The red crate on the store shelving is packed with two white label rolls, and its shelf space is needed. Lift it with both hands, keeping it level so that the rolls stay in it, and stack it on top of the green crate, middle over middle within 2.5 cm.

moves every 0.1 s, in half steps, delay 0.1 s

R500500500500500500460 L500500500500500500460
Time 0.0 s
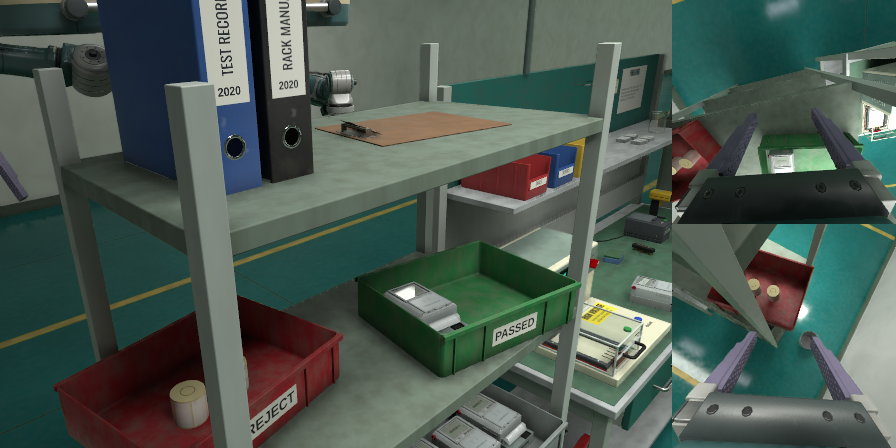C519 R362560452551584481462502407080e317502516 L501589591500600500583500556080e485538643

R504504514504502500460 L502504498498508498460
R509512536510504500460e494496514 L504508496496522496460
R516520567518508499500e487494530 L506516494494540494500
R525528591526512499460e485492538 L508520490494556490500
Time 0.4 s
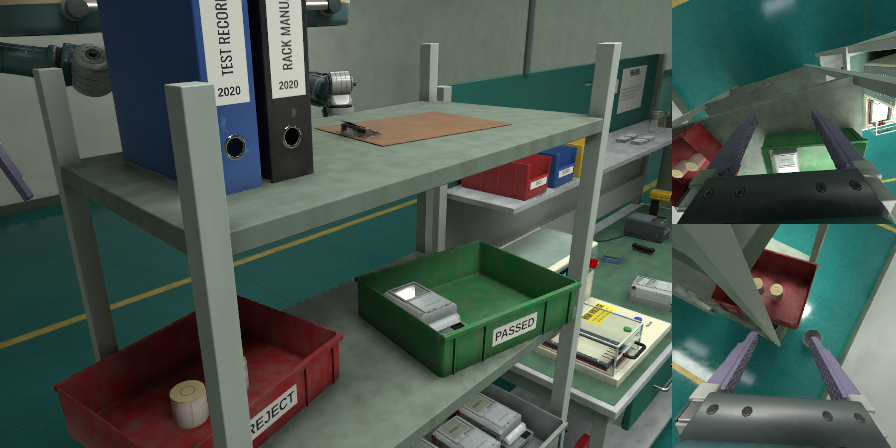C519 R363562457550585484460506408072e316502518 L501590591501600498588499548076e484539644

R535532609532514499464e487492536 L510524488492568486460
R542534615536514499500e489492530 L512526488493576482500e476506513
R548532616536514501500e493496522 L514526488495578480500e470516511
R553530614536514501500e496502512 L512524486497578478500e466524507
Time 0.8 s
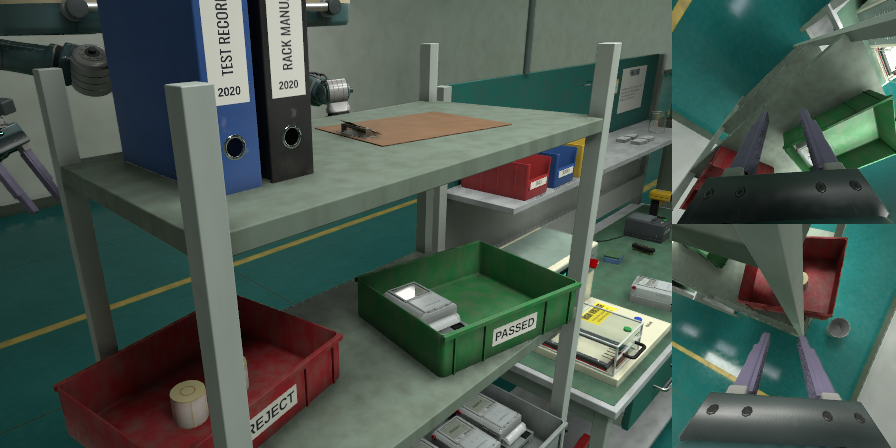C519 R370568477550587497452525416036e314500525 L503595589509599491600491504041e481538646

R557528606536514501500e500502498 L512522486499576478500e466524507
R559526602536514503500e504502484 L512522488499574476500e468516507
R555522590532512503500 L512520490501566476500e472510509
R552516576528510503500 L508516492501558478500e472508507
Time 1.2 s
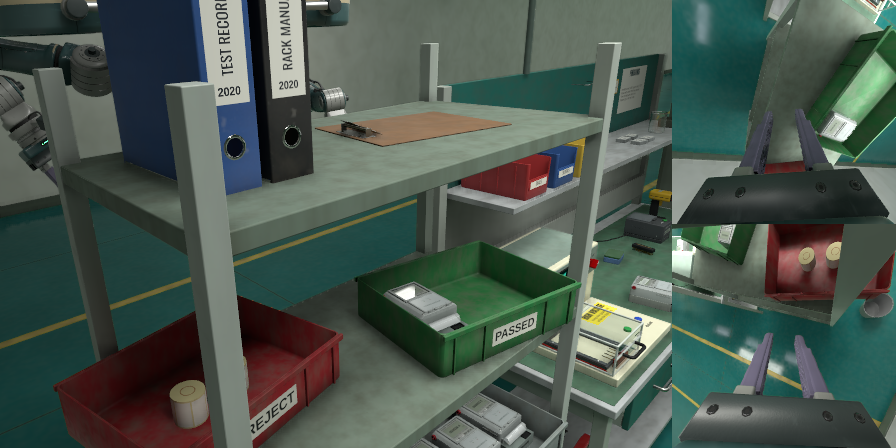C519 R381573498549586513444542429032e314500525 L506599586518597483587477456032e475542647

R542512555522508501500 L508512492503546482500e482504505
R531508539516506500500 L506508494502534488500e488504504
R519506523510504500500 L504504498502520492500e492506500
L500502498
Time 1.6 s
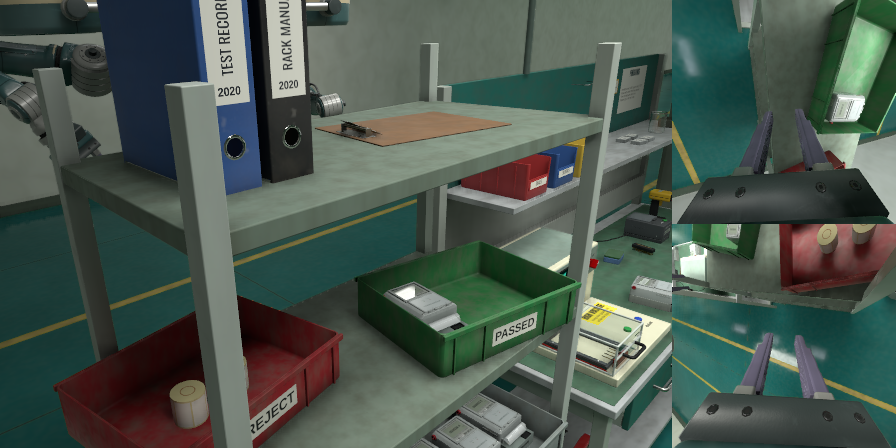C519 R389576508549585522440550438032e315502520 L507601585522595479568469433032e471543648

hold
L500500500
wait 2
Le476530487
Le455558473
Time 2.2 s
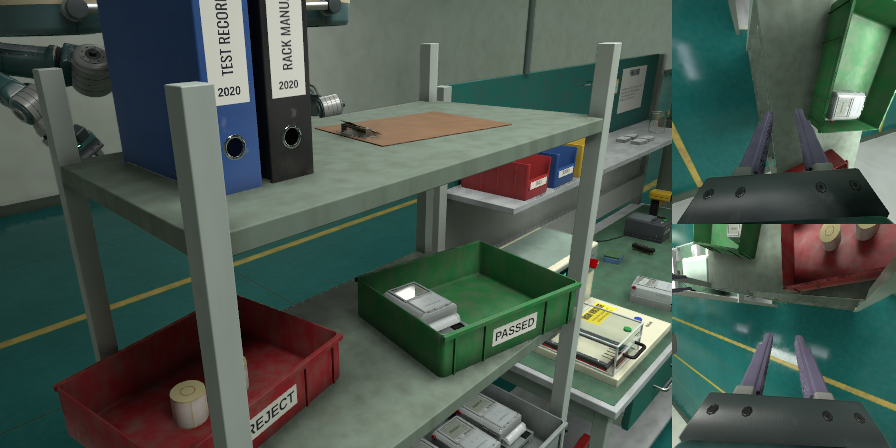C519 R390576509549584522440551439032e315503519 L507601585523595478566469432032e470544648

Le443574458
Le448572448
Le452566440
L500500500e454560435
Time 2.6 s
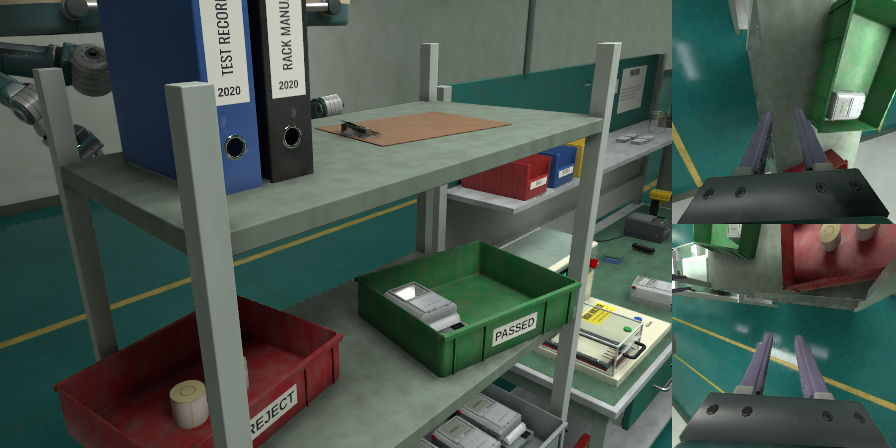C519 R390576509549584522440551439032e315503519 L507601585523595478566468432032e461556641

Le458554429
Le462548423
Le466542419
Le473534415
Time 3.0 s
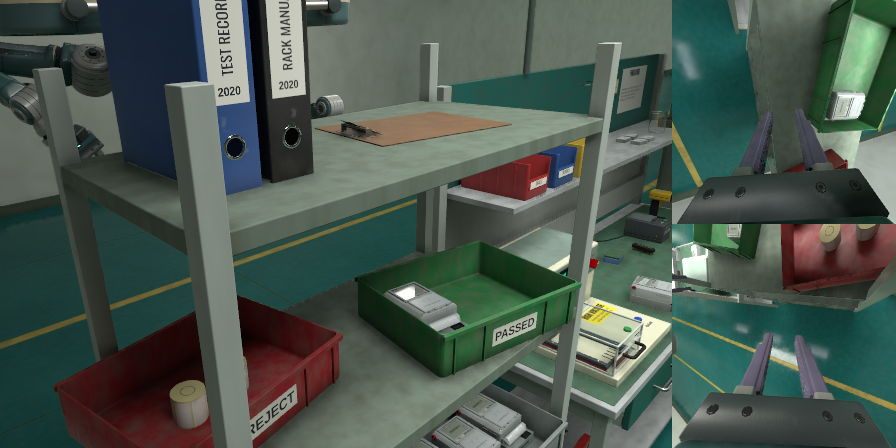C519 R390576509549584522440551439032e315503519 L507601585523595478566468432032e453567628

Le477528415
Le486518434
hold
L500500500
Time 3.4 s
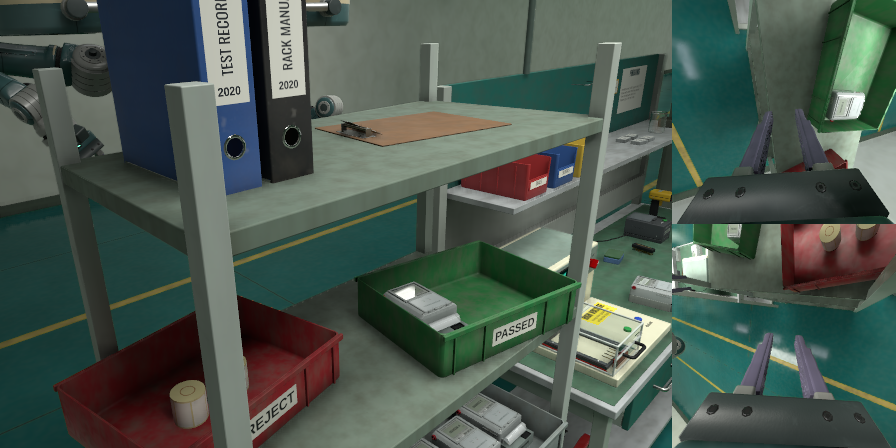C519 R390576509549584522440551439032e315503519 L507601585523595478566468432032e448573612

L500500500500500500500
hold
hold
R500502500 L500502500
R500510500e502504498 L500510500e500510498
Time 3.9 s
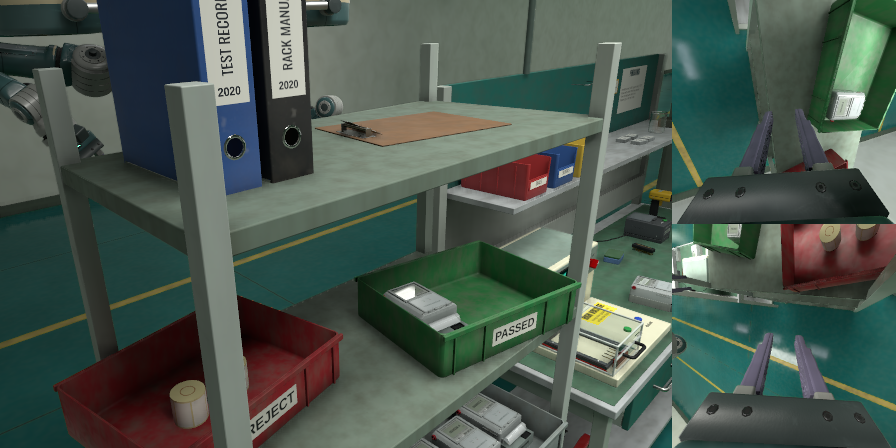C519 R390576509549584522440551439032e315503519 L507601585523595478566468432032e448573611

R500522500e502518498 L500522500e500524498
R500534500e500534500 L500536500e500538498
R500546500e500544498 L500546500e498544500
R500558500e502550496 L500558500e494546502
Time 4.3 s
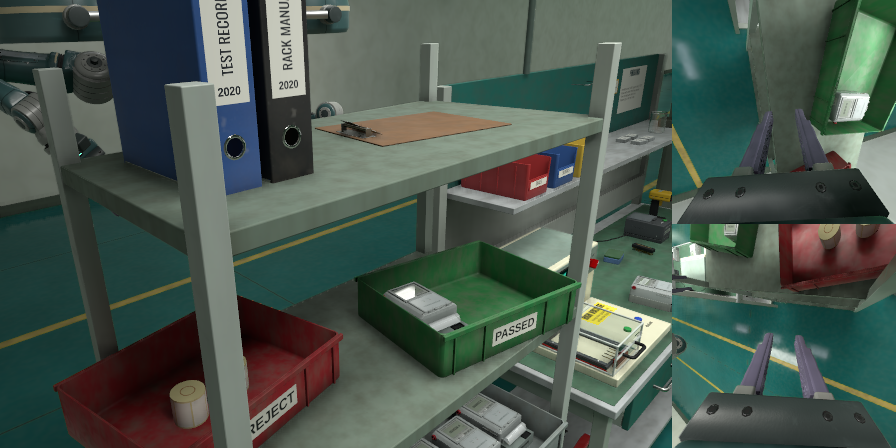C519 R390581509549584522440551439032e316506519 L507606585523595478566468432032e448577611

R500556500e502550496 L500556500e494546502
R500550500e500548498 L500550500e498546500
R500546500e500546500 L500546500e500546500
R500546500e500546500 L500546500e500546500
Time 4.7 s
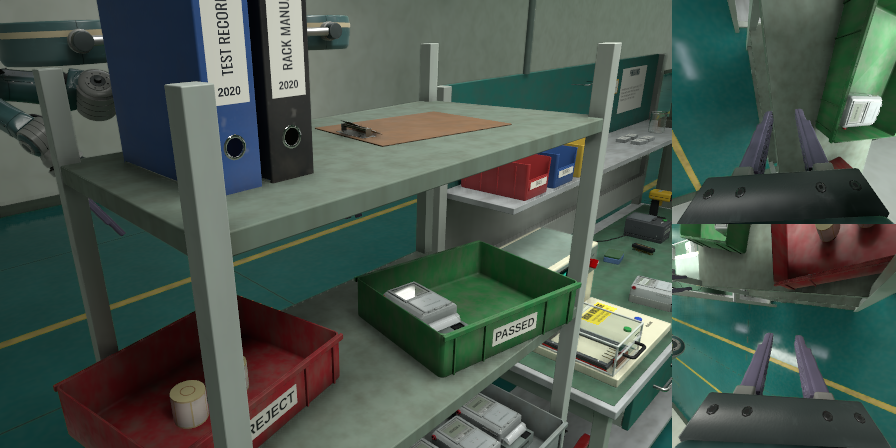C519 R390592509549584523440551439032e316515518 L507617585523595478566468432032e447586611

R500546500e500546500 L500546500e500546500
R500546500e500546500 L500546500e500546500
R500542500e500544502 L500544500e502546500
R500546500e500546500 L500546500e500546500
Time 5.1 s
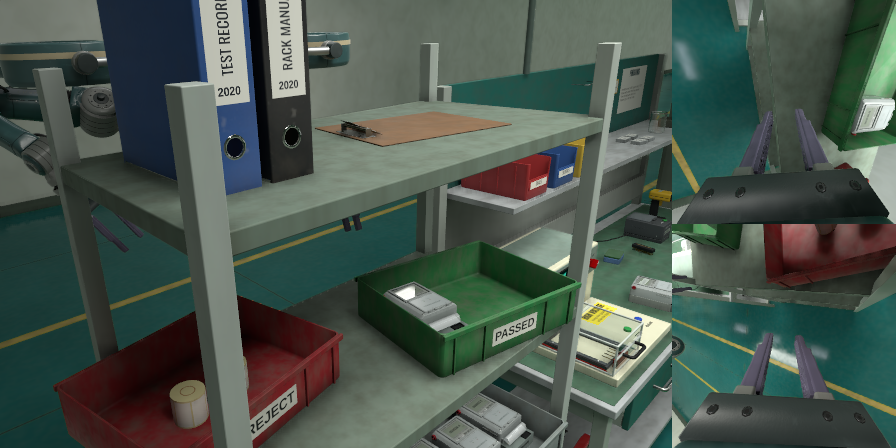C519 R390601509549584522440551439032e316525518 L507626585523595478566468432032e447595611

R500546500e500546500 L500546500e500546500
R500548500e500546500 L500546500e500546500
R500544500e500546500 L500544500e500546500
R500544500e500546500 L500544500e502546500
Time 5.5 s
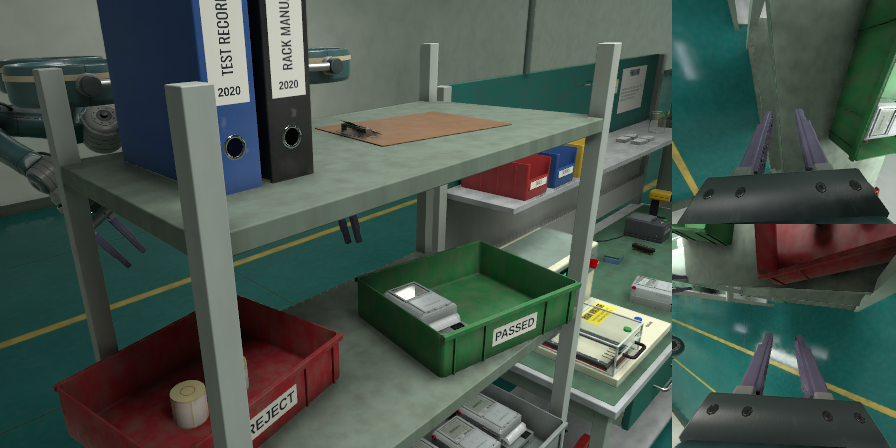C519 R390610509549584522440551439032e316534518 L507635585523595478566468432032e447604611

R500544500e500546502 L500544500e502546500
R500540500e500544504 L500540500e504546500
R500530500e498538506 L500530500e508544498
R500516500e498524504 L500516500e506528498
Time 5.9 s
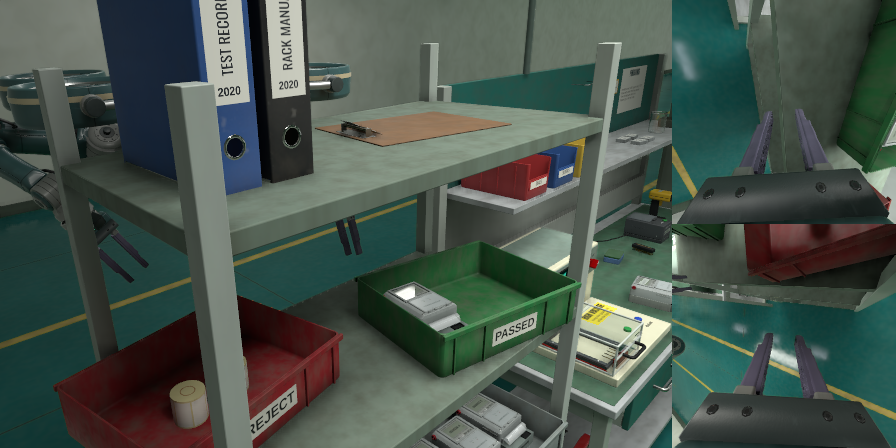C519 R390618509549584522440551439032e316543518 L507644585523595478566468432032e447613611

hold
hold
hold
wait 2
Le507492534
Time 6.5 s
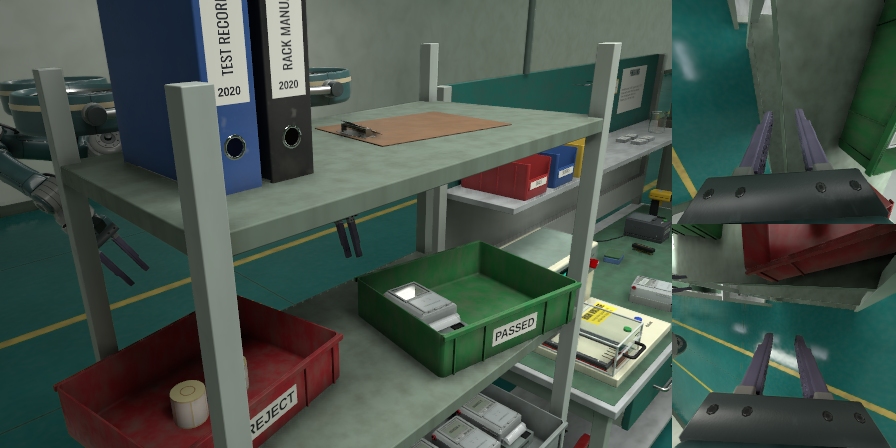C519 R390619509549584522440551439032e316545519 L507645585523595478566468432032e448616611

Le514484566
L500500502e521474585
Le526468581
Le530462579
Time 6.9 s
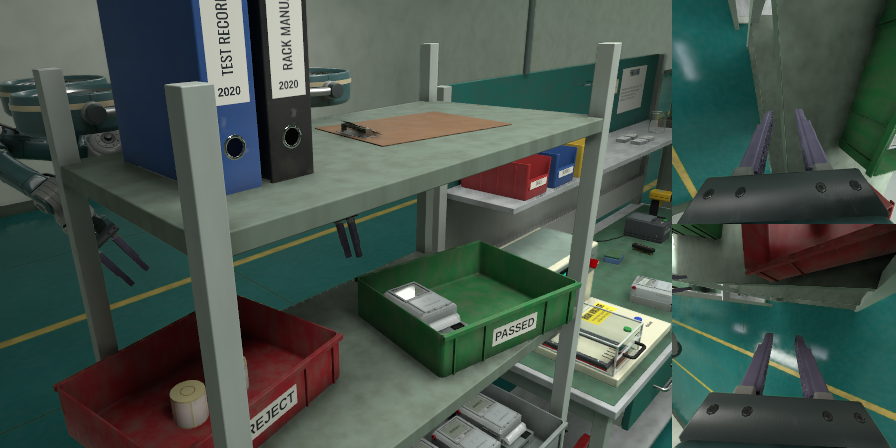C519 R390619509549584522440551439032e316545519 L507645585523595479566469432032e450614621

Le534458573
Le538452569
Le542444565
Le544440559
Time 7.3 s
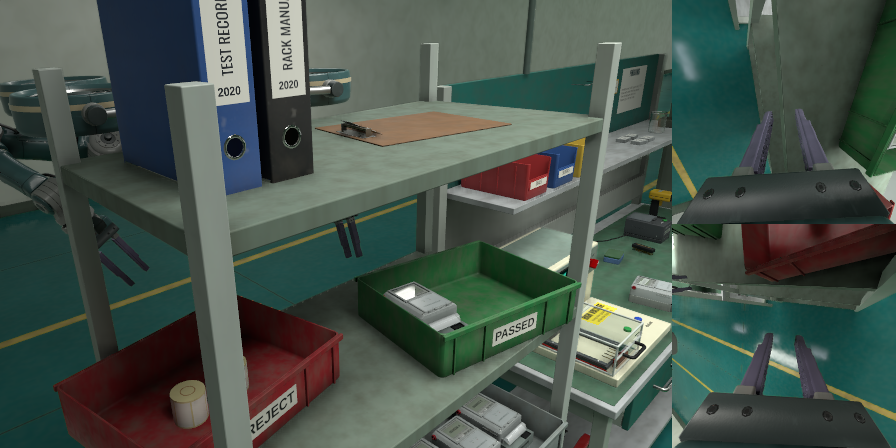C519 R390619509549584523440551439032e316546519 L507645585523595479566469432032e457606635

Le546434551
Le549432544
R504504496498502502500 L496500488500504498500e545452523
R508510492494504502500 L491498470500512496500e538482501
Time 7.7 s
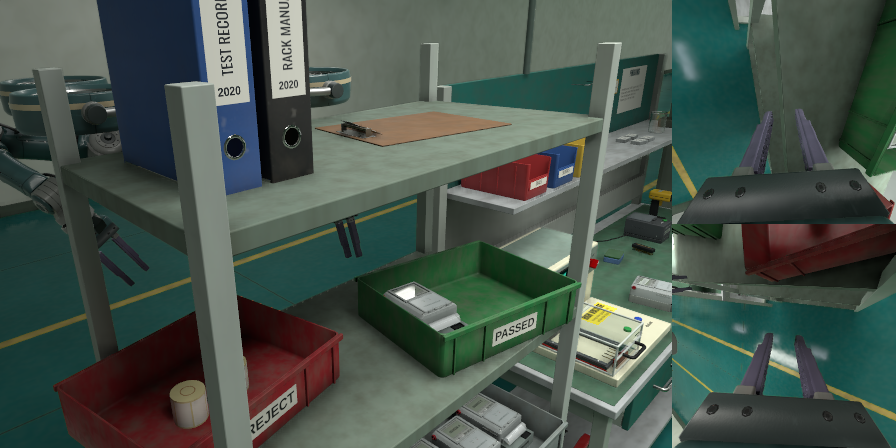C519 R390619509549584522440551439032e316545519 L507645585523595478566469432032e466593646

R516514484490506504500 L482496443502522490500
R523518477486506506500 L474494423504528486500
R527518469482508505500 L469492411504534484500
R529518465482508505500 L467490407504536484500
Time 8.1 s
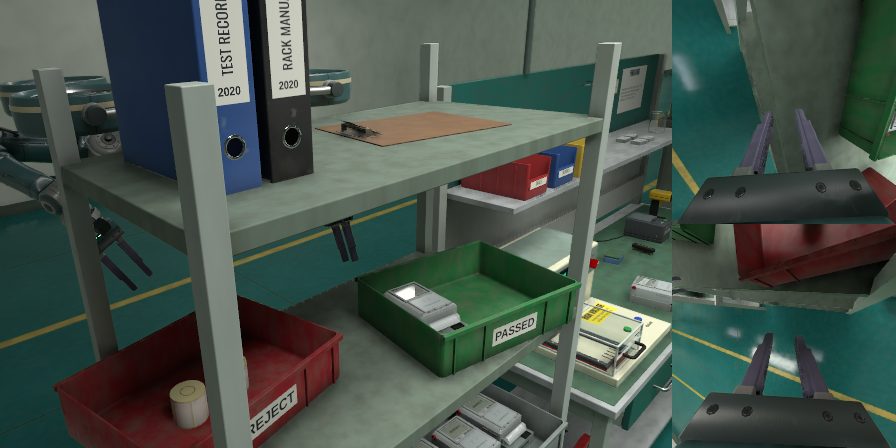C519 R392622506547587516436546438032e317548516 L504644575525594477556467424032e475592643

R527516463482510503500 L465486407507536482500
R525516459480510503500 L461484405507536482500
R523514459480510505500 L459484405507538482500
R523510459480510505500 L457484405509538482500
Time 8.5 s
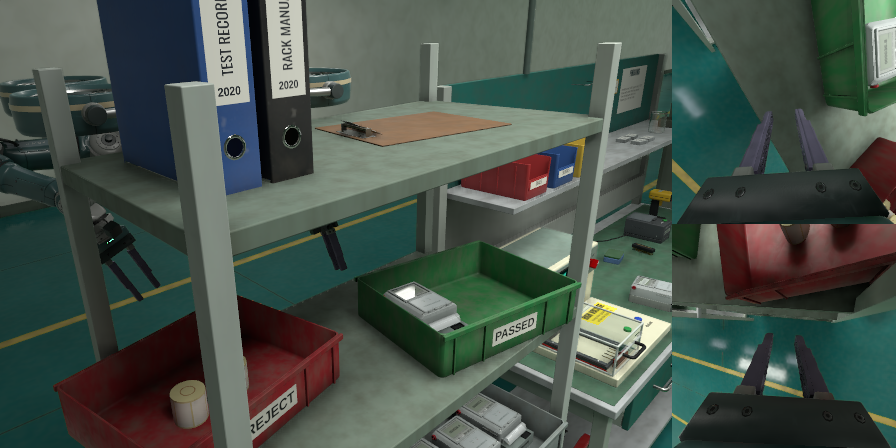C519 R398625499545589502431536437032e319554510 L497642557531592475532465412032e486599626

R521506459480510503500 L457482407509538482500
R519504459478510503500 L457480407509538480500
R517502461478510503500 L457480409509536480500
R517500461480510503500 L455480409511536480500
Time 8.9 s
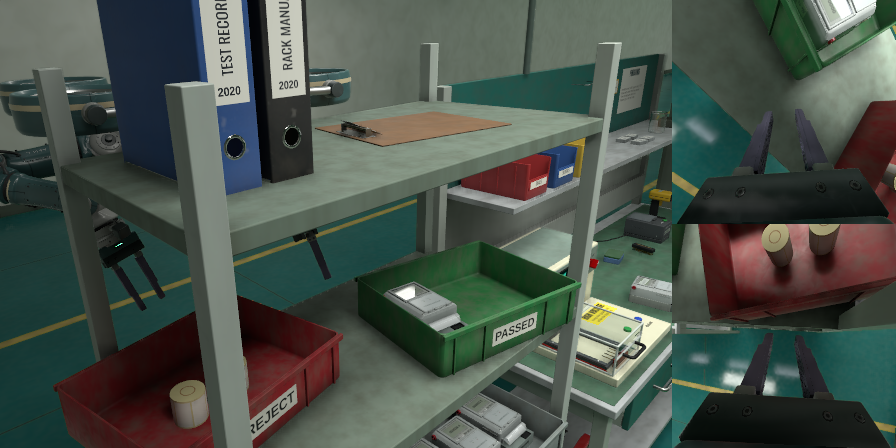C519 R402627491542590487426525437032e323560505 L489638539536589472504468405032e486607604

R515500460480510503500 L455478411511536480500
R515500460480510503500 L455478411511536480500
R513500462480510501500 L455480413511534480500
R511498464480510501500 L453480411511534480500e477468407
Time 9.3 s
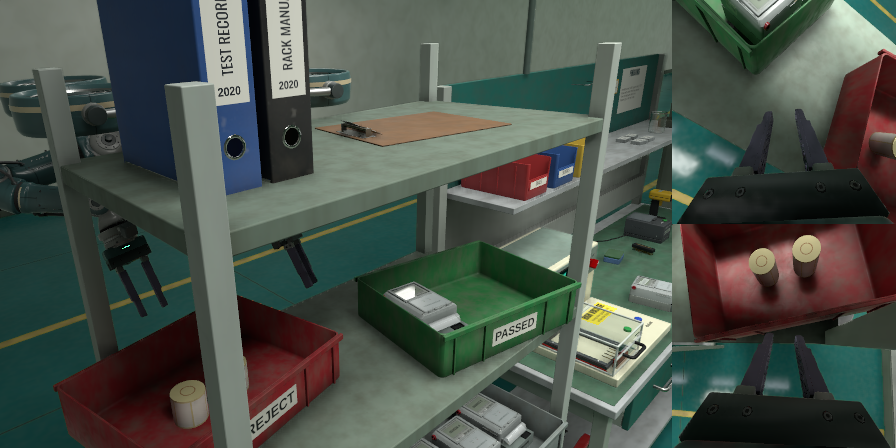C519 R405627483538588472422515440032e327566502 L480634522541586469477477405032e482606583

R509498468480510503500 L455480413511534480500
R509496472480508503500 L457480415511532480500
R507498478482508501500 L460484425511528482500
R507498482484506502500 L464488435510524484500
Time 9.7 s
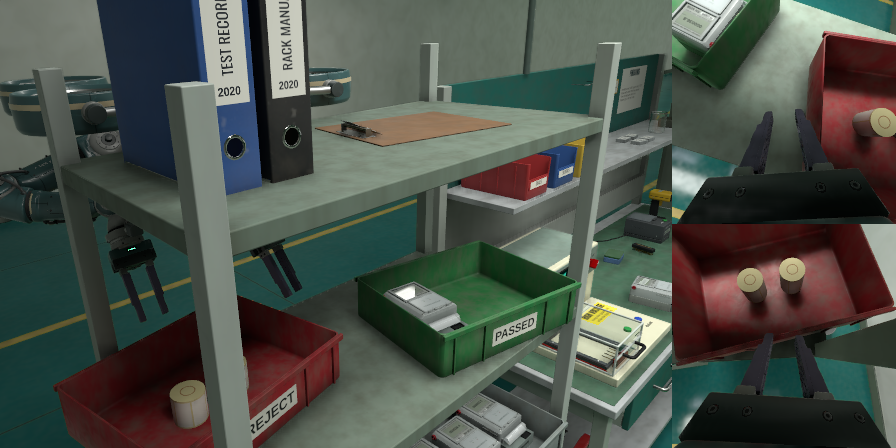C519 R407626477535584458418506444032e331571499 L471630505546582466454489412032e477600566

R504498488488506500500 L473492451508520488500
R504498490492504500500 L481494463506514492500
R502500496496502500500 L489496480502508496500
R502500498
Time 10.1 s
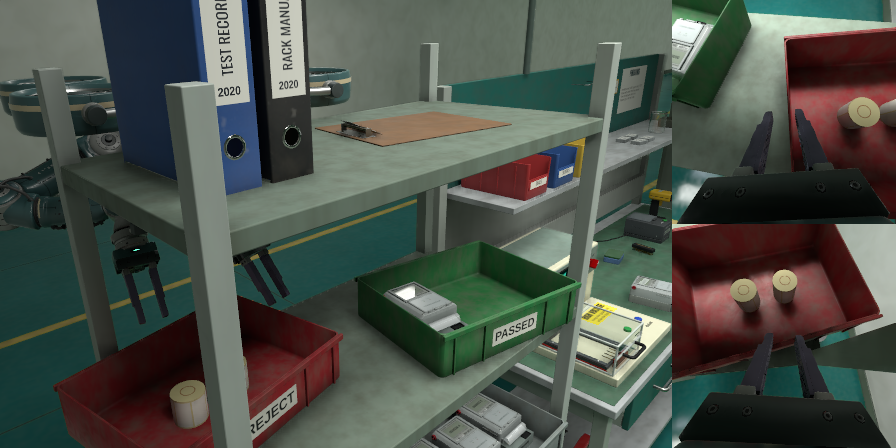C519 R408626474533580449415501447032e333574498 L466628494549580465442500418032e471594557

L500500498
hold
hold
L504514496
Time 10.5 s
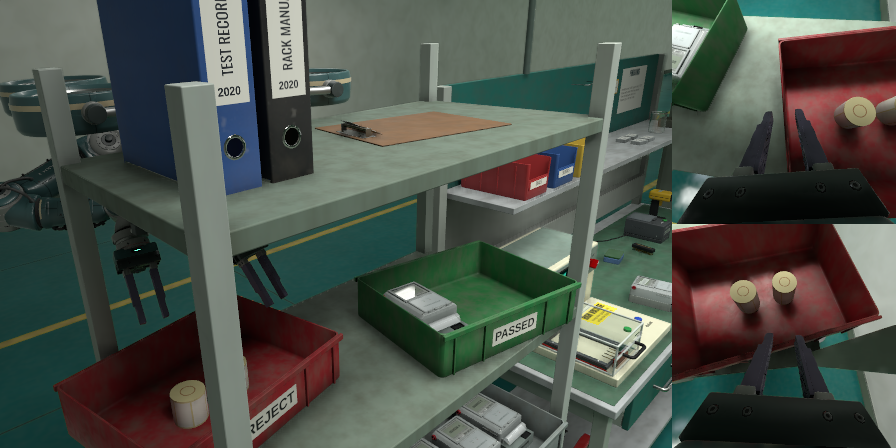C519 R408626474532580449415500447032e334574498 L465628493549579464441500419032e470594556

L508530494
L514550490
L520560487
L520562485
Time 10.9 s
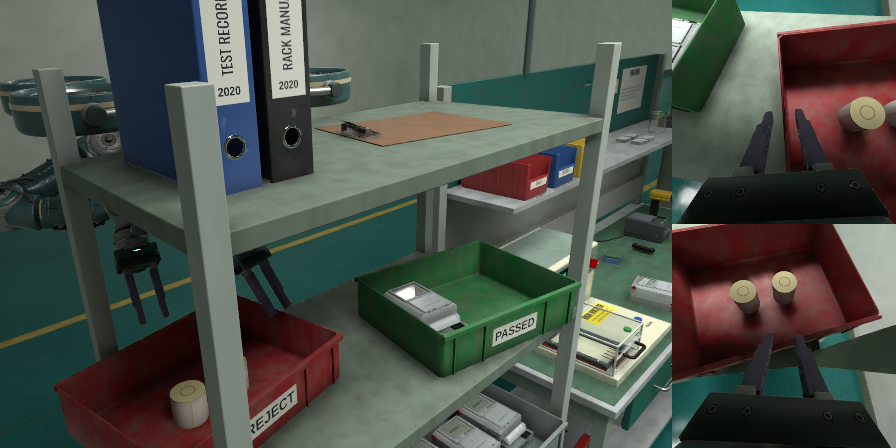C519 R408626474532580449415500447032e334574498 L467635491549579464441500419032e470595557

L518556487
L512542488
L510530492
hold
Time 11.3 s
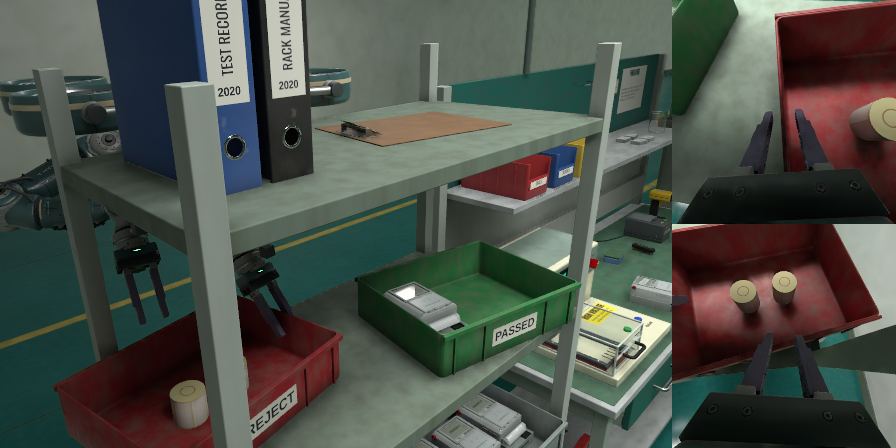C519 R408626474532580449415500447032e334574498 L471645489549579464441500419032e469597558

L502506500
hold
L500500500500502500468
hold
hold
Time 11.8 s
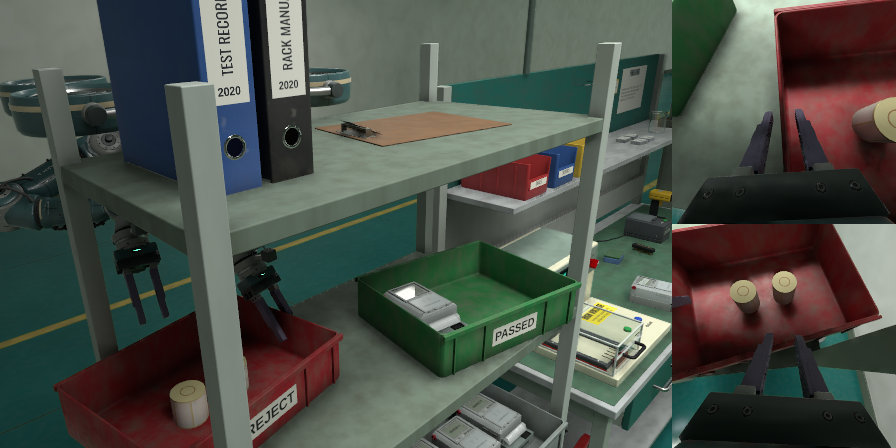C519 R408626474532580449415500447032e334574498 L471646489549579464441500419032e469597558

hold
hold
hold
hold
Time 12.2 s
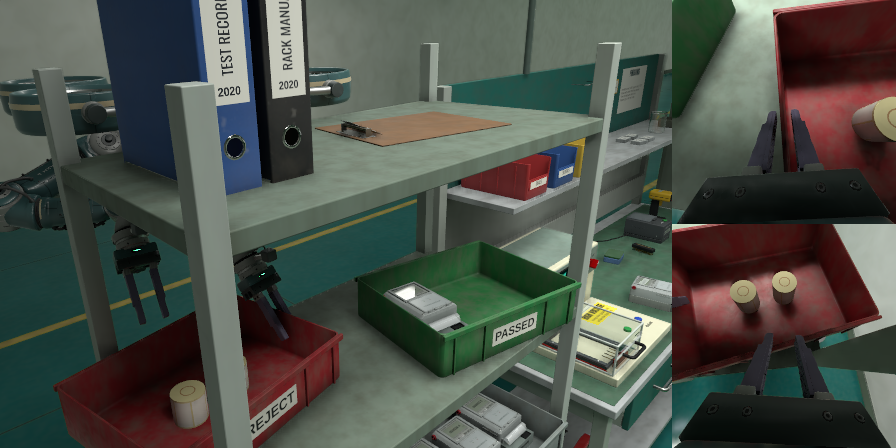C519 R408626474532580449415500447032e334574498 L471646489549579464440500420016e469597558

hold
hold
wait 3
R500500496 L512500502500502500500
R502502494 L526500503500504500500
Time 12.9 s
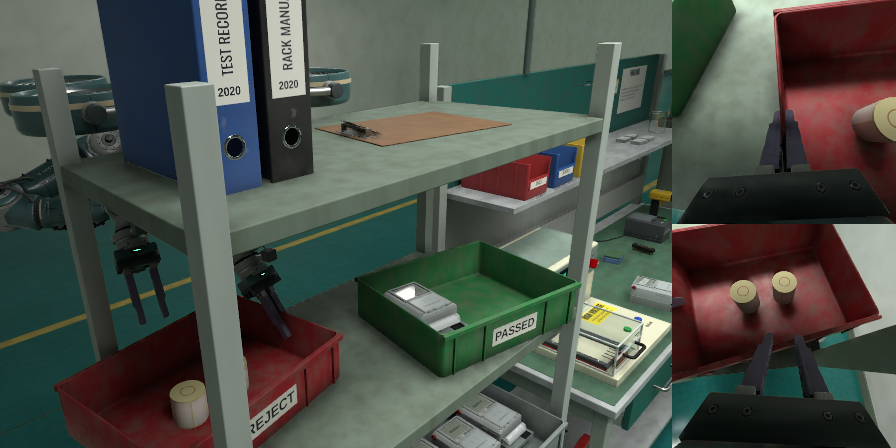C519 R408626474532580449415500447032e334574498 L471646489549579464441500420004e469597558

R506502490 L548500503500508500500
R508502488 L562500504500510500500
R510502486 L572500504500512500500
R510502484 L574500500500512500500
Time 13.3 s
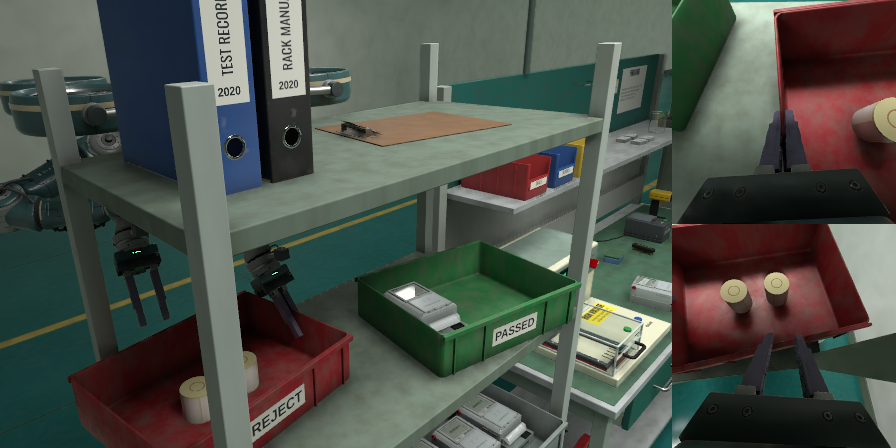C519 R409626472532580449415500447032e334575498 L479646489546579461435500424004e476597562

R510504484 L576500498500514500500
R510504484 L576500496500516500500
R510504484 L576500496500516500500
R510502484 L576500494500516500500
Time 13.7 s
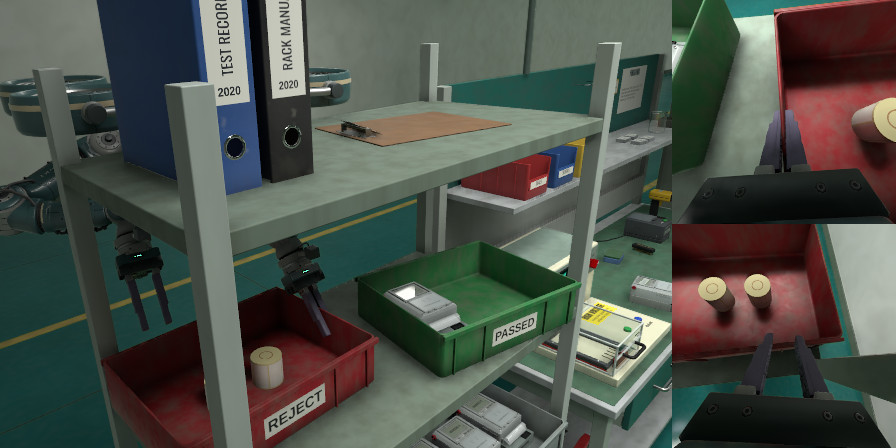C519 R411627469532580449415500447032e336576497 L493646489541579455426500432004e486595568

R508502484 L574500496500516500500
R508502486 L572500496500516500500
R508502488 L562500498500512500500
R508502490 L552500498500508500500
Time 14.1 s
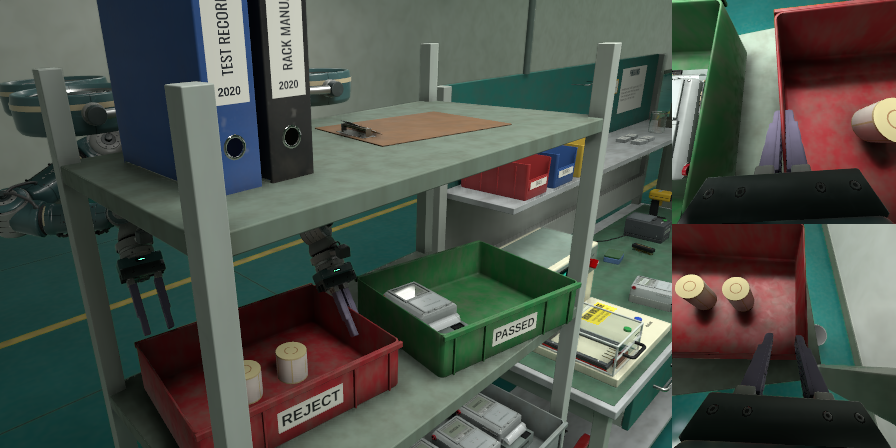C519 R413628466532580449415500447032e338577496 L508646488534579450418500443004e493591573

R504502492 L536500499500504498500
R502502494 L526500501500502500500
L514500500
L508500500
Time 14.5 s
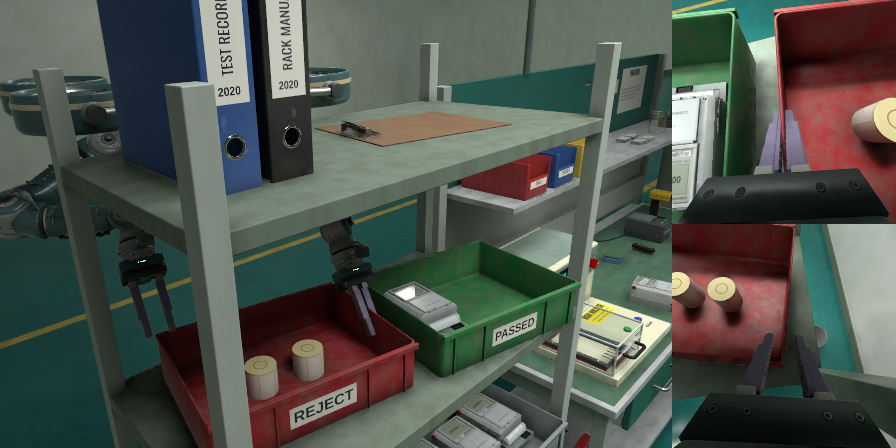C519 R414628464532580449415500447032e339578496 L516646487532579448415500448004e495589573

R500500500
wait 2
R504514498500502500500
R508530494500504502500
R512550488
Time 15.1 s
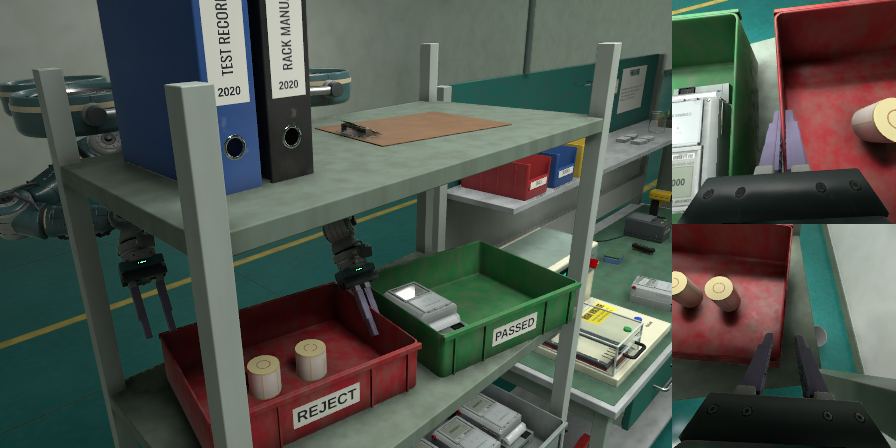C519 R414629464532580449415500447032e339578496 L517646488532579448415500448004e495588573

R513560480500502500500
R513562480
R511556480e518518501
R508542486
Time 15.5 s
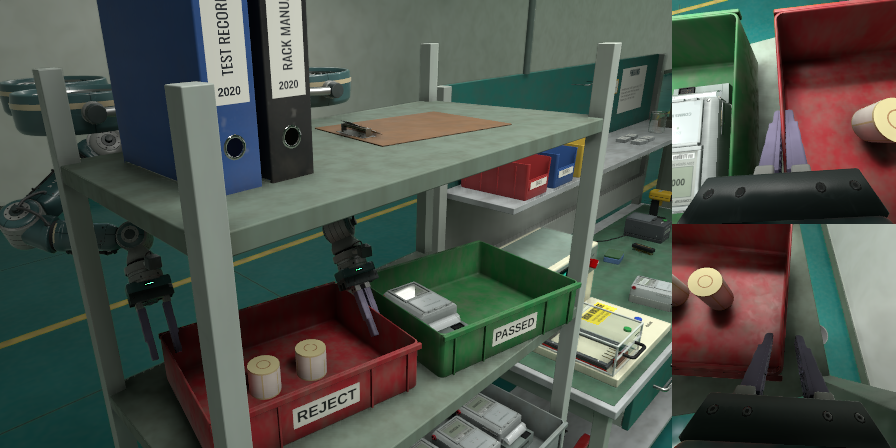C519 R417639461531580448414500449032e343584496 L517646488532579448415500448004e495588573

R506528488
R504516496
R502506498
hold
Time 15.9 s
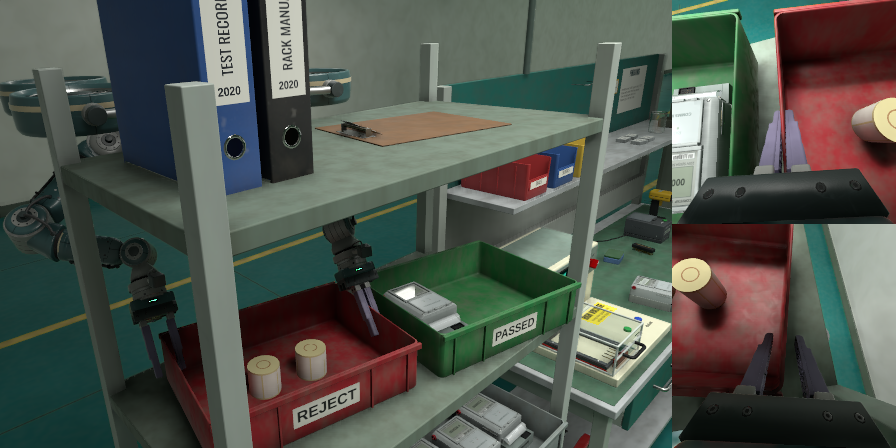C519 R418646459531580448414500448032e346586496 L517646488532579448415500448004e495588573

R500498500500500500468
hold
hold
hold
hold
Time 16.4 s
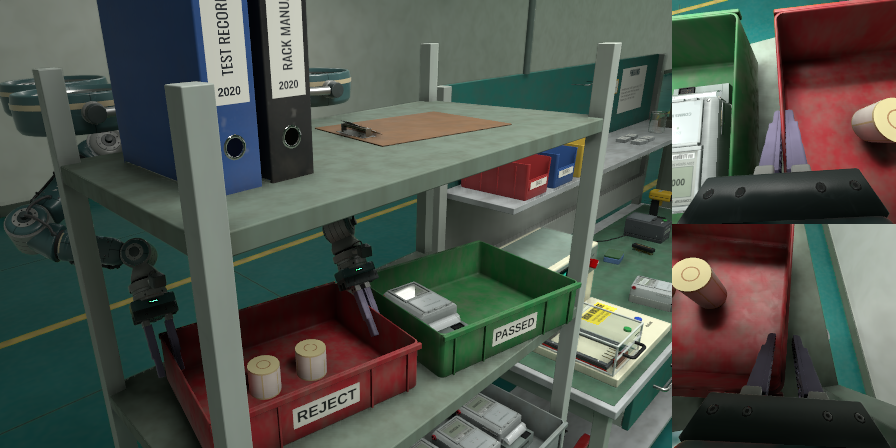C519 R418646459531580448414500448019e346586496 L517646488532579448415500448004e495588573

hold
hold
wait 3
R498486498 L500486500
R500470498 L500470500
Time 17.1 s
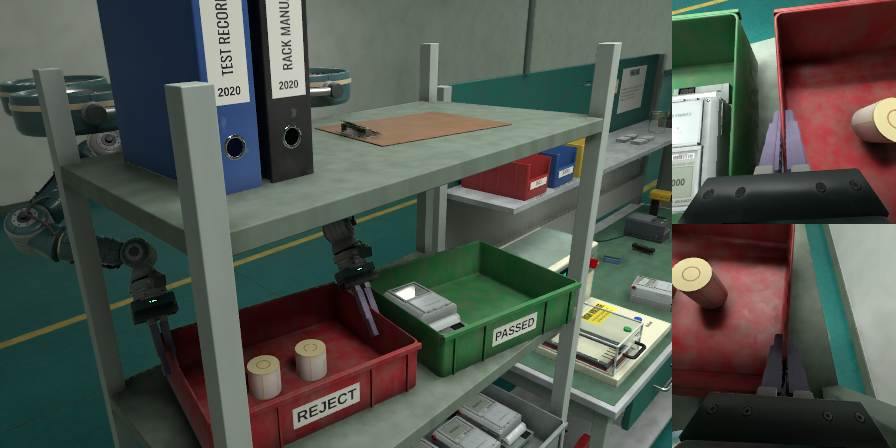C519 R418646459531580449414500448004e346586496 L517646487532579448415500448004e495588573

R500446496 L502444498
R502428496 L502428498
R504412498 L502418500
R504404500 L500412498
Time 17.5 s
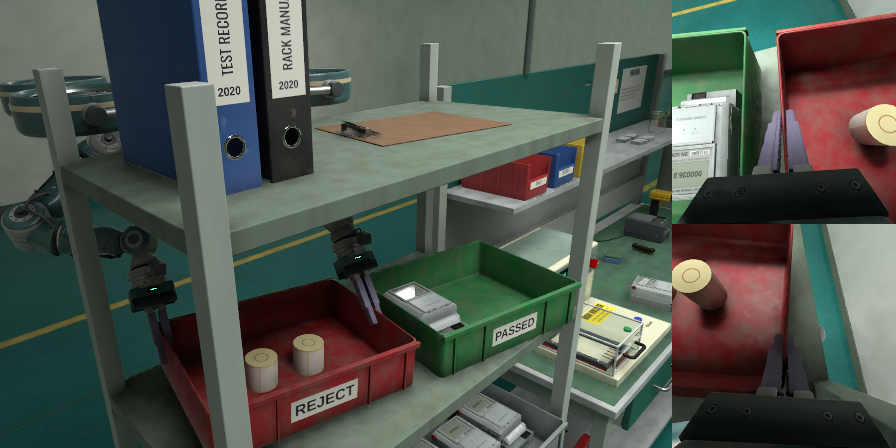C519 R417638459528581449414497449005e346583495 L516637488532579448415500447006e498585574

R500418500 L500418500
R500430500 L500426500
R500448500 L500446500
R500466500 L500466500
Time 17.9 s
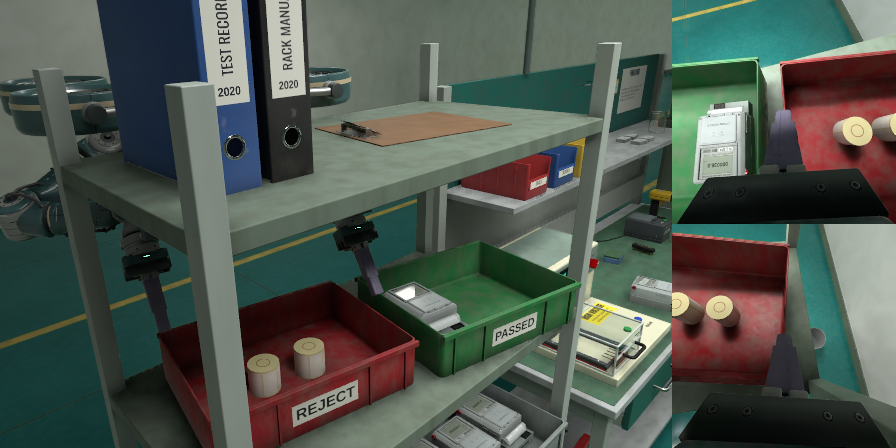C519 R418621458531580448414500448000e344577493 L517621488532579448415500447000e501579574

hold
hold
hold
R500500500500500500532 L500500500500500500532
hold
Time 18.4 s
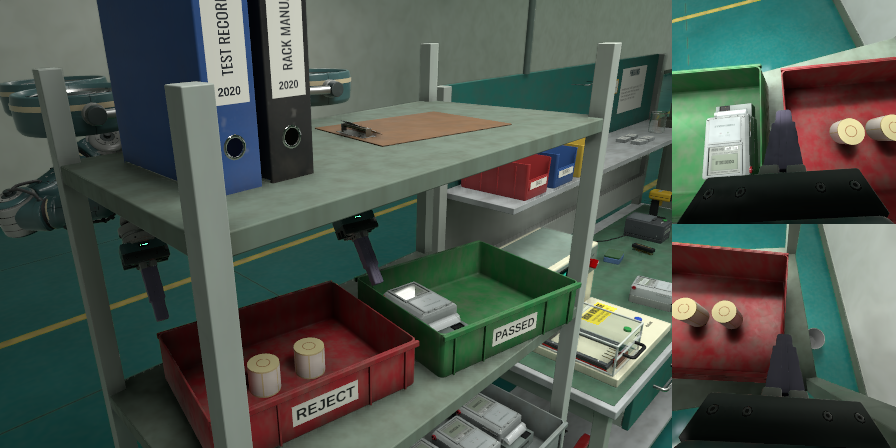C519 R418617458531580448414500448000e344575492 L517617488532579448415500447000e501577574

hold
hold
hold
hold
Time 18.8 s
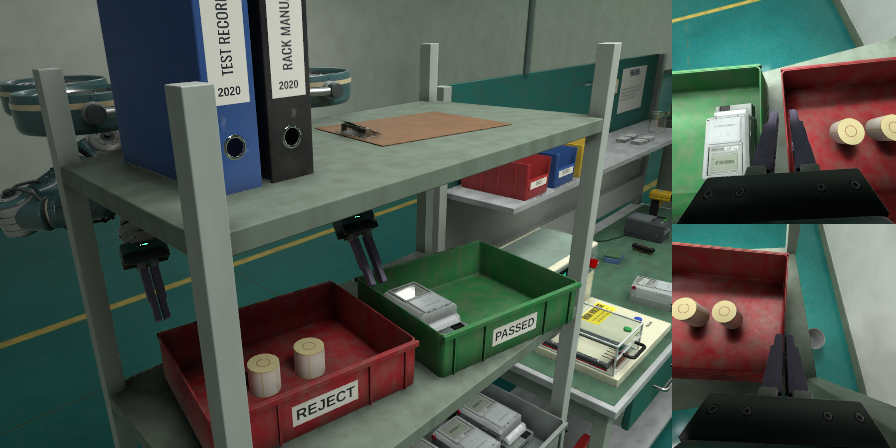C519 R418617458531580448414500448008e344575492 L516617488532579448415500447020e501577574

hold
hold
hold
hold
R500506500 L500506500
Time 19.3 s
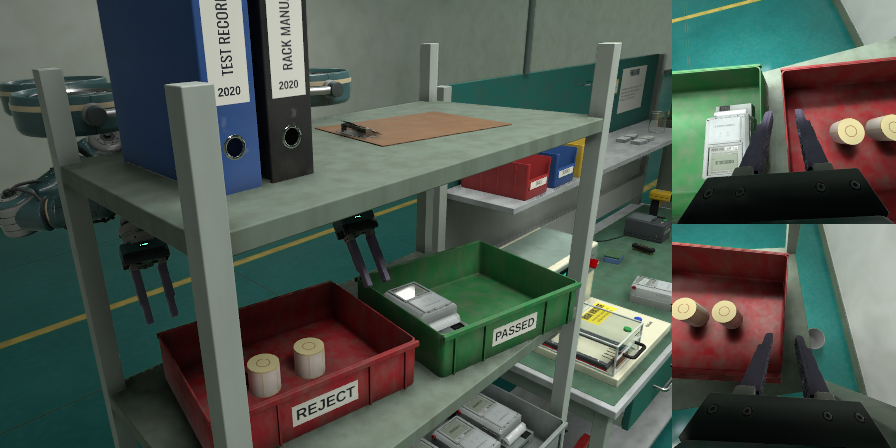C519 R418617458531580448414500448032e344575492 L517617488532579448415500447032e501577574

R500520502 L500520500
R498540502500498500500 L498540502
R498560502 L498560502
R496574502500498500500 L500574500
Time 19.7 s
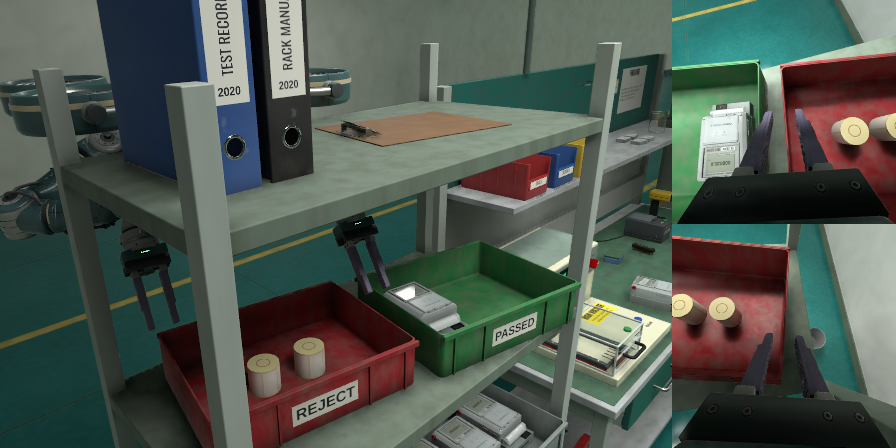C519 R418622459532580449415500448032e344577493 L516622488532579448415500447032e501579574

R500578500500498500500 L504580494500498500500
R502578496 L506578490
R504572494 L506574488
R504564496 L506562488
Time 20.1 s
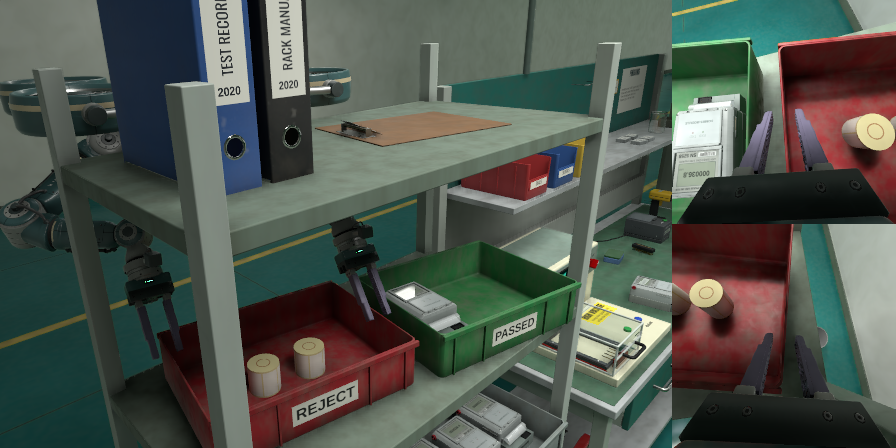C519 R418637458532580449415500447032e344582495 L517637486532580449415500447032e498584573

R502546496 L506546490
R502532498 L506530494
L502516496
R500506500
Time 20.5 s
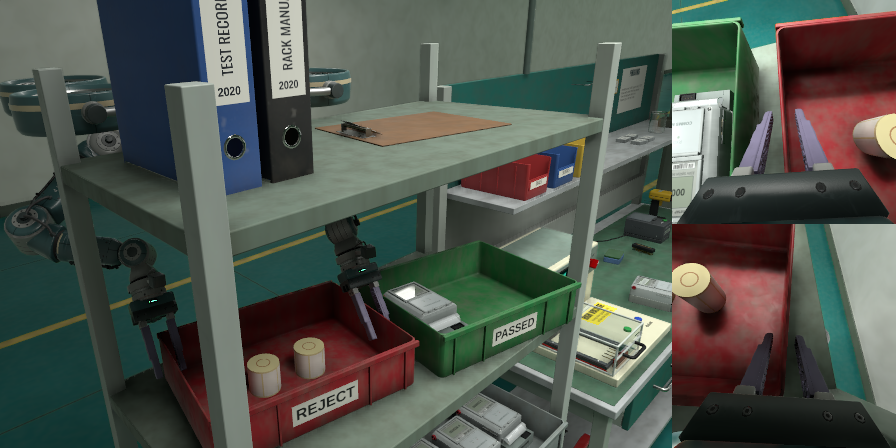C519 R419646458532580449415500447032e346586497 L518646485532580449415500447032e494587570

hold
R498500498500500500468 L500500500500500500468
R500500500
hold
hold
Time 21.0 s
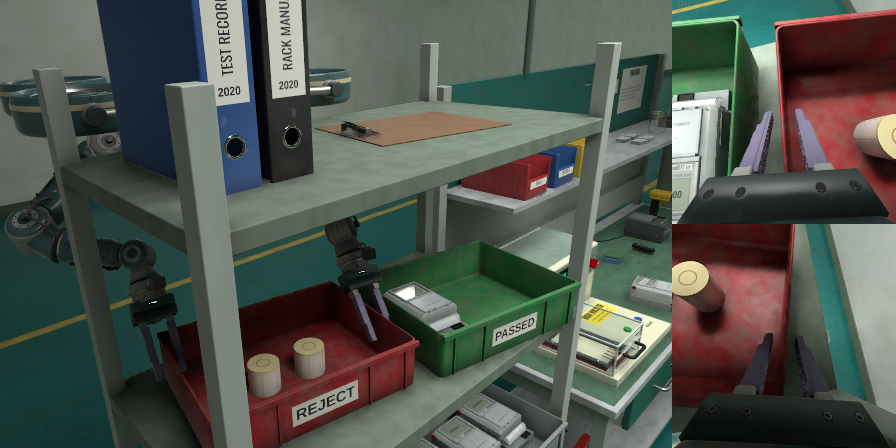C519 R418646457532580449415500447032e346587497 L518646485532579448415500447032e493587570

hold
hold
hold
hold
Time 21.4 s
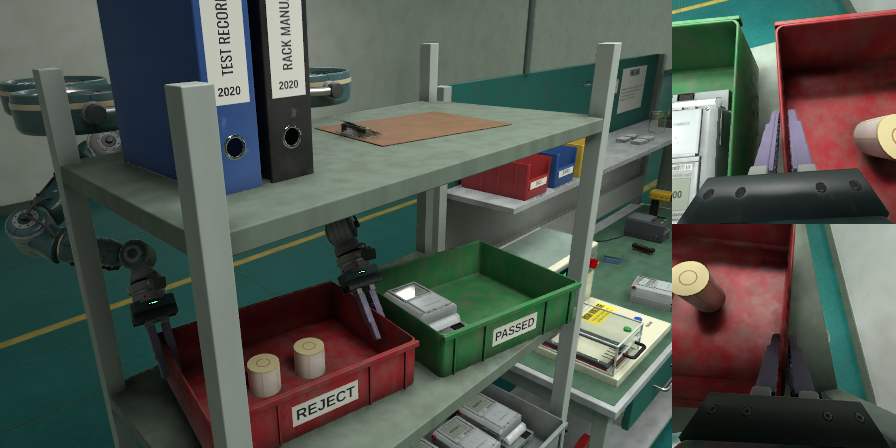C519 R419646458532580449415500447007e346587497 L518646485532579448415500447007e493587570

hold
hold
R500484500 L500486500500500500500
R500468500 L500468500
R502444496 L502444498
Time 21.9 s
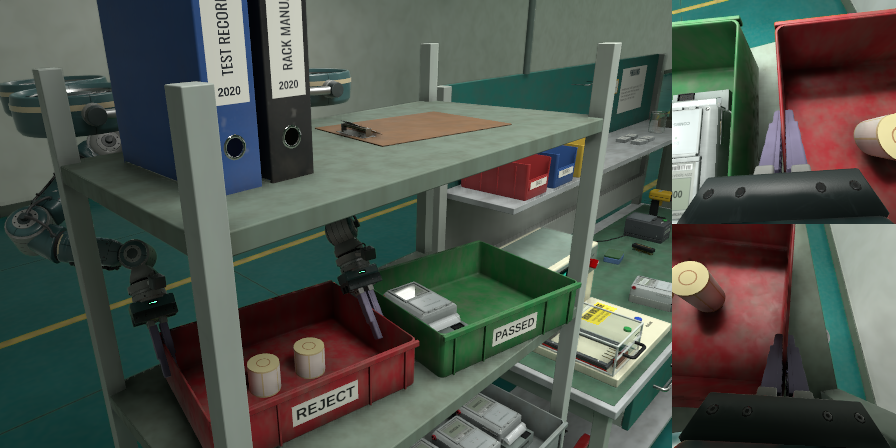C519 R418646458532580449415500447004e346587497 L518646485532580449415500447004e494587570

R502430496 L502428496
R502414498 L500412498
R500408498e492462486 L500408498
R502412498e496464486 L500412498
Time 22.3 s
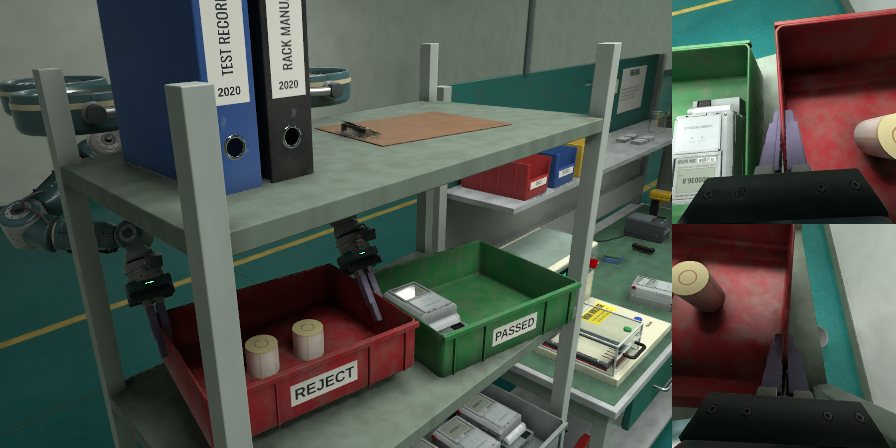C519 R418634458532580450415500447004e344582495 L518634485532580449415500447004e497583571

R502422498e498470488 L500422496
R502440498e500480492 L502438496
R502458498e500486494 L500456498
R502478498 L500478498
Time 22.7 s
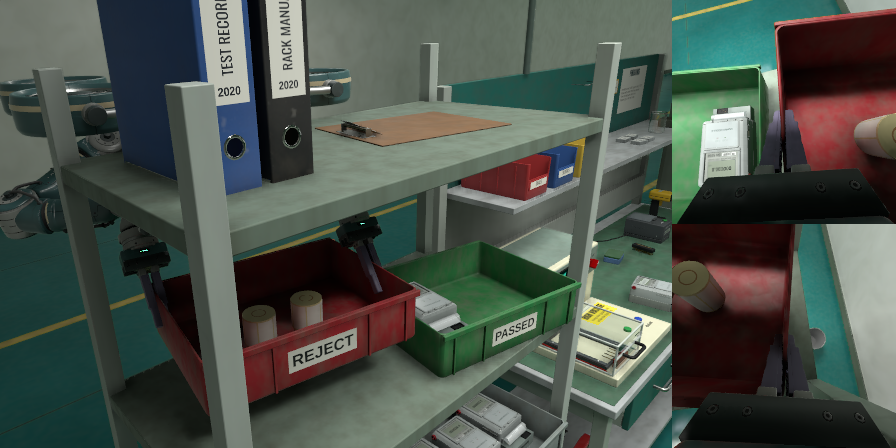C519 R418619458532580449415500447004e344576492 L518619485532580449415500447004e500577571

L500490498
L500496498
hold
R500496500
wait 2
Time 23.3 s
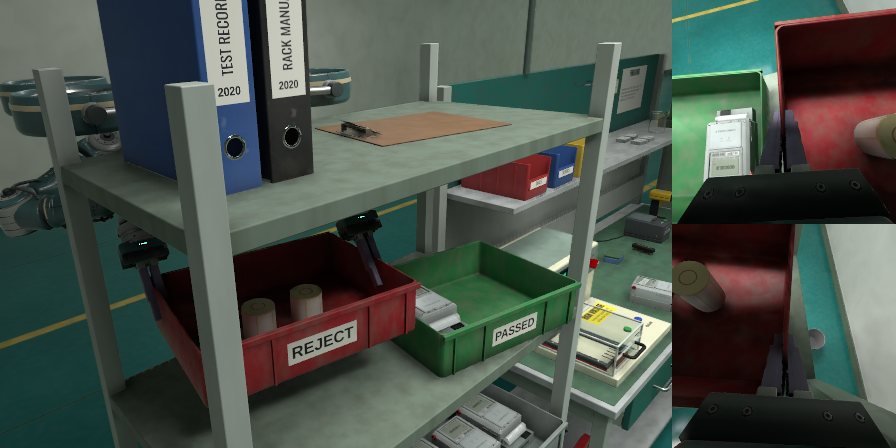C519 R418616458532580449415500447004e344575492 L518616485532580449415500447004e500576570

hold
hold
R502496496 L500496498
hold
hold
R502498500 L500496498
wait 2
R516496504498498498500 L512496512498498500500
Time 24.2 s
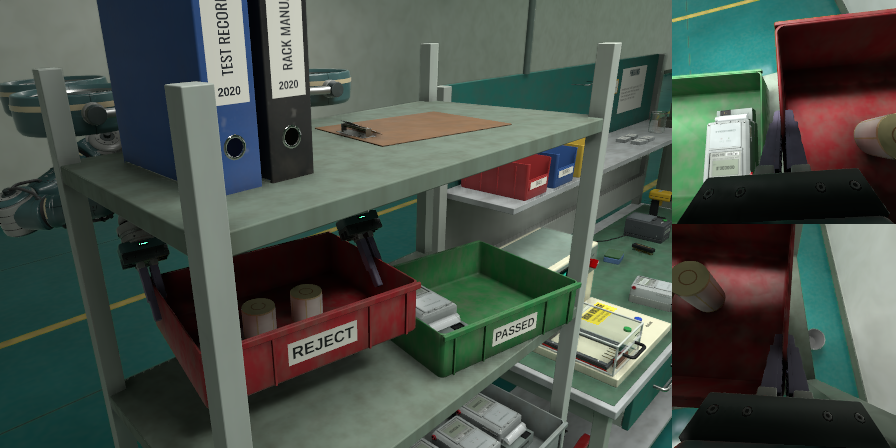C519 R419616457532580449415500447004e344575492 L518616485532580449415500447004e500576570

R532496511498496498500 L525496527498496498500
R553498522498492498500 L543494547498492498500
R567500528498490498500 L554494560498490498500
R581500534498488498500 L566494574498488498500
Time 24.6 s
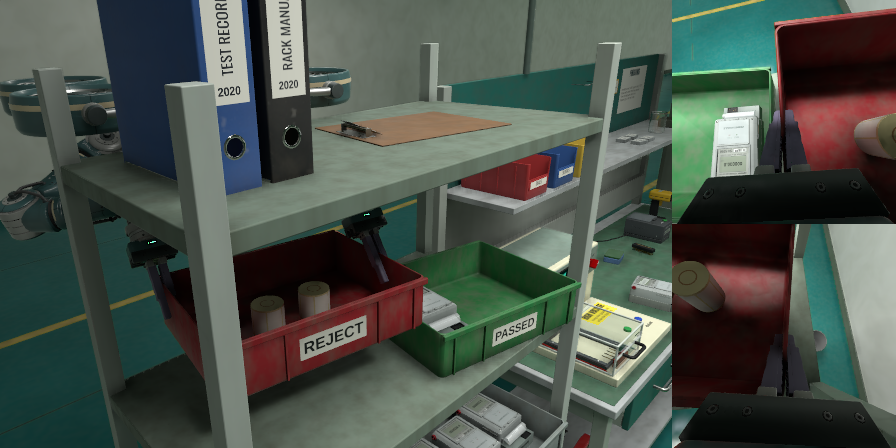C519 R424616459534580450417500444004e349577491 L523616490534579449417500444004e503576575

R591500537498486498500 L573494584498486498500
R597498539498484498500 L575494588500486498500
R599498541498484498500 L577494588500486498500
R601498541498484498500 L577494588500486500500
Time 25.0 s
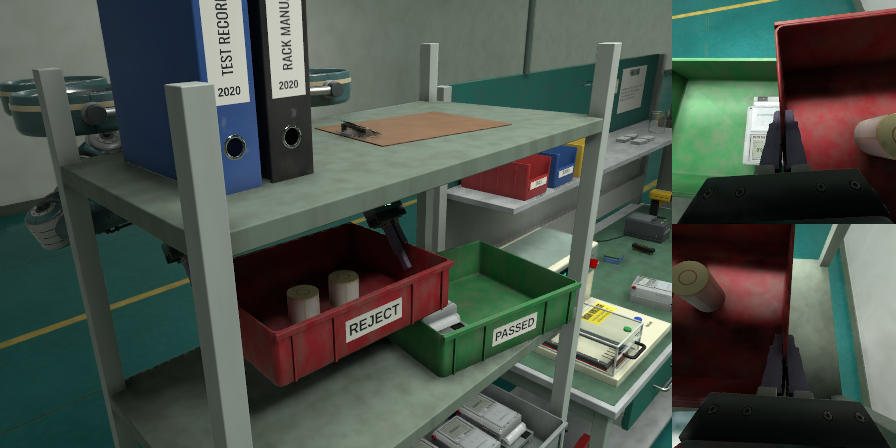C519 R441617466539579452422500437004e364581489 L537616505539579452422500437004e507575589

R603498541498484498500 L577496590500484500500
R603496541498484498500 L575496590500484500500
R605496541498484498500 L575496590498484500500
R605496541498484498500 L575494588500484498500
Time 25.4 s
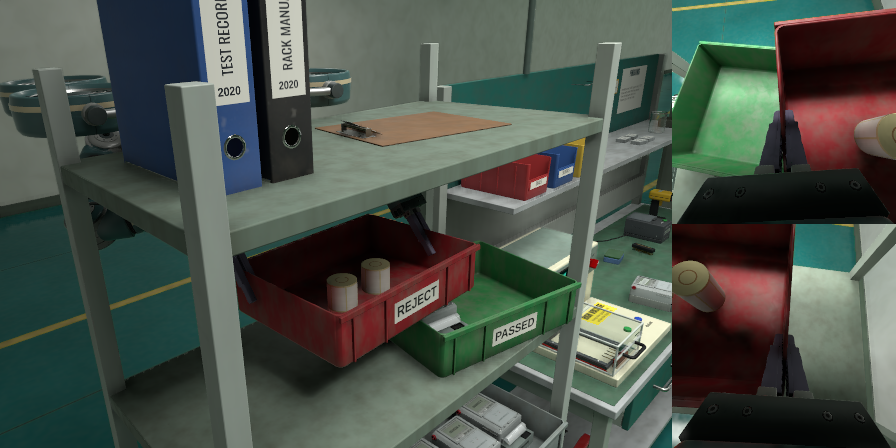C519 R461617474543579457429500430004e382582491 L552616523544579456429500430004e509572602

R605496543498484498500 L575494588500484498500
R607496545498484498500 L575494590500484498500
R611496545498484498500 L575494592500484500500
R611496543500484498500 L575494590500484498500
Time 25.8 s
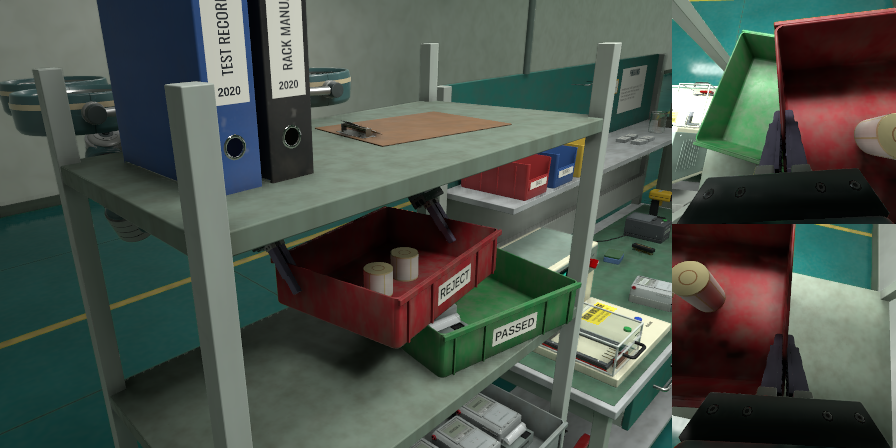C519 R481617483548579461437500422004e399580497 L567616541548579461437500423004e509569611

R609498543500484498500e584462565 L571496586500484498500
R591504537498488498500e570460564 L560500570500486498500
R569508528498490498500e554468558 L546506551498490498500
R540514515e531484539 L525514527
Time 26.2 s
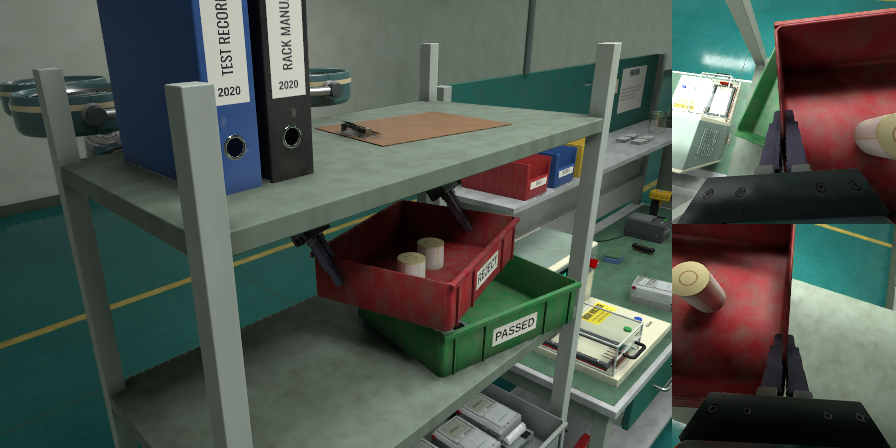C519 R501617491552579467445501416004e415573509 L580616557552579467445501416004e509567615

R516518506e511498518 L510518510
R504516500e502504506 L502516500
R502514500e500502502 L500512500500500500500
L500506500
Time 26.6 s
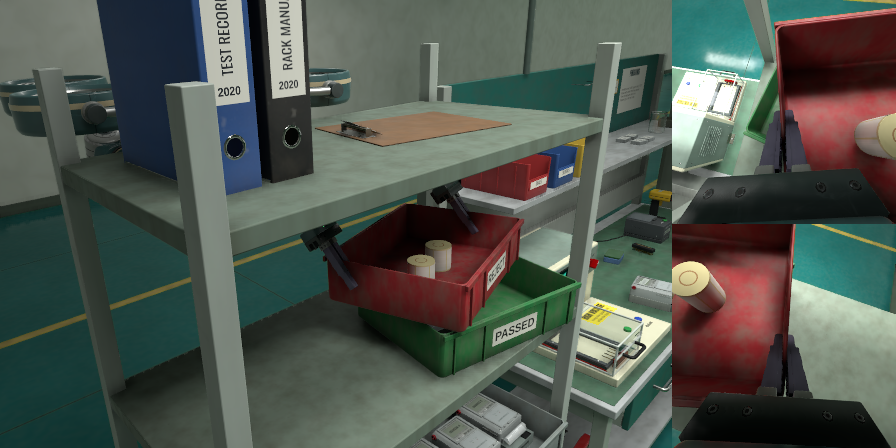C519 R506621492553579468447500415004e419572514 L584620561553578467447500415004e508568614

hold
hold
R502504500498500496500
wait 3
R502506500498500496528
hold
hold
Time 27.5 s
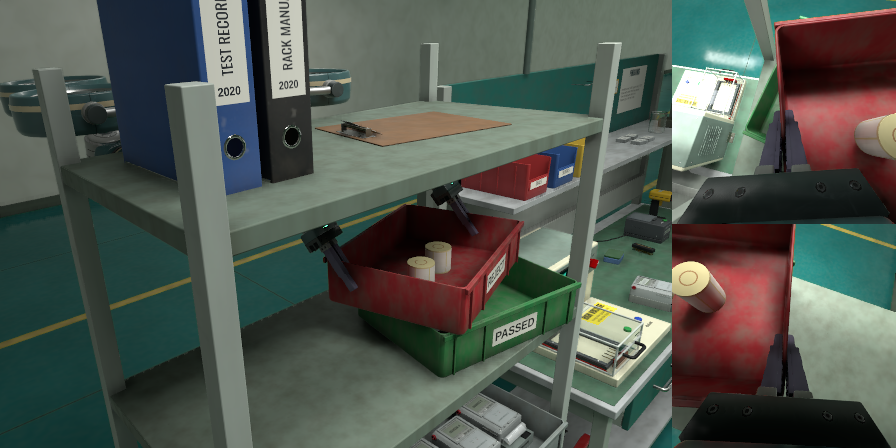C519 R506621493552579468447500415004e419571514 L584621561552579468447500415004e509569614

hold
R502504496
R502500496
hold
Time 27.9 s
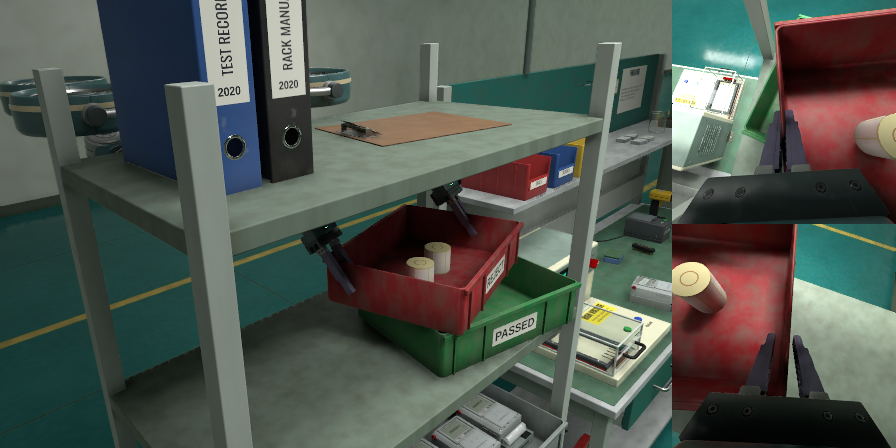C519 R506622493553579468447501415030e419572514 L583621561552579468447500415004e509569614

hold
R500492500498500498500
R498476500494500492500
R496456502490500486500
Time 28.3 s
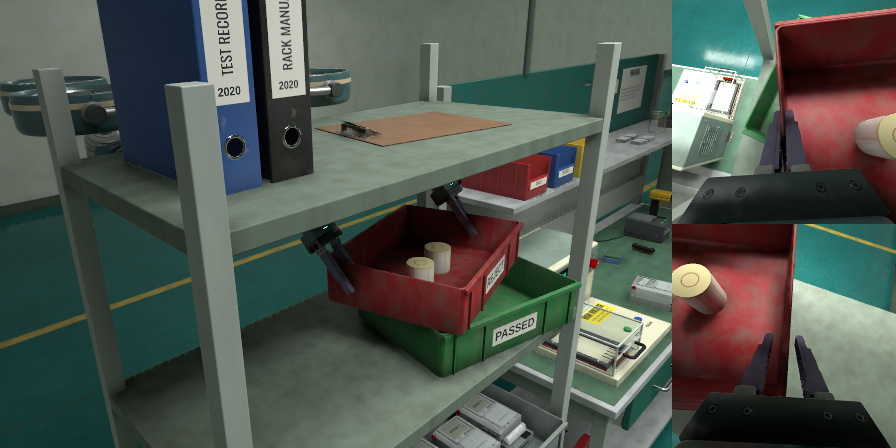C519 R506621493554578467447500415032e419572514 L583621561552579468447500415004e508569614

R492440504487500478500
R488434508485500474500
R482438509483500471500
R478460505485498472500
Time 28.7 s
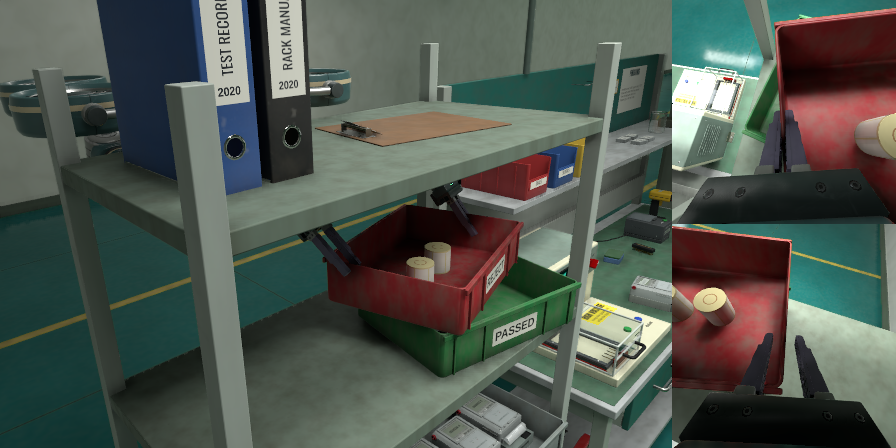C519 R504610493565565460447500415032e412573506 L583621561552579468447500415004e509569614

R474496495487496476500e453522467
R474514487489494480540e455510467
R476510485490494486540e467480467
R480500487494496492540e479468473 L506496500498498496500
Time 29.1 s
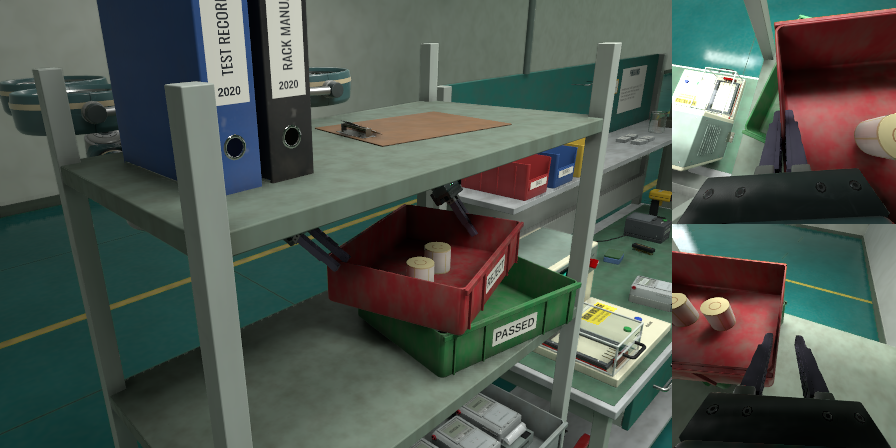C519 R499608493575550457450501414032e404576499 L583621561552579468447500415004e509569614

R486500488498500498540 L512490506498494496500
R492500492500502500540 L526488515498488496500
R498500498500502502533 L535492519498480496500
L541496519500474498500
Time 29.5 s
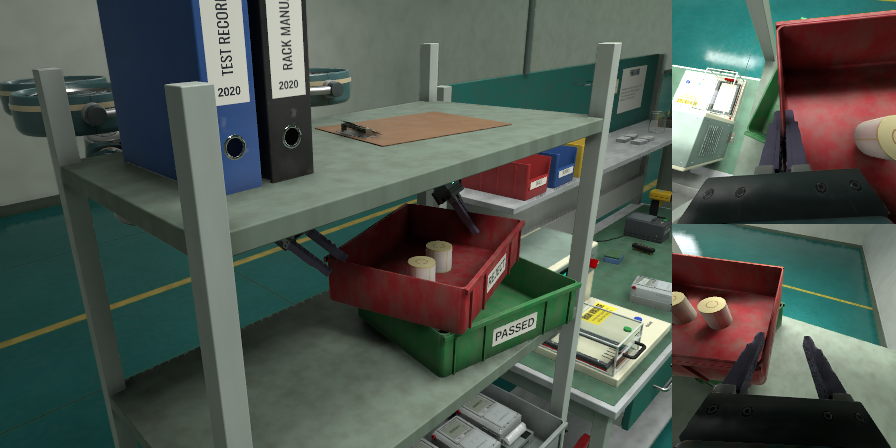C519 R497608491577547457450501413061e401572495 L585620561553579468448500414004e509569613

L541496517498472498500
R500500502 L539498517500472496500
L537500519504472496500
L533504517508474494500
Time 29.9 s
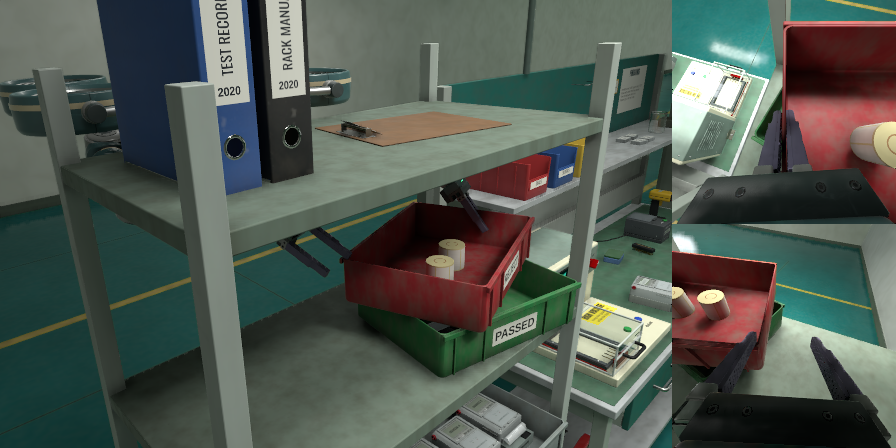C519 R498607491577547457450501413080e401572495 L591619563554579471458496409006e510569607

L529508521510476492500
hold
L521506523
L521504521
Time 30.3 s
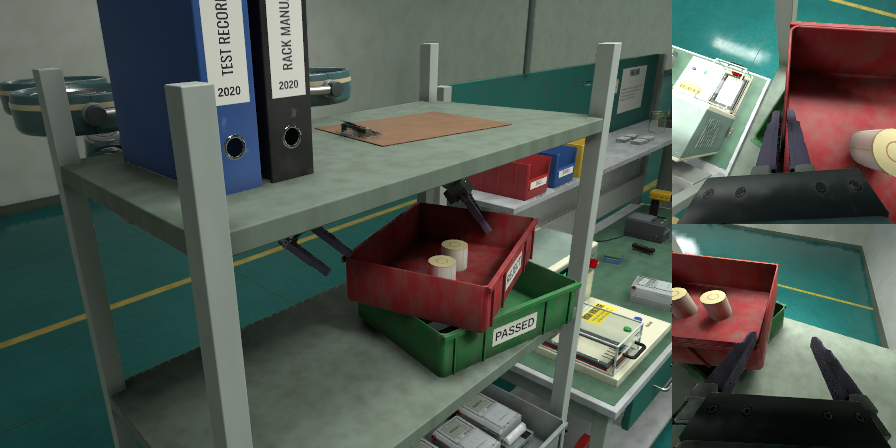C519 R498607492577547457451502413080e401572496 L593620563554579473461495408008e510569603

hold
hold
R503506482
R519506471
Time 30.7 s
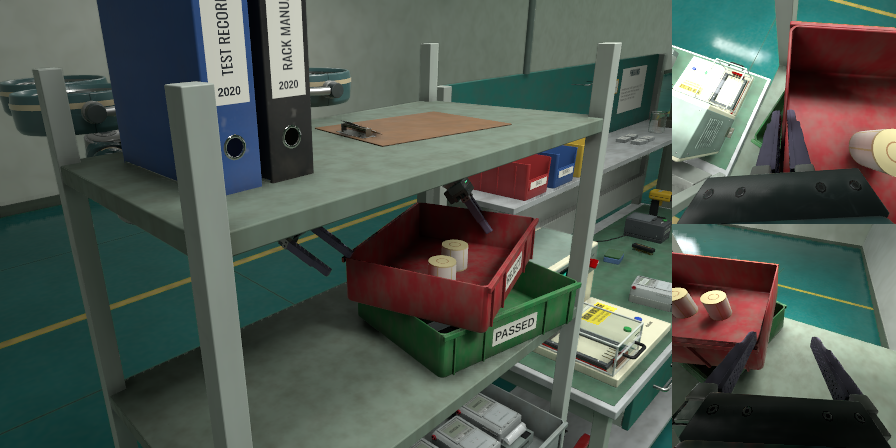C519 R498607492577547457451502413080e402572496 L593620563554580473462495408008e510569602

R535504455
R548504449
R558504446498500502500
R560504450
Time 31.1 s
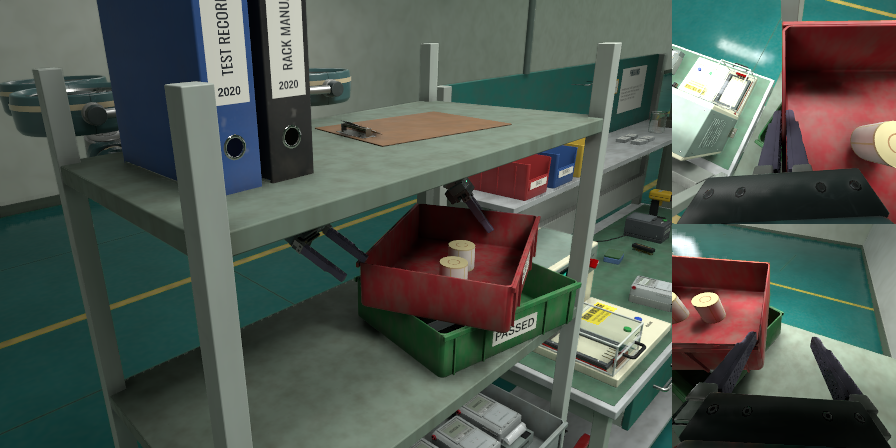C519 R507607484577547457451502413080e406571499 L594620564556579475464497407005e510570602

R551502460496502498500
R537498471494502496500
R523488483494500494500
R514476488492500492500
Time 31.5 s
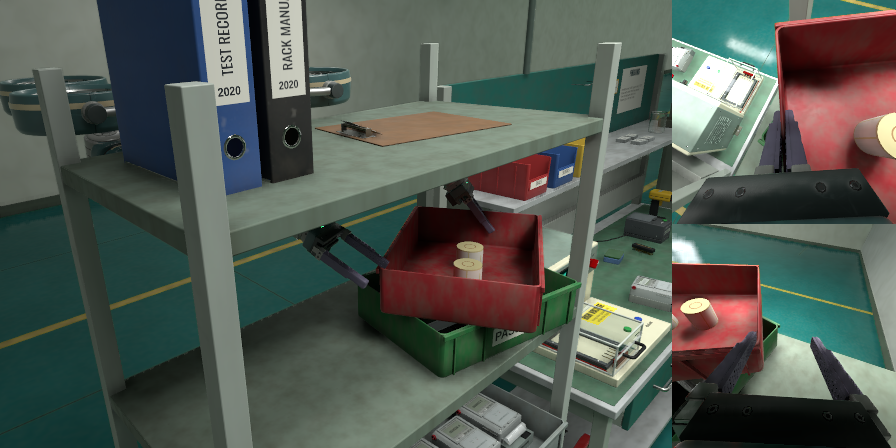C519 R516607477578545456451501413080e414571507 L595621565558579481468500405004e510570601

R502472488494500490500
R490478486494500492500
R469488473
R449494464e448498446
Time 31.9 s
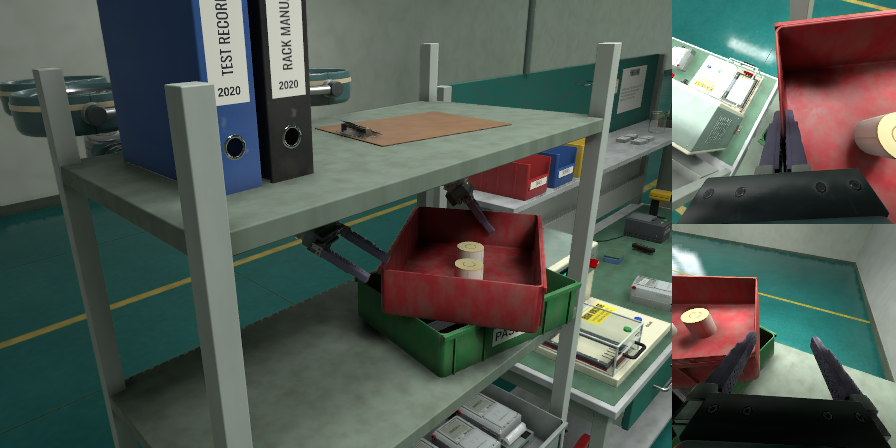C519 R516603475580539455451501413080e413570506 L595621565558579481468500405004e510570601

R423500460e424494432
R409504461502500502500
R417506471 L502496500500500496500
R437502482502500504500
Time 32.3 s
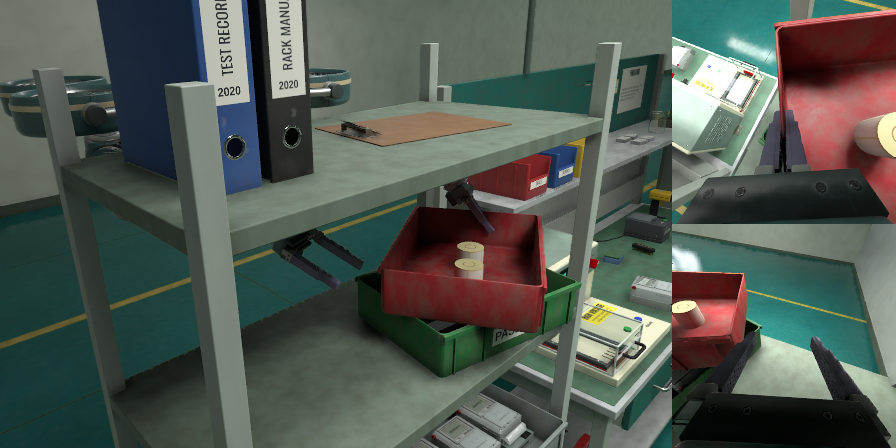C519 R501603468580539455451500413080e400570494 L595621565558579481468500405004e510570601

R466502493
R488500496
hold
hold
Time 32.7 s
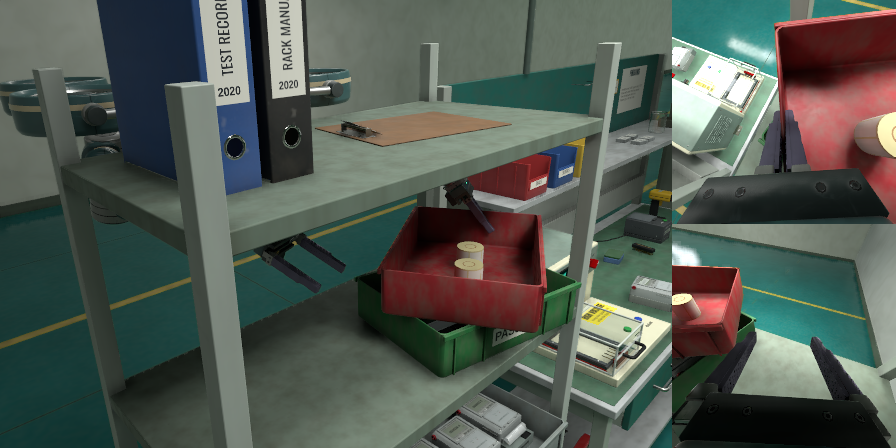C519 R494603466580541455451500413080e392569490 L595621565559579481468500405004e510570601

R500500500
L504500500500500498528
hold
hold
hold
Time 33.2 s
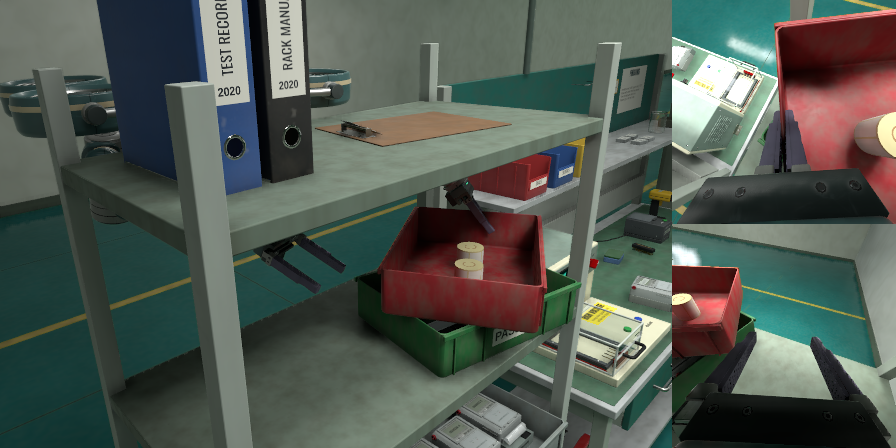C519 R494603466580541455451500413080e392569490 L595621565558579481468500405004e510570601

hold
hold
hold
hold
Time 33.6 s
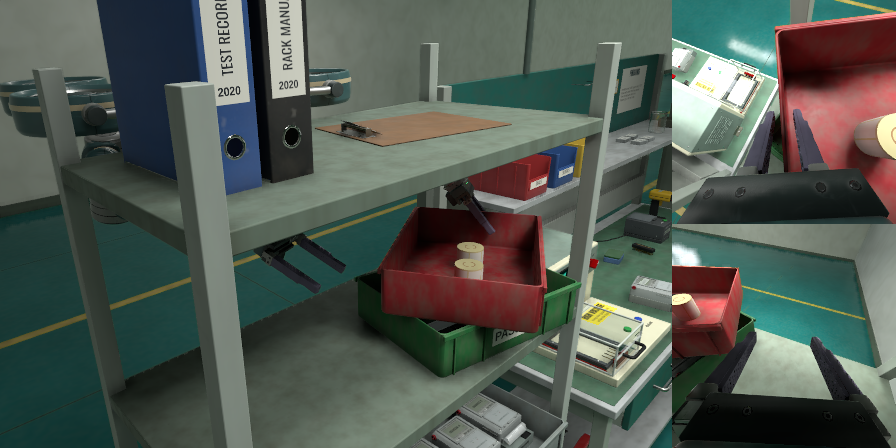C519 R494603466580541455451500413080e392569490 L595620565559578481468501405031e510570601

L500492500498500496500
L500476500496500490500
L496454502495500482500
L492436504491500472500
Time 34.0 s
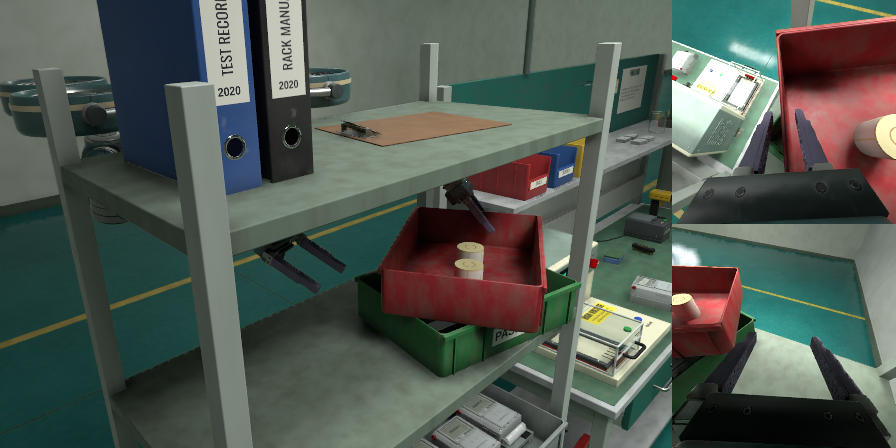C519 R494603466580541455451500413080e392569490 L595619565562576480468501405032e510570604

L494432516489498468500
L499444532489494466500
L512462556491490472540
L530484579493486480540
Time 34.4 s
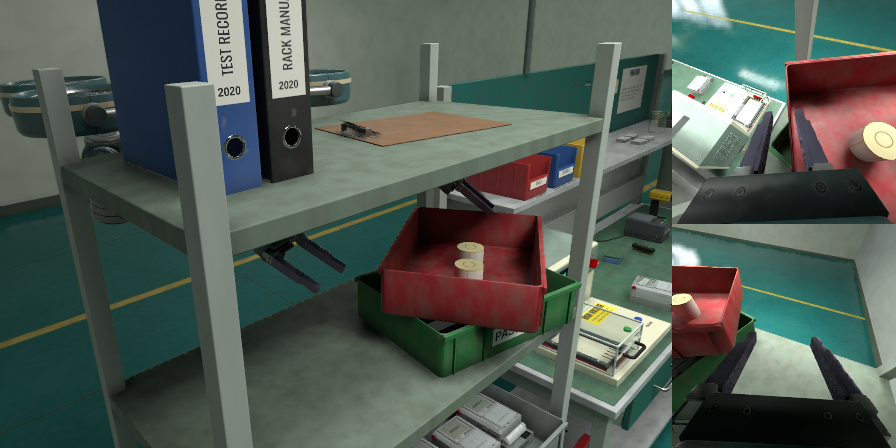C519 R494603466580541455451500413080e392569490 L595607569576561477471501404032e507566619

L543492593496482486540
L543492593498482488540
L534488577498484492540
L522486559498488494536
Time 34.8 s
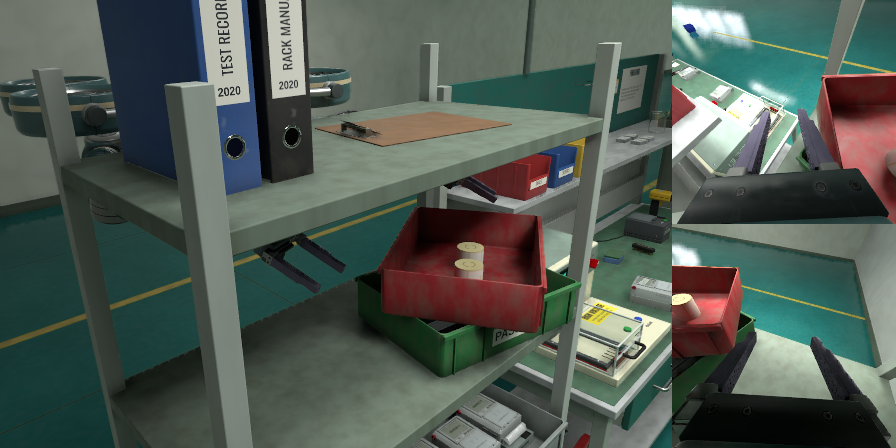C519 R494603466580541455451500413080e392569490 L601604585585550484481501402044e505563625

L513490536498492496500
hold
hold
hold
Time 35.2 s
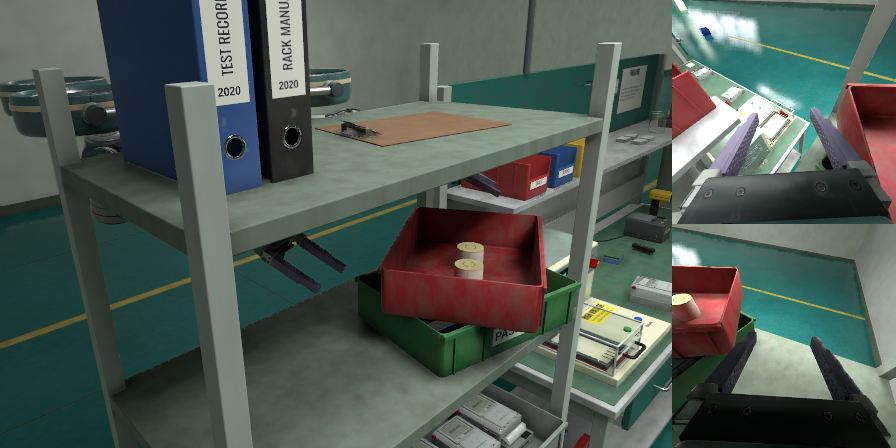C519 R494603466580541455451500413080e392569490 L605602593587548488487500401079e505561627

hold
hold
hold
hold
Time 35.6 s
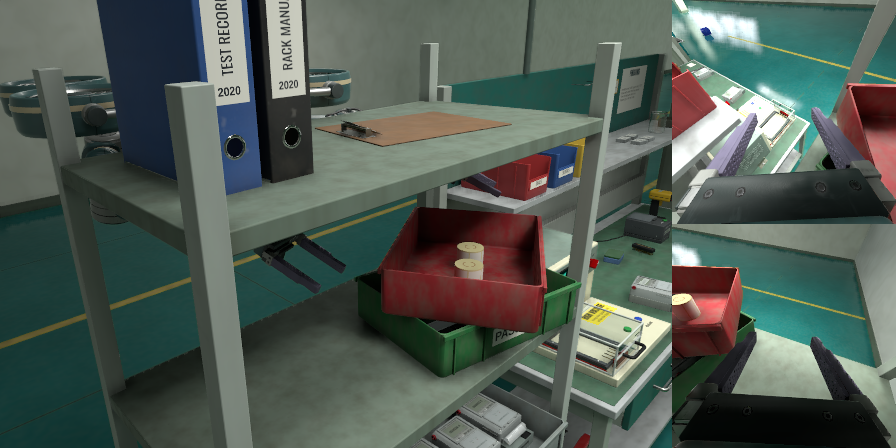C519 R494603466580541455451500413080e392569490 L605602593587548489487500401080e505561627

hold
hold
hold
hold
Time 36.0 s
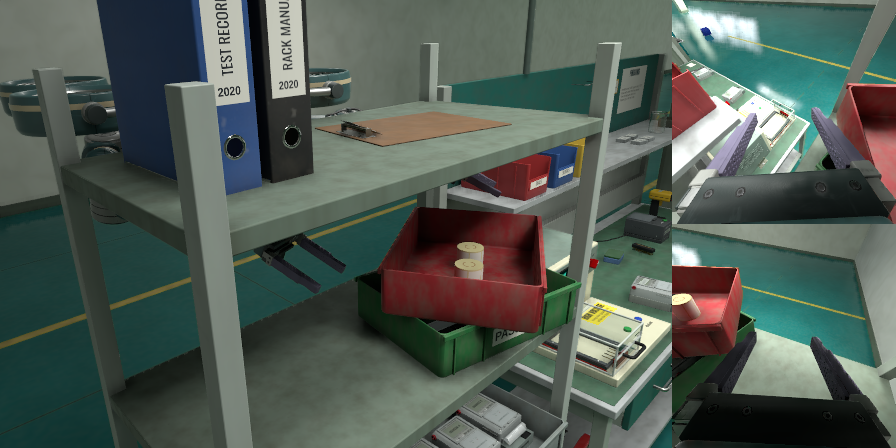C519 R494603466580541455451500413080e392569490 L605602593587548489487500401080e505561627

done
